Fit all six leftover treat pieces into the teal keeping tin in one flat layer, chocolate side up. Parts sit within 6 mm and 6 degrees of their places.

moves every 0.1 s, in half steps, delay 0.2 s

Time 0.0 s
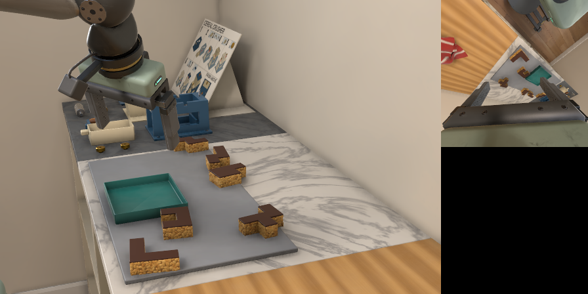C520 R465571469505590543411484544110e373516460

hold
B500503500
B500511500
B500523500
B499534500
B499543501
B500551501
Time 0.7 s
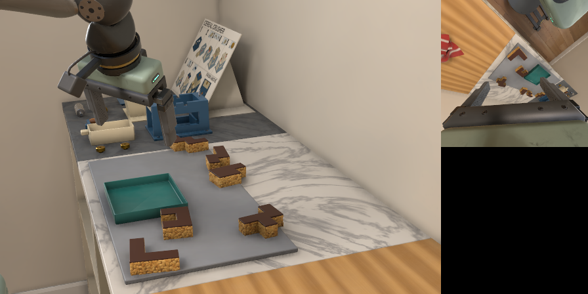C520 R463571477505590544411484544110e371516469

B499557500
B499562500
B500564501
B499564501
B499562500
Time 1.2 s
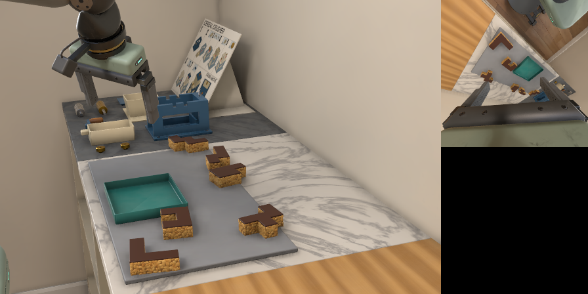C520 R453571509505590544411484543110e361516500

B500558500
B500552501
B499545501
B499536500
B500526500
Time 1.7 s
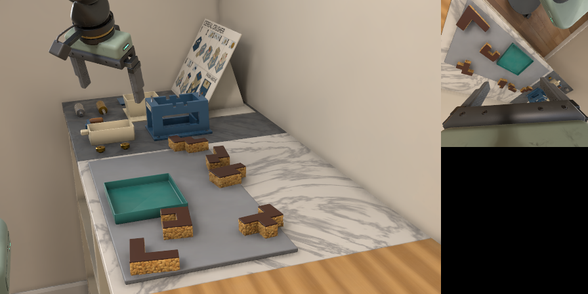C520 R444571539505590543411484543110e352516529

B500515500
hold
hold
hold
hold
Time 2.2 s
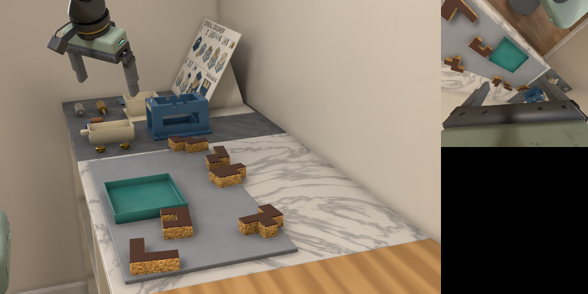C520 R442571546505590543411484543110e350516537

hold
R502502517497496494500
R504506537496492487500
R506510560495488480500
R508512574494484476500
R509512584491482473500
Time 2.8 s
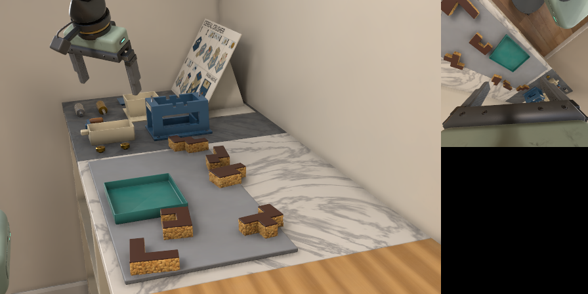C520 R443572552509590542409491540110e346516537

R509512587493482471500
R509512590493482471500
R511512588491482470500
R511512588491480470500
R509512590494480470500
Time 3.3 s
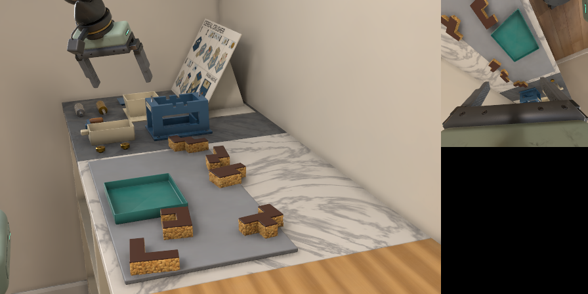C520 R445576576526589538404518523110e341517538

R509512590494482470500
R509510587493482471500
R508510577493484474500
R507510564494486479500
R504506543498492486500
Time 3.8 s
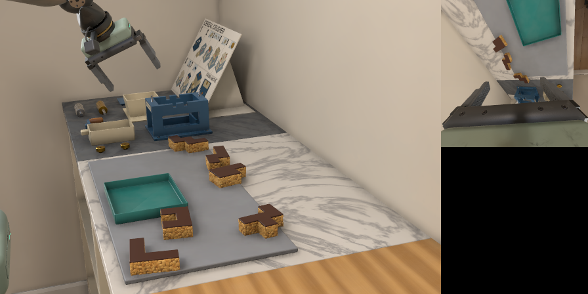C520 R448579600543582537411545503110e343517539

R503502527500496494500
R504502519
R501502516
R500502508
R500500503
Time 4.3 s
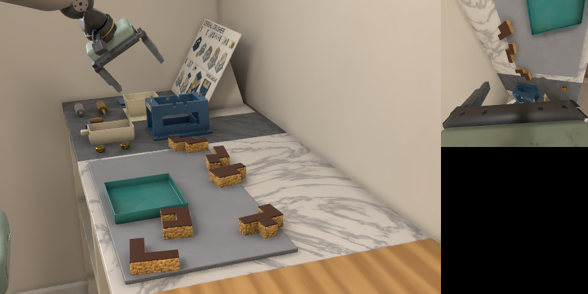C520 R449581610548579538415553497110e346516540

hold
hold
R513514505496500504497
R528528510491500508492
R545544516488500514500
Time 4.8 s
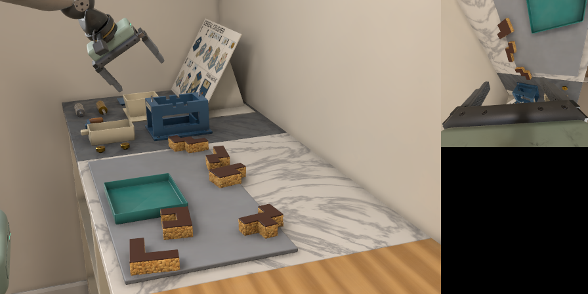C520 R450582611547580537415552496108e349516540

R552556520485498519494
R561564522482498522500
R563566524481498520494
R564566525481498520500
R564566525482498522494
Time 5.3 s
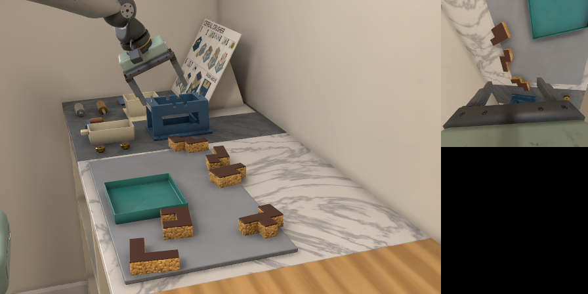C520 R465597617531592525407535488090e381520545

R563566524482498522500
R563566524482500522494
R561564525482500522500
R557562521482498519497
R545556516487498515500
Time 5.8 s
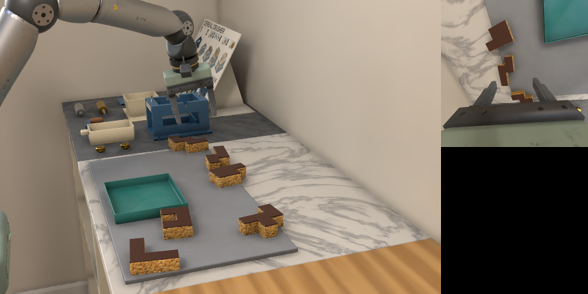C520 R483616623509599508402510483078e413538558

R532548511491498511500
R518538508494500505500
R510534505
R504528502
R503520500
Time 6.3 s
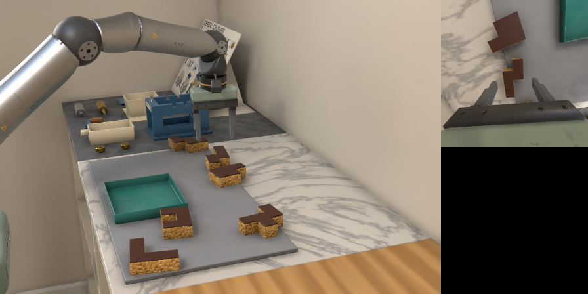C520 R491629626500600499402500482075e425553567

R500510500
hold
hold
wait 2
R500518500500500500497
R500534500
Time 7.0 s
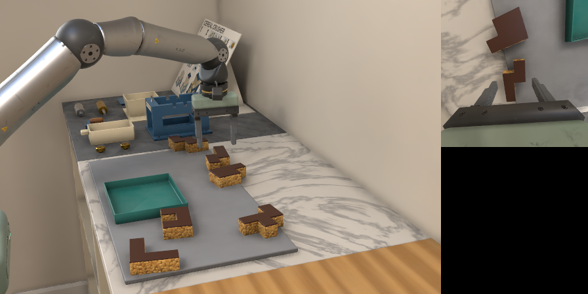C520 R491631626500600499402500482075e425554568

R500538500e512512495
R500530500501502499497
R501518499
R500506500500500500497
hold
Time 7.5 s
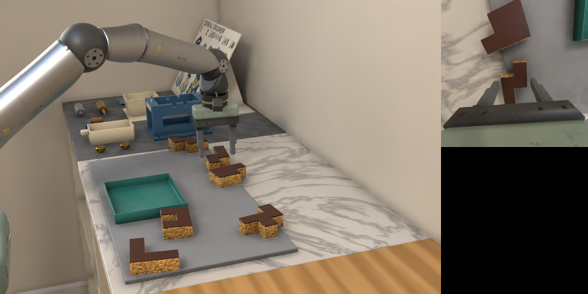C520 R491639626500600500402500483069e427556567

R500500500500500500497
hold
R500500500500500500497
hold
R500500500500500500497
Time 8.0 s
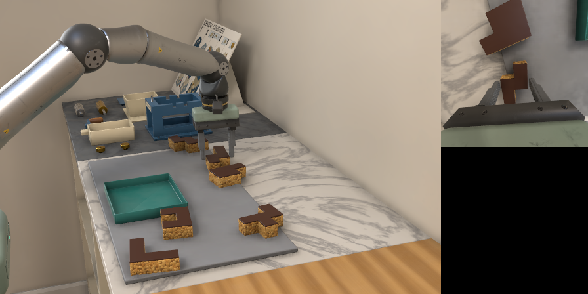C520 R491639626500600500402500483060e427556567

hold
R500500500500500500497
hold
hold
hold
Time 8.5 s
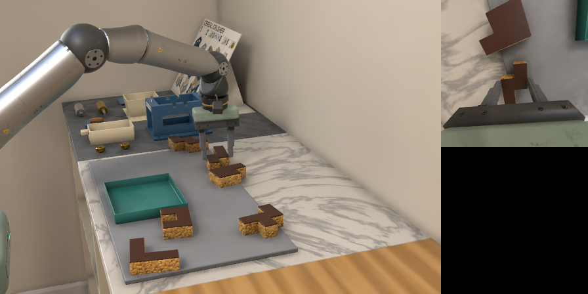C520 R491639626500600500402500483056e427556567

R500478500
R499456499500498500500
R494438484500490500500
R484434465500478500500
R471454439501456501500
R464480416500436500500
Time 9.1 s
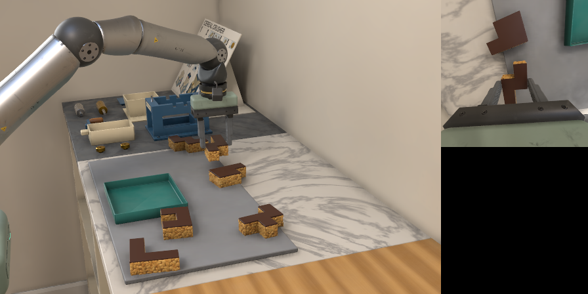C520 R490627622501600500403501474056e423549563

R460494406500428500500
R456496405499426501500e465454421
R457500403499428501500
R457500403499428501500
R456498405500428503500
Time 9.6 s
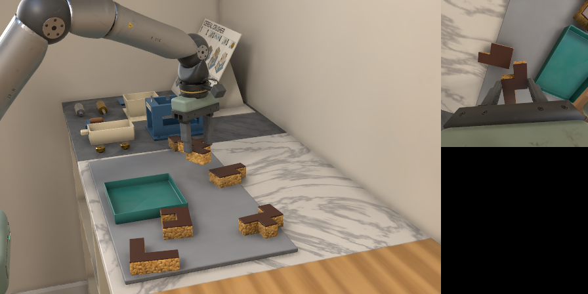C520 R478625597501600500440500420056e413535542

R457498403501428501500
R457500403500428500500e447472443
R458502408499430501500
R468508424499438501500
R477514445500452500500
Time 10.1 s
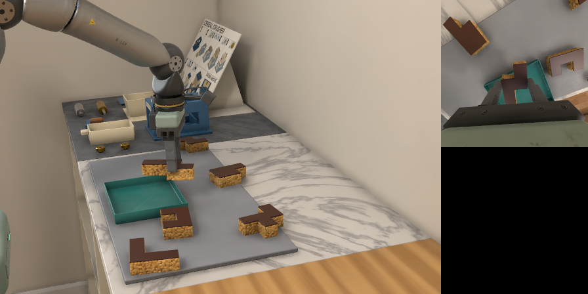C520 R466625570500600500506500400056e397526526

R484522465500472500500
R491528481
R497526494
R499518499
R500508500
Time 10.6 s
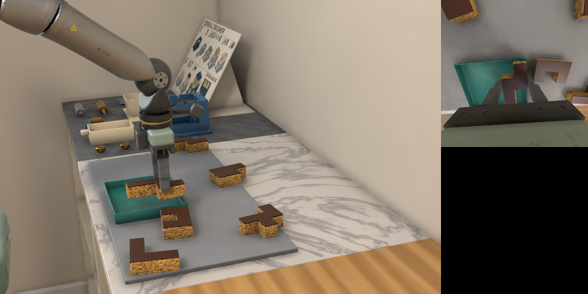C520 R462631562501600501529500404056e395525523

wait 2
R500500500
hold
R500504500
R500510500
R500516500
R500520500
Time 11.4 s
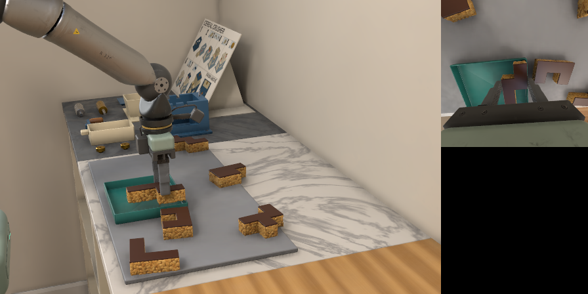C520 R462633562501600500529500404056e396526522

R500522500
R500522500
R500514500
R500504500
hold
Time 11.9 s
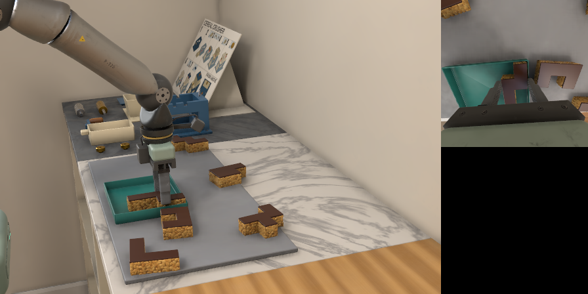C520 R462638562500600500529500404056e399527522

hold
R500500500500500500511
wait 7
R501500499
hold
hold
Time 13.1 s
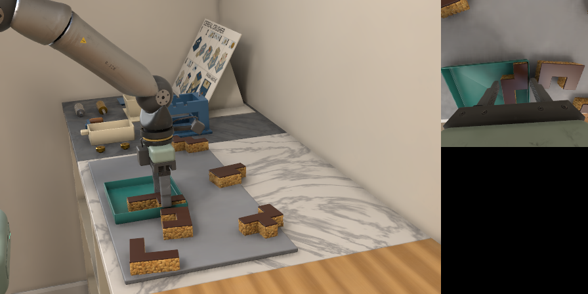C520 R462639562500600500529500404067e399527522

hold
R500480500
R499458496500500500505
R495446472500502500500e459482494
R494446443500504500508e448480491
R490466419500508500500e449482490
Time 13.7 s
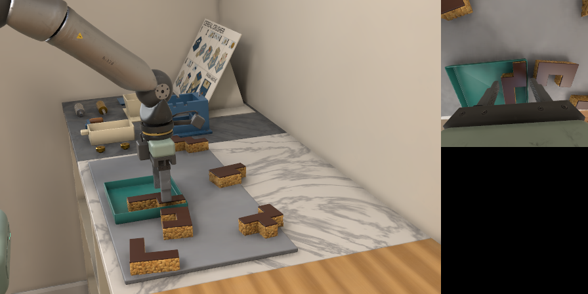C520 R462632560501600500529500404072e393525522

R487490406499508501507
R489498396499508501500
R487498395500508500508
R487500395500508500500
R489500396499508501508
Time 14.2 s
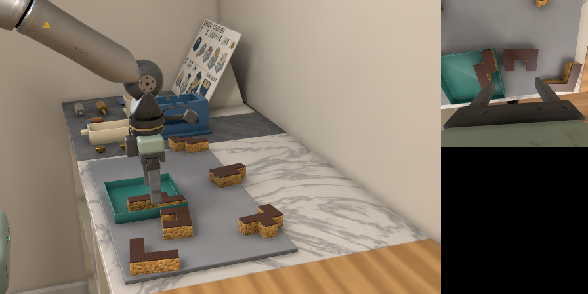C520 R459626535501600500522500402096e381521519

R490500403499508501500
R489504412500508500500
R493514436500506500500e497506473
R494520462
R498522483
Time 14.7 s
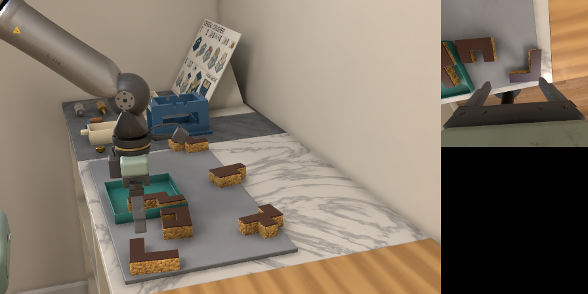C520 R455627509500600500514500401104e378521513

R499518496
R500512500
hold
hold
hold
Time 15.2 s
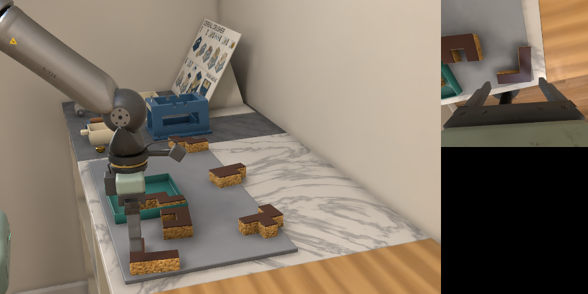C520 R455631506500600500514500401104e380523511

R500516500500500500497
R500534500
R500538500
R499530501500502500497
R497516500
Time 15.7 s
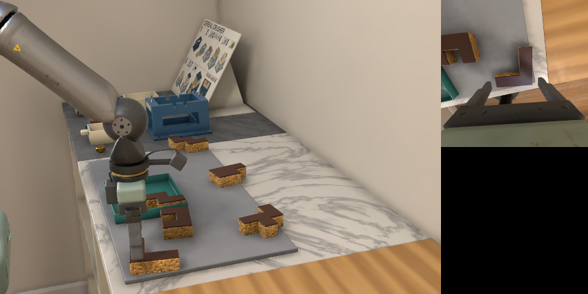C520 R455637506500600500514500401101e383524508

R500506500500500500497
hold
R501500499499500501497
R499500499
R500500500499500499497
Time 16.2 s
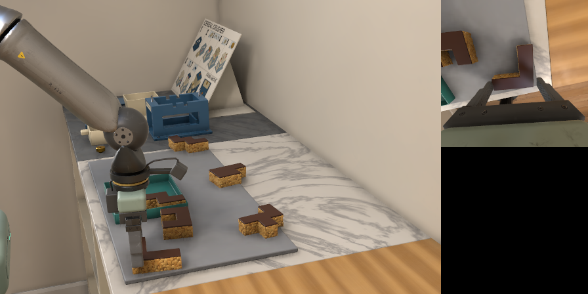C520 R455639506499600500513500401092e384525507

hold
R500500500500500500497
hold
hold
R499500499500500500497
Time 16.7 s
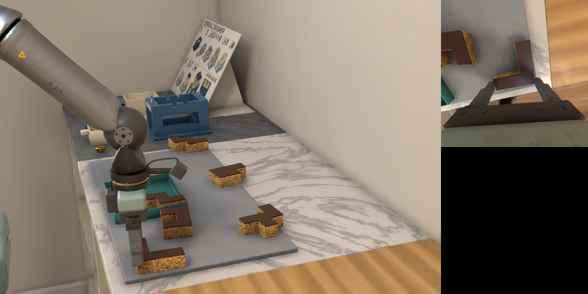C520 R455639506500600500514500401088e384525508

hold
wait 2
R501478501
R500456506
R492440524
R485436546501498499500
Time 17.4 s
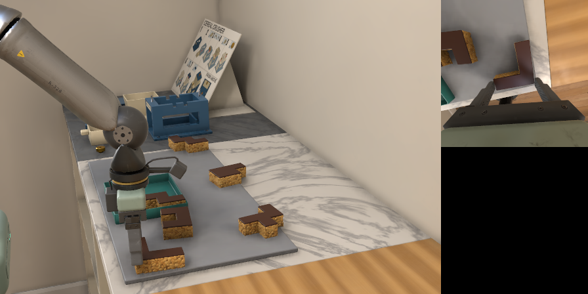C520 R455636506500600500514500401087e381523510

R476456574501496499500
R469484594504496499500
R468498601504496499497
R466500599503496497500
R466500602503496497500
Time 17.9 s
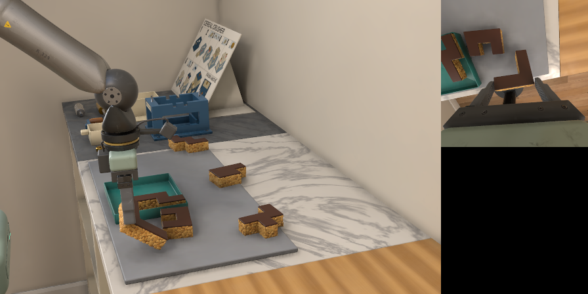C520 R449625524501600502516501401087e371517527

R468502601503496500500
R471504592503496500500
R476506580504496499500
R481514556
R490520534
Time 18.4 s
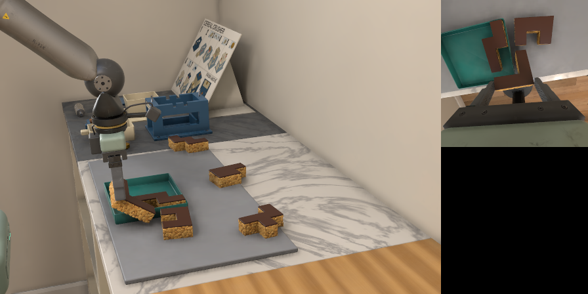C520 R440626551503600503520503402085e364516539

R497522514501500499497
R498518504
R500510500
hold
R500500500
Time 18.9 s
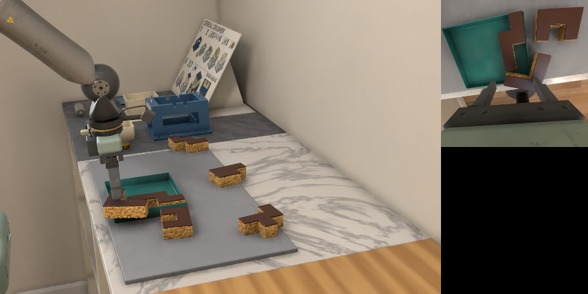C520 R438631558504600505520504402081e367516536

hold
R500500500500500500505
R499494496499506501500
R499488493499512501510
R499482490497518503500
R498480486496524504509
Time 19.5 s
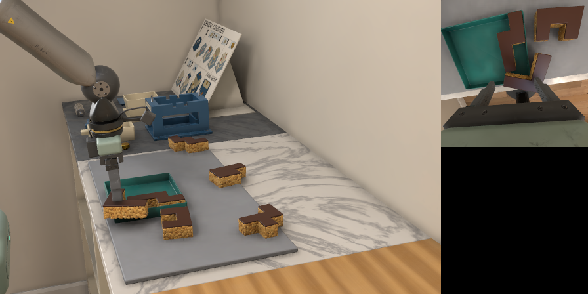C520 R438630557503600504517503402095e366516538

R499482487496526504500
R498484489496524504500
R498486489497516503500
R499490490499508501500
R500500494
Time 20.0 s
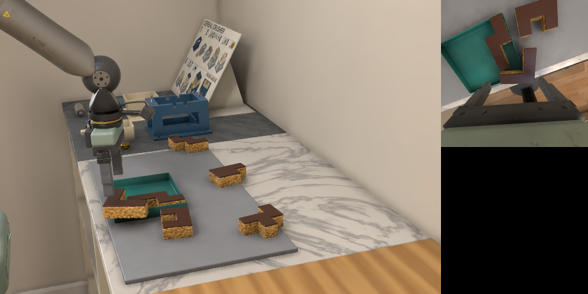C520 R438625554501600500496500400104e363516540

R500510497
R500510500
hold
R500500500
hold
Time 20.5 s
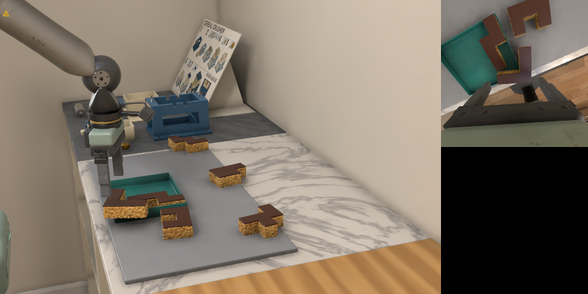C520 R437626553500600500494500400104e364516539

R500504500500500500497
R500518500
R499534501501500501497
R500538500
R500532500500500500497
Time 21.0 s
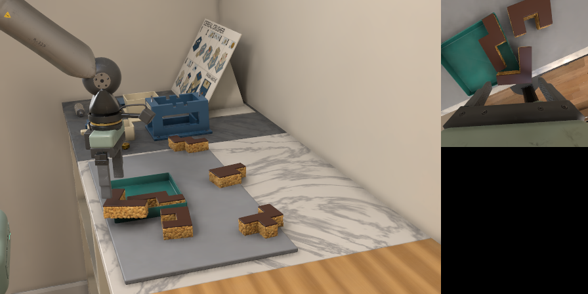C520 R437629553500600500494500400097e367516536

R500518500
hold
R500500500
R500500500501500499497
R500500500
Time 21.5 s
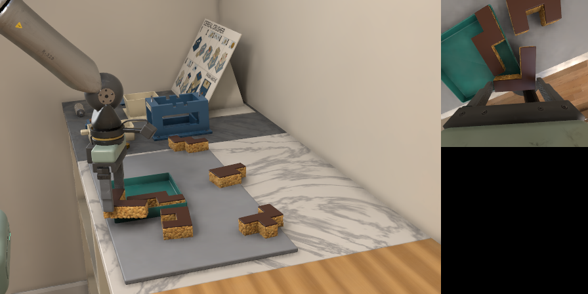C520 R437634553500600500494500400094e371517533

R500500500500502500497
hold
R500500500500500500497
hold
hold
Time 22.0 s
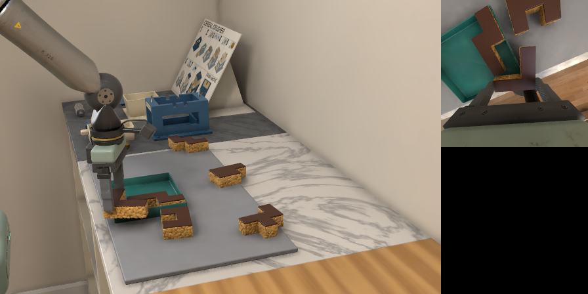C520 R437634553500600500493500400088e371517533

R500500500500500500497
hold
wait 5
R500482503
R500464506500498500500
R500460508500488500500
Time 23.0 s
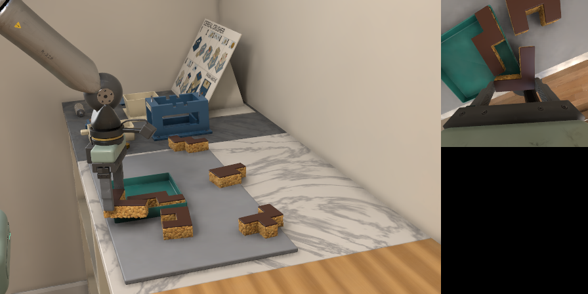C520 R437633553500600500493500400085e370517534

R502466514500478500500
R504480519500472500500
R505494520500468500500
R504502516500468500500
R502506514500474500500
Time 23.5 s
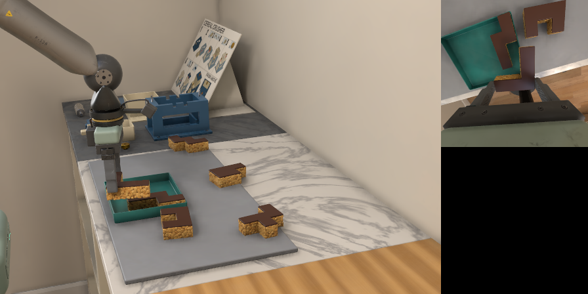C520 R438626557500600500514500401085e365516538

R501514510500484500500
R501522507
R500520506
R500516503
R500510500500500500500
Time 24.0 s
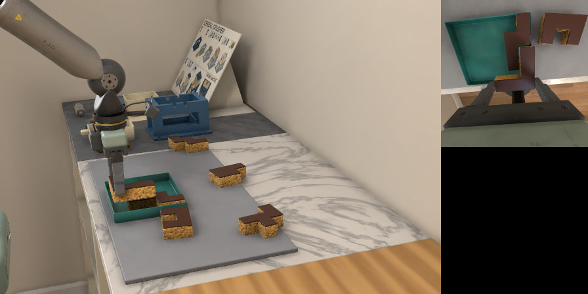C520 R438630560500600500527500404085e370517535

hold
hold
R500504500
R501512499e516504482
R501520499e523506478
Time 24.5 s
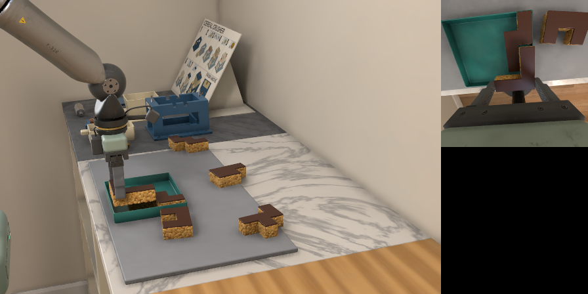C520 R438631560500600500527500404085e372517533

R501524499
R500526503
R500526500
R500516500
R500504500
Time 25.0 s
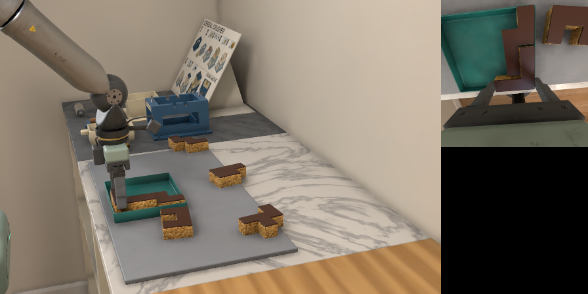C520 R439638560500600500527501404085e379519528

hold
R500500500
R500500500500500500513
hold
hold
hold
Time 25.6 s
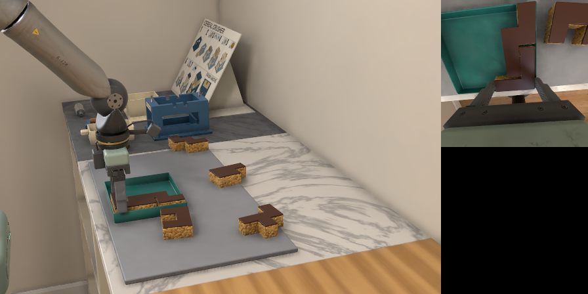C520 R439639560500600500527500404098e380519528

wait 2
R500482500
R503462503500500500497
R515446511500498500500
R534442523500496500497
R557462538500494500500
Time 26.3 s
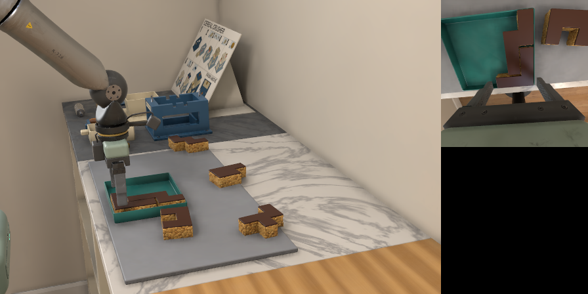C520 R440631561500600500528500404095e374518531

R573488552500494500497
R581500556500494500500
R580500557500492500496
R581500556500492500500e596546498
R581502556500492500497e590550506
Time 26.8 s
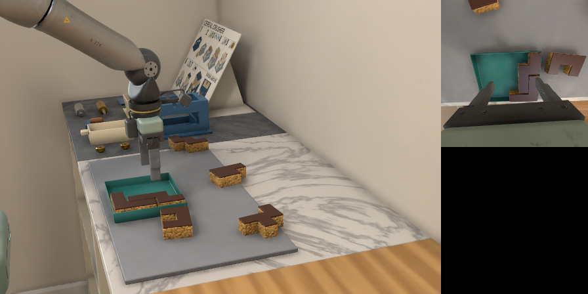C520 R460626574500600500534500406085e396525526

R580502557500492500500e583550519
R580500557500492497496e575550528
R581500556500492497500
R580500554501494499497
R572504551500494500500
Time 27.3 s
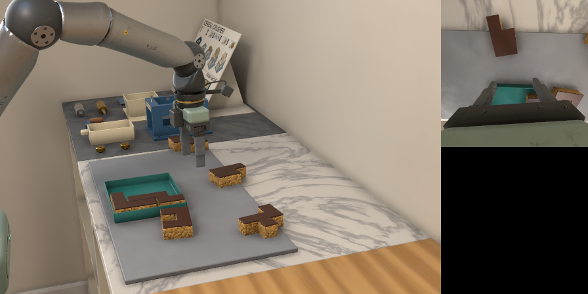C520 R483626590500600500541500409078e419540532

R562506543499492499500
R544514530
R525520518
R512520508501500499500
R504518502
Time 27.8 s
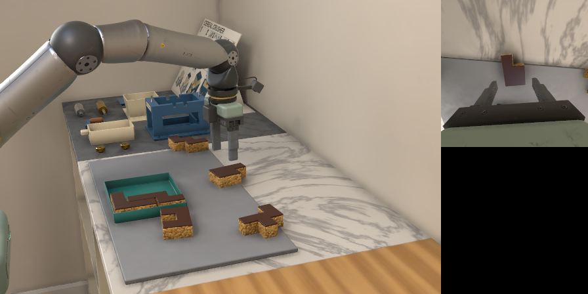C520 R497629600500600499545500411075e430552542

R500510500
hold
R500500500
hold
R500502500500500500497
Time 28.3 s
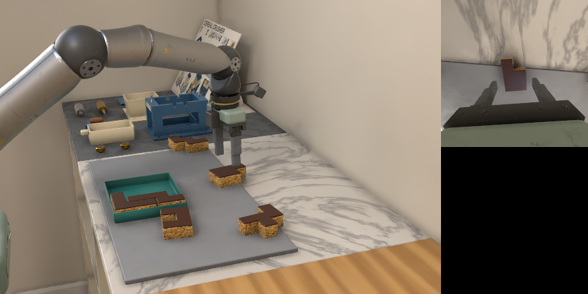C520 R498632600500600500545500411075e431553542

R499518501
R499532501500500500497e509512495
R500536500
R501532499500498500497
R500518500
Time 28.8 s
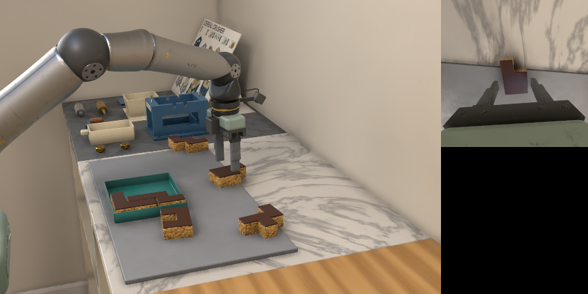C520 R498637600500600500545500411069e433555541

R500504500500500500497
hold
R500500500500500500497
hold
R500500500500500500497
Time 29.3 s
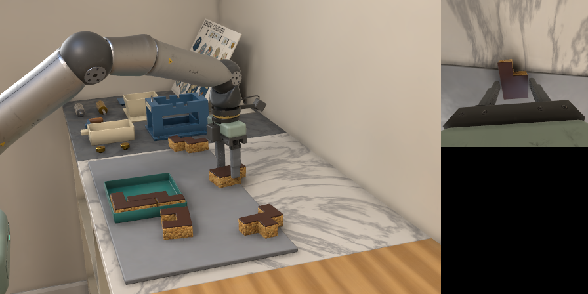C520 R498640600500600500546500411060e433556541

hold
R499500501500500500497
hold
hold
R500500500
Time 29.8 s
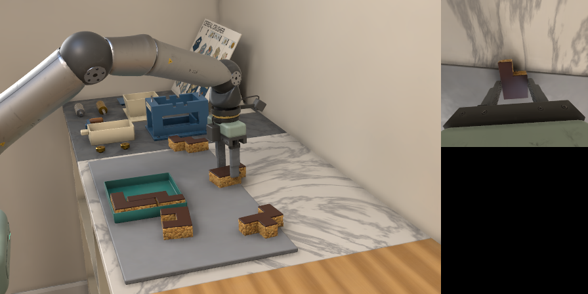C520 R498639600500600500546500411056e433556542

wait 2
R500480500500500500497
R497458500500502500500
R486440497500510500500
R476436492500520500500
R464452490500542500500
R455476490500564500500e459456491
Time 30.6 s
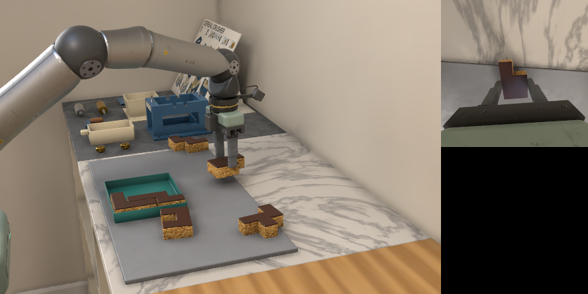C520 R496630600500600500541500409056e428550541

R448492488500574500500e456456491
R444498484500574500500
R441500484500574500500
R441500486501574501500
R441498486501574501500
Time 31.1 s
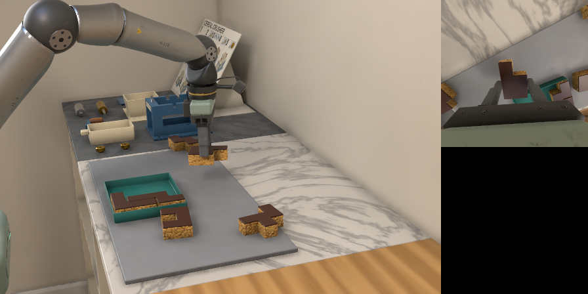C520 R482625596500600500479500402056e415536540

R441498484500574500500
R443500485500574500500
R447502487500572500500e453474502
R457502488499568501500
R468504492500558503500
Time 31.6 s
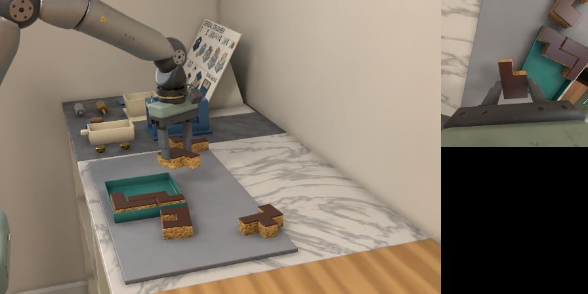C520 R465625592501600500419501441056e399527541

R473514495501532501500
R478520493500510500500
R489520497
R497518500
hold
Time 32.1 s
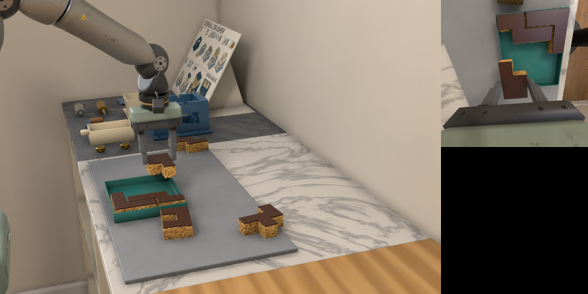C520 R457628590500600500404500472056e395525542

hold
hold
R500504500
R500510500
R500514500
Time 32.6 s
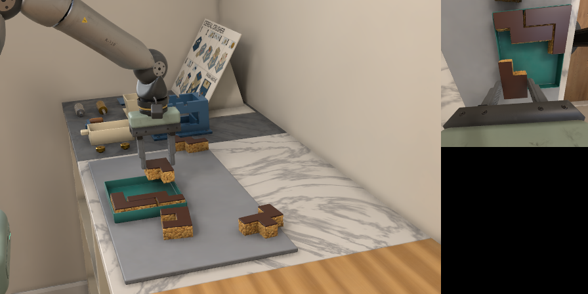C520 R457630590500600500404500472056e396525543

R500516500
R500520500
R500522500
R501522501
R500520500
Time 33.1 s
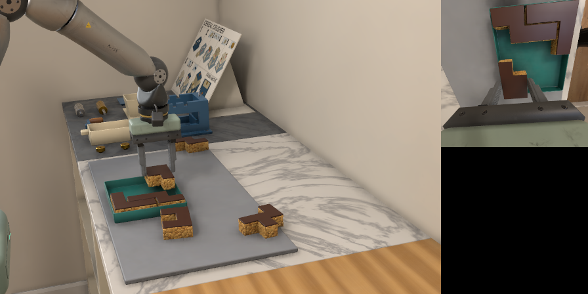C520 R457636590500600500404500472056e399526543

R500514500
hold
hold
R500500500500500500512
hold
hold
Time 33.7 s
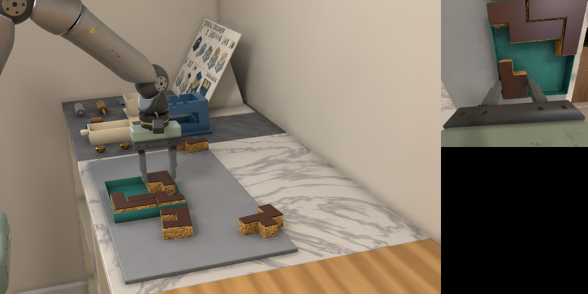C520 R457638590500600500404500472056e400527544

hold
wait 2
R500480500
R502460496500500500497
R508448476501502499500
R517446451500504500496
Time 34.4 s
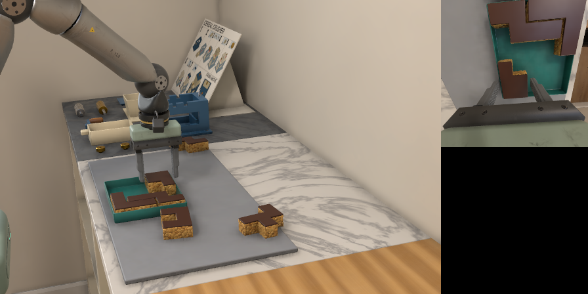C520 R457635590500600500404500472068e398526543

R523464427500506500500
R530488412500506500495e493496469
R533498404499508501500
R532500402499508501495
R532500405500508500500
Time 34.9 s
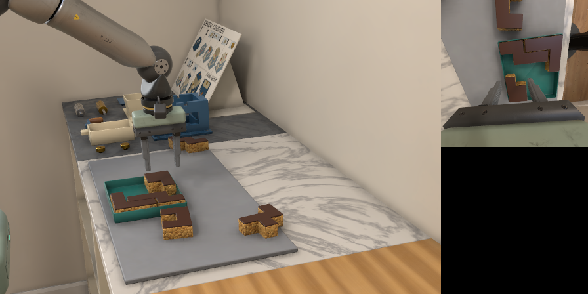C520 R463626572500600500403500476055e393523536

R533500404500508500495
R532502411500508500500
R526506422499506499500
R518514445499504499500
R513520467
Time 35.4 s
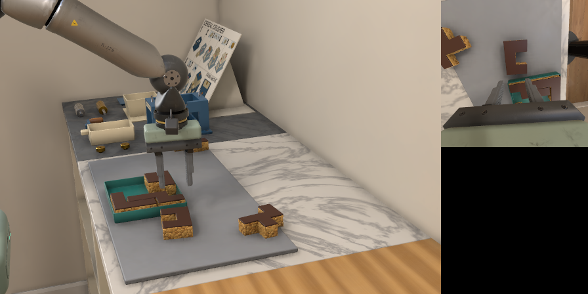C520 R472626546500600500401500484045e394524529

R506520483
R500518494
R500512500
R501504501
hold
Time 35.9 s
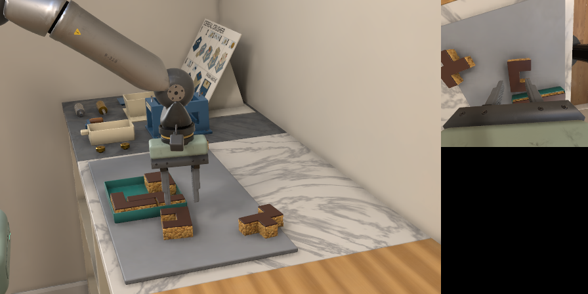C520 R474631539500600500401500485045e397526527

hold
R500516500500500500497e510506490
R500534500
R500538500501500501497
R500532503
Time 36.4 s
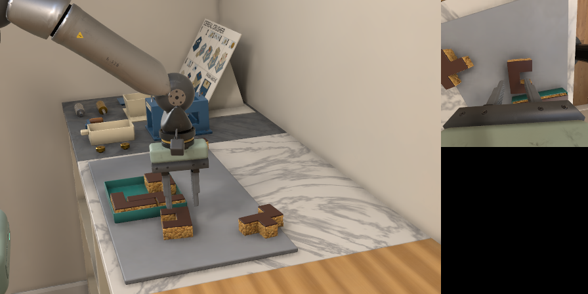C520 R474635539500600500401500485042e399527526

R500518500500500500497
hold
R500500500500500500497
hold
R500500500500500500497
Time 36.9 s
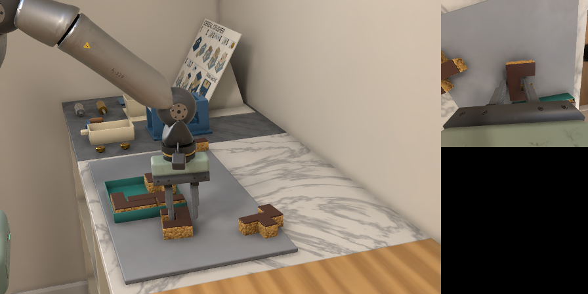C520 R474640539500600500401500485033e402528526

hold
R500500500500500500497
hold
R500500500500500500497
hold
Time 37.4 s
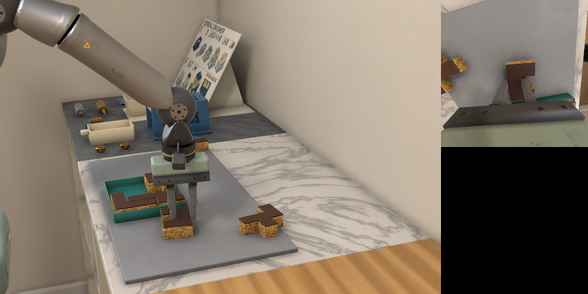C520 R474640540500600500401500485027e402528526

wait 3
R500480500
R499458501500498500500
R491440511499492499500
R481434526500482500500
R467452547500458500500
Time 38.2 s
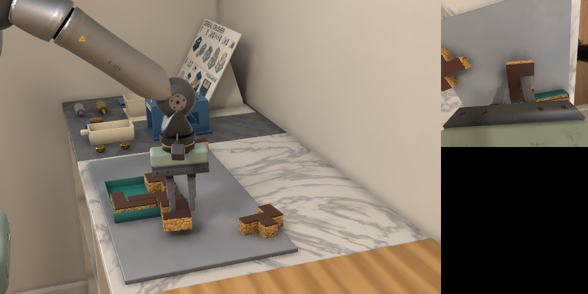C520 R473631540500600500402500482027e397526527

R457480559500436500500
R451494570499428501500
R446498574499428501500
R445500576501428501500
R445500576501428501500
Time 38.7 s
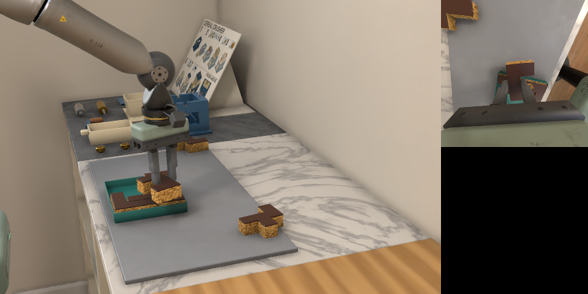C520 R461625558500600499427500432027e387521532

R445500576500428500500e481494509
R445500576500428500500
R445500573501428501500
R448500573501430501500
R457502559500436500500
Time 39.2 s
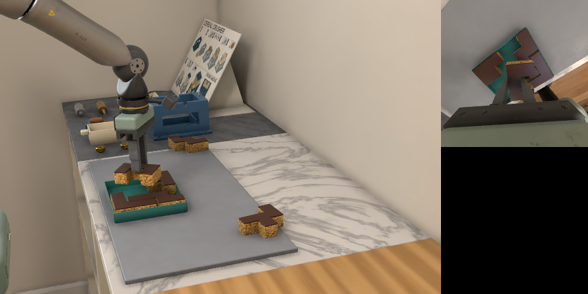C520 R446625579500600500489500401027e381519536

R467506544500446500500
R478516529501470501500
R485522519
R493520510
R500516503500500500500
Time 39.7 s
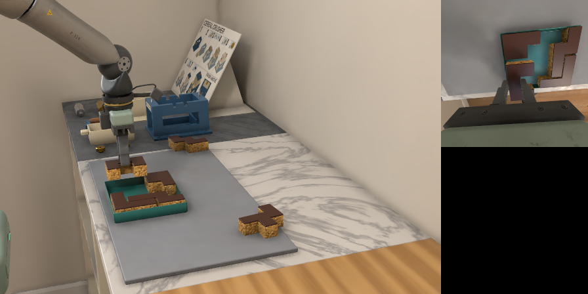C520 R437628590500600500528500404027e383520538

hold
R500502500
hold
R500500500
hold
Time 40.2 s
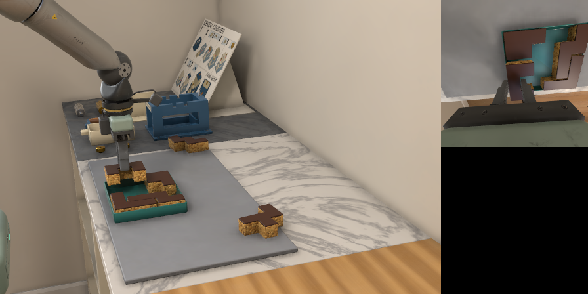C520 R437630591500600500528500404027e384520538

R501504499
R501510499
R500514500
R500516500
R500518500
R500522500
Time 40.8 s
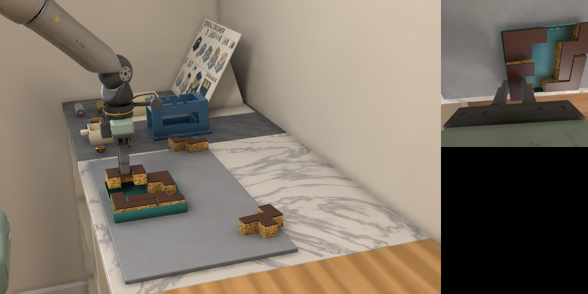C520 R437633590500600500528500404027e387521538

R500524500
R500520500
R500512500
hold
hold
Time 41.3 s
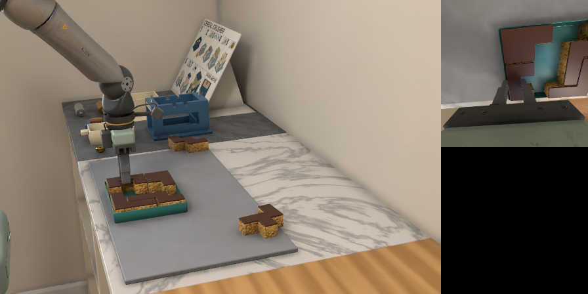C520 R437639591500600500528500404027e391522538

R499500499500500500511
hold
hold
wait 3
R500480500
R503460506500502500503
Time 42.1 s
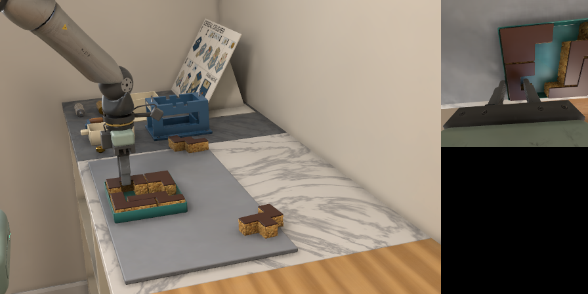C520 R437639590500600500528500404038e391522538

R510446526500514500500
R521446549500528500509
R530466573500542500500e540518520
R536490589499552501505
R542500595500556500500
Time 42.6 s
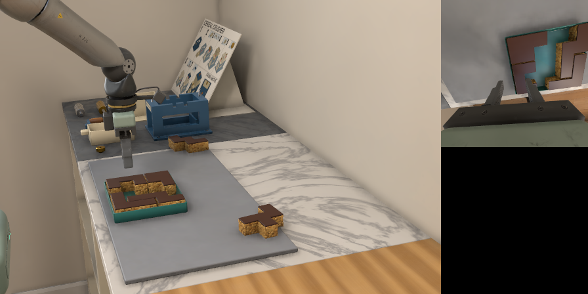C520 R440627598500600500513500401047e391523541

R539500595500558497506
R539500595500558500500
R540500596500556500505
R540500596501556499500
R537500596501556499506
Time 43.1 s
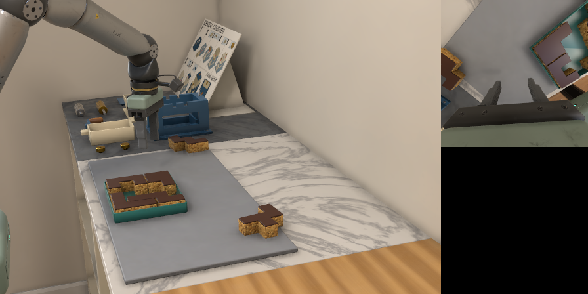C520 R452626625499600499459499409063e407534558

R539500595501556499500
R537500593500556497505e528562578
R536502586500556497500
R531508575501552499500
R522514553501534499500
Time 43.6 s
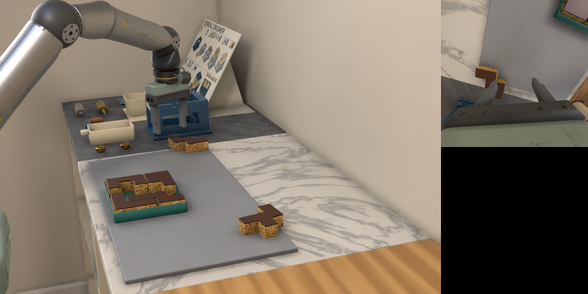C520 R463626651500600499417499444074e415550579

R514520533500514500500
R508520514
R503518503
R501510499
hold
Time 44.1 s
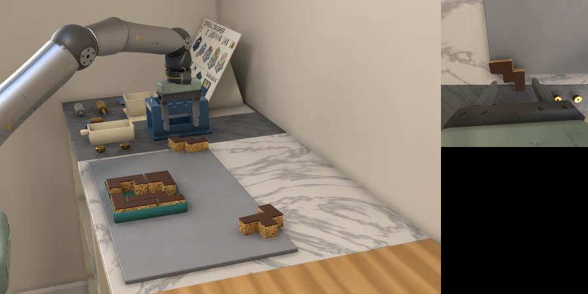C520 R467631662499600499407499463074e417559588

hold
hold
R500518500501500499497
R500534500
R500536500500500500497
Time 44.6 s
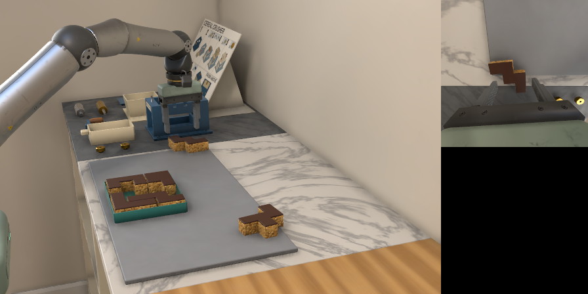C520 R467633662500600500407500462071e417559588

R500530500
R500518500500500500497
hold
hold
R500500500500500500497
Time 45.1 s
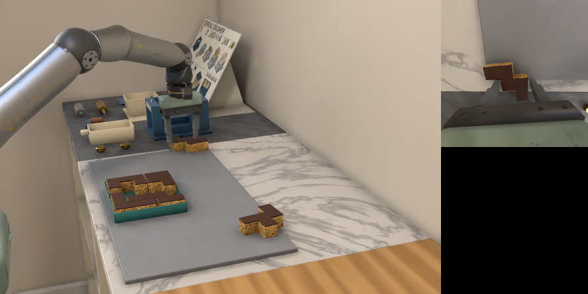C520 R467640661500600500407500462065e418561588

hold
R500500500500500500497
hold
R500500500500500500497
hold
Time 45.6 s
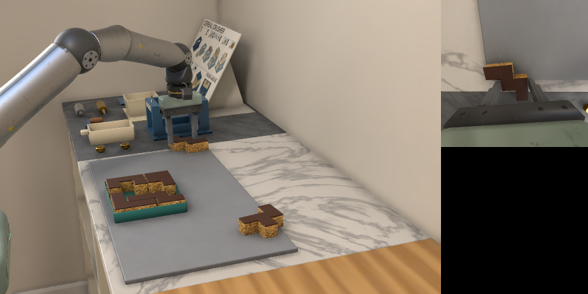C520 R467640662500600500407500462059e418561588

hold
R500500500500500500497
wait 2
R500480500
R500460500500498500500
R499442487500492500500
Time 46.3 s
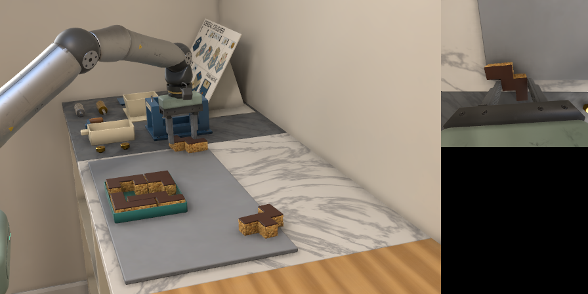C520 R467638661500600500407500462056e418561588

R498436474500484500500
R497450459500462500500
R496476446500440500500e505460444
R498492436500430500500e508462435
R496496430500428500500e504464436
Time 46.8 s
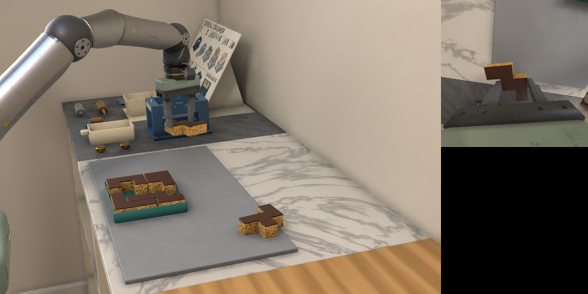C520 R467625653500600500422500437056e416551579

R494498429499428501500e501466436
R497500429499428501500
R497500429500430500500
R494500429500430500500
R494498429499428501500
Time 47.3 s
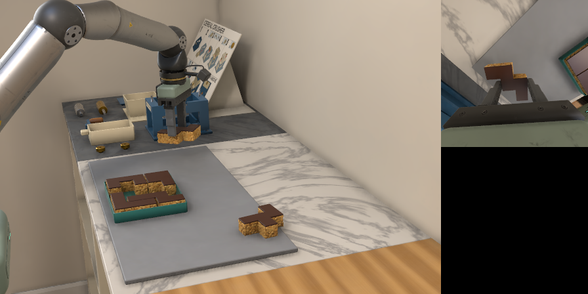C520 R465625633500600500481500402056e416541561

R497500429499428501500e497484438
R497500429500430500500e495486436
R496498428500430500500
R496498430499428501500
R497500429499428501500
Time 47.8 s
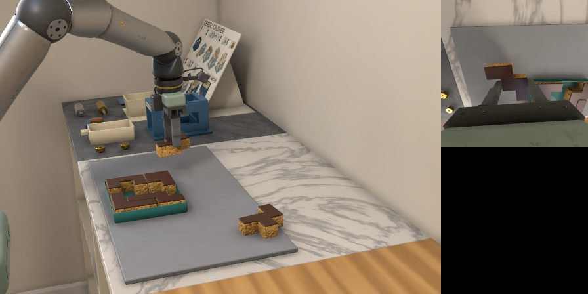C520 R464625613501600500548500412056e414536544

R496502428500428500500
R494500429500428500500e490492439
R496498430499430501500e492498439
R497500429499430501500
R496500430500428500500
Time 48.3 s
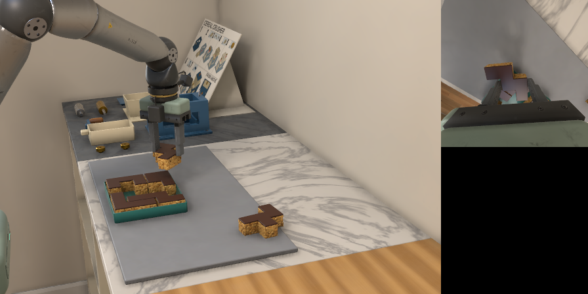C520 R463625593500600500593500464056e410533527

R495502436500430500500
R498504448499438501500
R499506460499450501500e502512458
R498514472500472500500
R499520479500492500500
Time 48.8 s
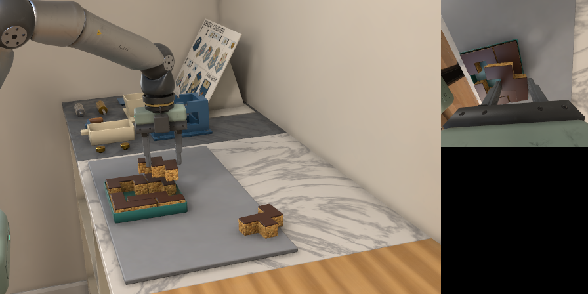C520 R462626577500600500597500524056e407534513

R499522490
R500518497
hold
R500502500
hold
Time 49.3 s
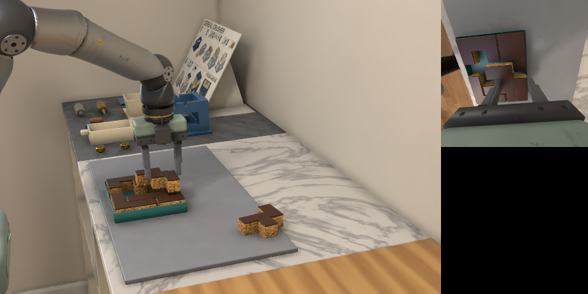C520 R462630575500600500596500528056e408536511

hold
R500504500
R500508500
R500512500
R500516500
R500520500
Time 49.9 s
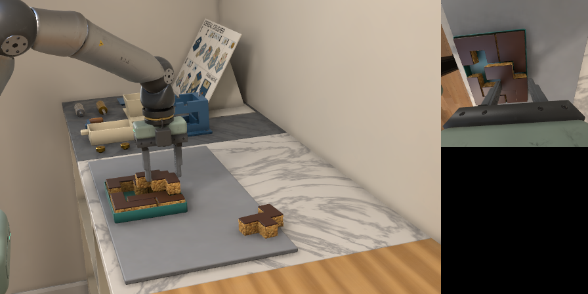C520 R462632574500600500596500528056e409536511

R500522500
R500522500
R500520500
R500512500
R500504500
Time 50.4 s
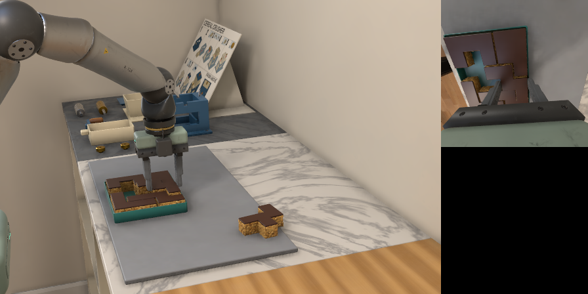C520 R462638574500600500596500528056e411538512

hold
hold
R500500500500500500512
hold
hold
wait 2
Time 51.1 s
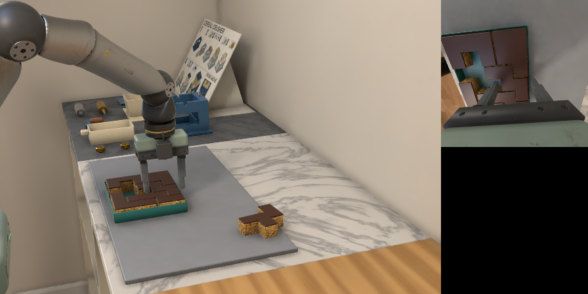C520 R462639574500600500596500528068e412538511

hold
R500482500
R503460497500500500503
R519446485500498500500
R541446470500496500507e494504479
R561466454500496500500
R577488445500494500506
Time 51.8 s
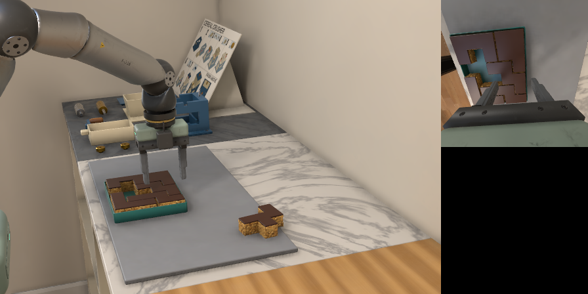C520 R465629572500600500596500529079e409537509

R583500440500494500500
R583500440500494500507
R580500439500492500500
R582500441500492500506
R583500440499494499500e539546489
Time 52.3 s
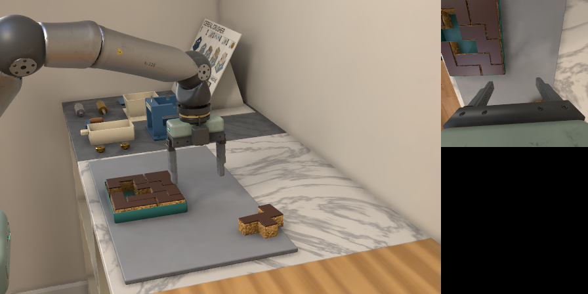C520 R486626556499600500594500534091e417546503

R582502441499494499507e539548492
R574504445499494499500e535544497
R564506452499494499500
R547514465
R529520481
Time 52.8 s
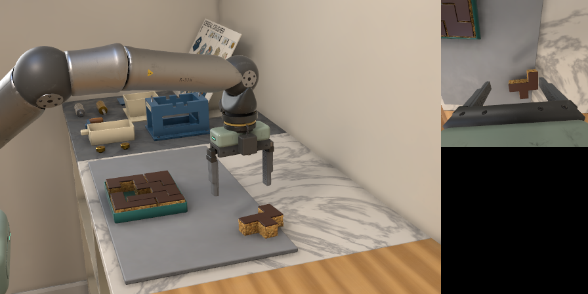C520 R508627540500600500592500540104e428559502

R513520491
R504518496
R500510500
hold
hold
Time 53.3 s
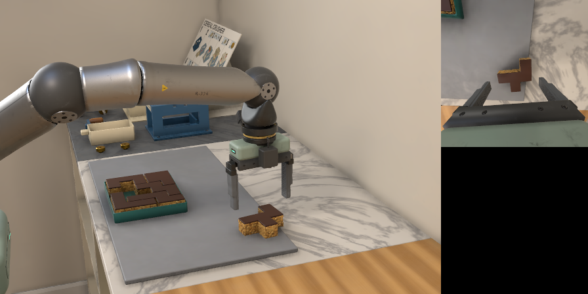C520 R513631536500600500591500541104e430563502

R500518500500500500497
R500534500
R500536500500500500497
R500530500
R500518500500500500497
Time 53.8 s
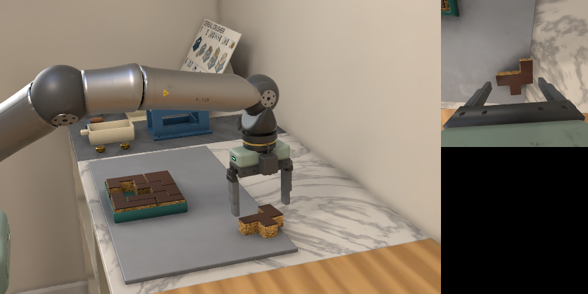C520 R513636536500600500591500541098e431564501

hold
R500500500500500500497
R500500500
R500500500500500500497
hold
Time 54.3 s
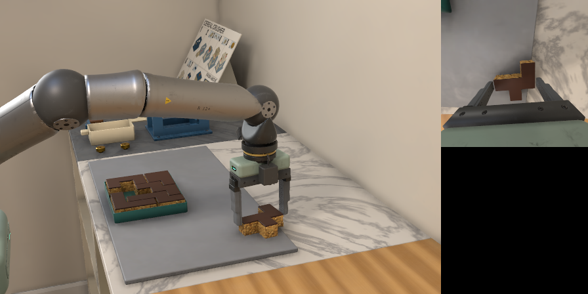C520 R513639536500600500591500541092e431565501

R500500500500500500497
hold
R500500500500500500497
hold
hold
R500500500500500500497
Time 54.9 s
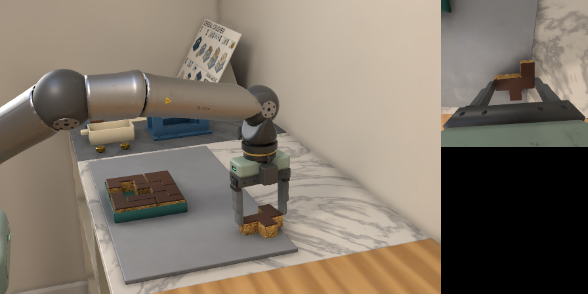C520 R513639536500600500591500541086e431565501

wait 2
R500482500
R497458503
R486438508500506500500e483474502
R470430517500516500500
R444450530500538500500
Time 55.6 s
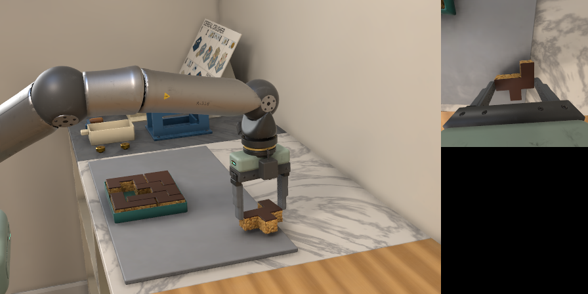C520 R513633536500600500591500541085e429562502

R422478542500556500500
R413494548501562501500
R412498549501562501500e447440513
R410500550500562500500e445442521
R409500549500562500500
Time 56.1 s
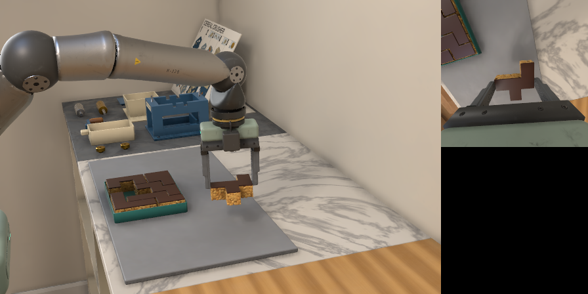C520 R494624547500600500600500497085e415544504

R409500549501562501500
R410500550501562501500
R412500549501560501500
R410498550501560501500
R410498550501560501500
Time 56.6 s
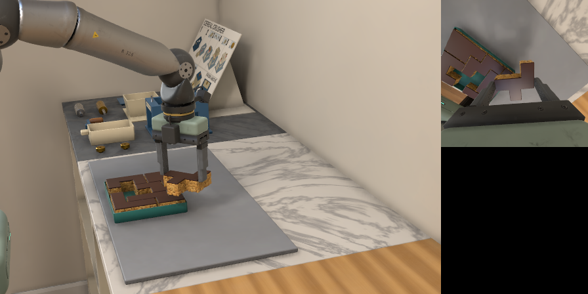C520 R469625561501600500581499441085e398528516

R413500550500560503500
R425502542499558501500
R438506533500550500500e458482534
R458514522501530501500e481492515
R477522513e501500504
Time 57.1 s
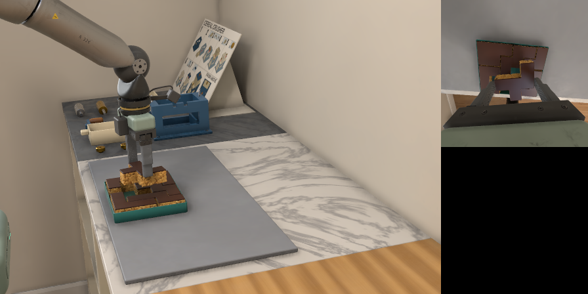C520 R446625574500600499536499407085e381520530

R490522507e510504499
R499516501e512504495
R500508500e507502496
R500502500
hold
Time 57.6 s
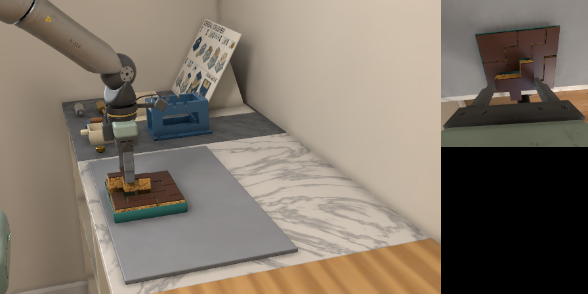C520 R441630576499600500528500404085e383520530

hold
R500506500
R500512500
R501516499
R500520500
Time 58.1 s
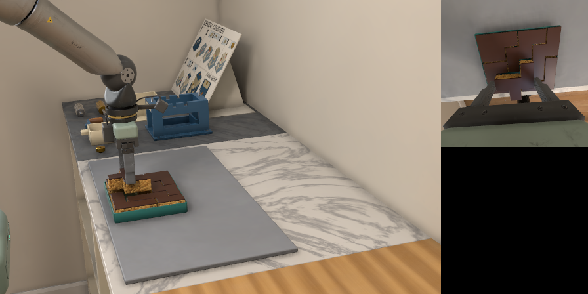C520 R441631576499600500528500404085e384521530

R500524500
R500524500
R500514500
hold
hold
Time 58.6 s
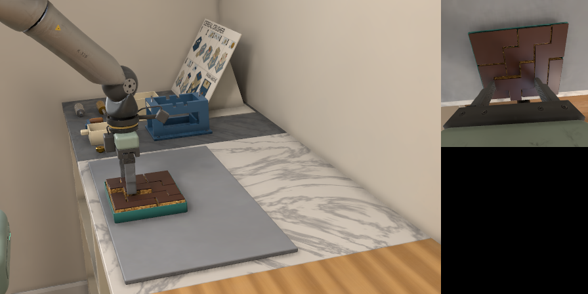C520 R442637576499600500528500404085e389522529

hold
R500500500500500500513
hold
hold
hold
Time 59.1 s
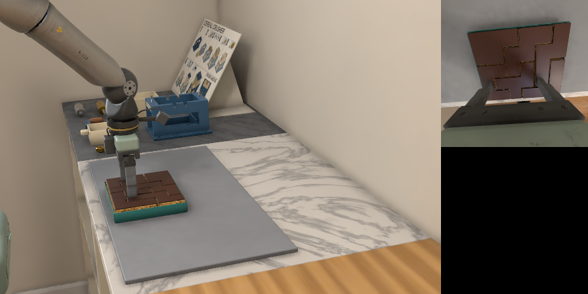C520 R441637576499600500528500404098e389522529

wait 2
R500480500
R500456500500500497500
R499436499502500493500
R499424496505498490503
R497428494508496482500
R499440493509496475500
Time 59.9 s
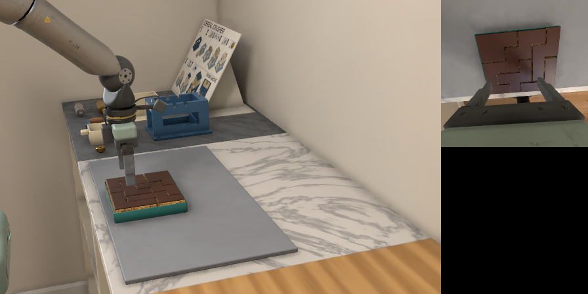C520 R441626576503600501528500404098e373517534

R502460496505498479500e407502567
R501484499e468502513
R501498499e499498490
R499496499501500499503e499498490
R499474496505496487500
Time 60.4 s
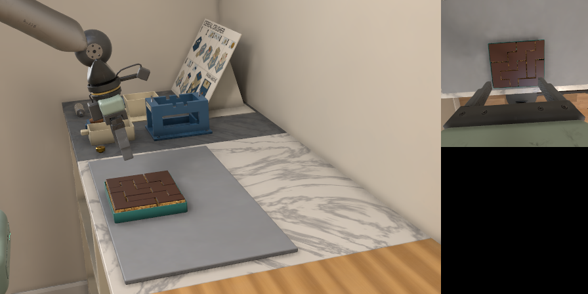C520 R441615575518598506530500405101e353516547

R499450493509496475500
R497458494508498479500
R500484497e479502495
Re504498480
R500494500500498497503
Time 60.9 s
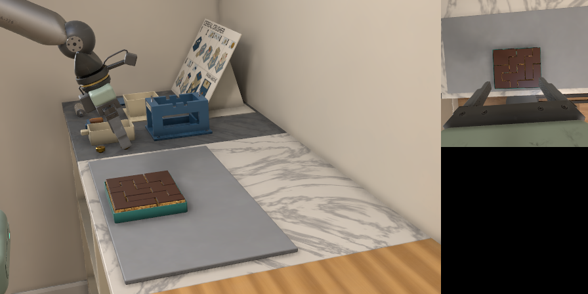C520 R441607573531595511532501405104e341518551

R499466496505496485500e456506491
R498446491509496475500e434510482
R496464493505498482500e459506470
R501490499e496498466
R503500500500500500500e510496466
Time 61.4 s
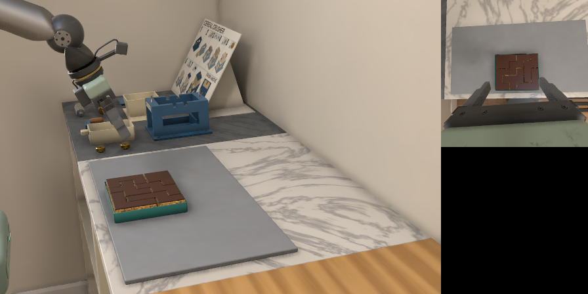C520 R440599572542589516535501406107e331519545

R500500500e511496468
Re510496469
Re511496471
Re511498471
Re511498471
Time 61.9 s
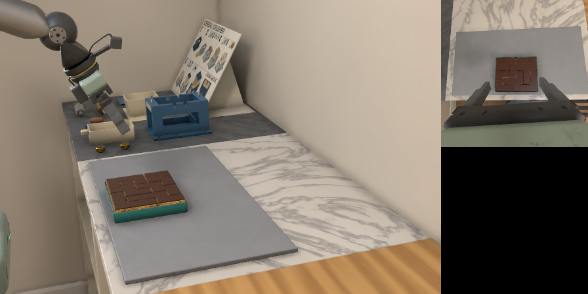C520 R441599572542589516535500406107e334518536

Re511498471
Re511500474
Re511500474
Re512500472
Re512500472
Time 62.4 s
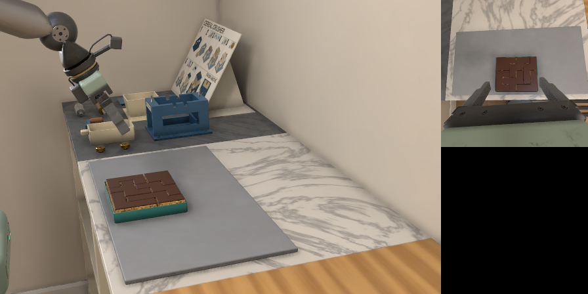C520 R441599572542589516535500406107e337518529

Re512502472
Re512502472
R500494500501500499500e508502471
R499470496506498486500e480510458
R498450491508496476500e461520443
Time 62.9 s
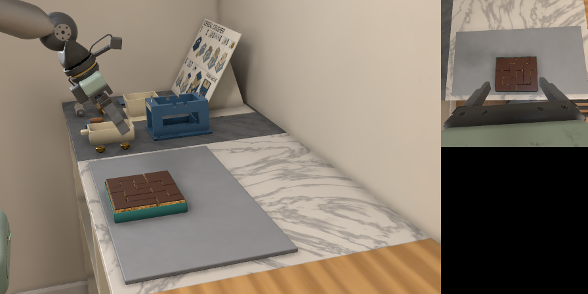C520 R441599572542589516535501406107e341518521

R497462494505498482500e478518450
Re504508466
Re515504472
R499500499e515504472
R500498500501500499503e515506472
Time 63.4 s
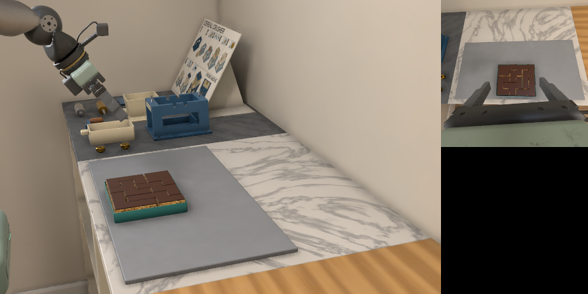C520 R441591572553583520536500407107e337522509

R500488500503498494500e502508473
R499476496503498489500e488512470
R499480496503498492500e490510477
Re496504490
R501498501
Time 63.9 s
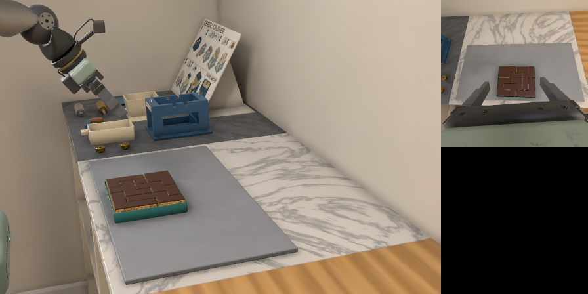C520 R440588571557579523537500407110e338524502

hold
R500500500
hold
hold
hold
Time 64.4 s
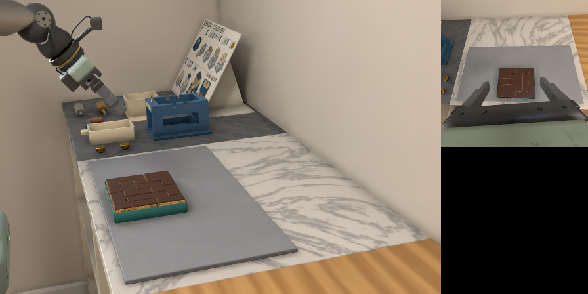C520 R440587571557579523538500407110e338524501

hold
hold
hold
hold
hold
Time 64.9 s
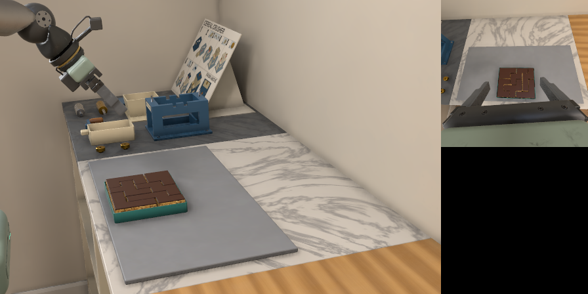C520 R440587571557579523538500407110e338524501

done
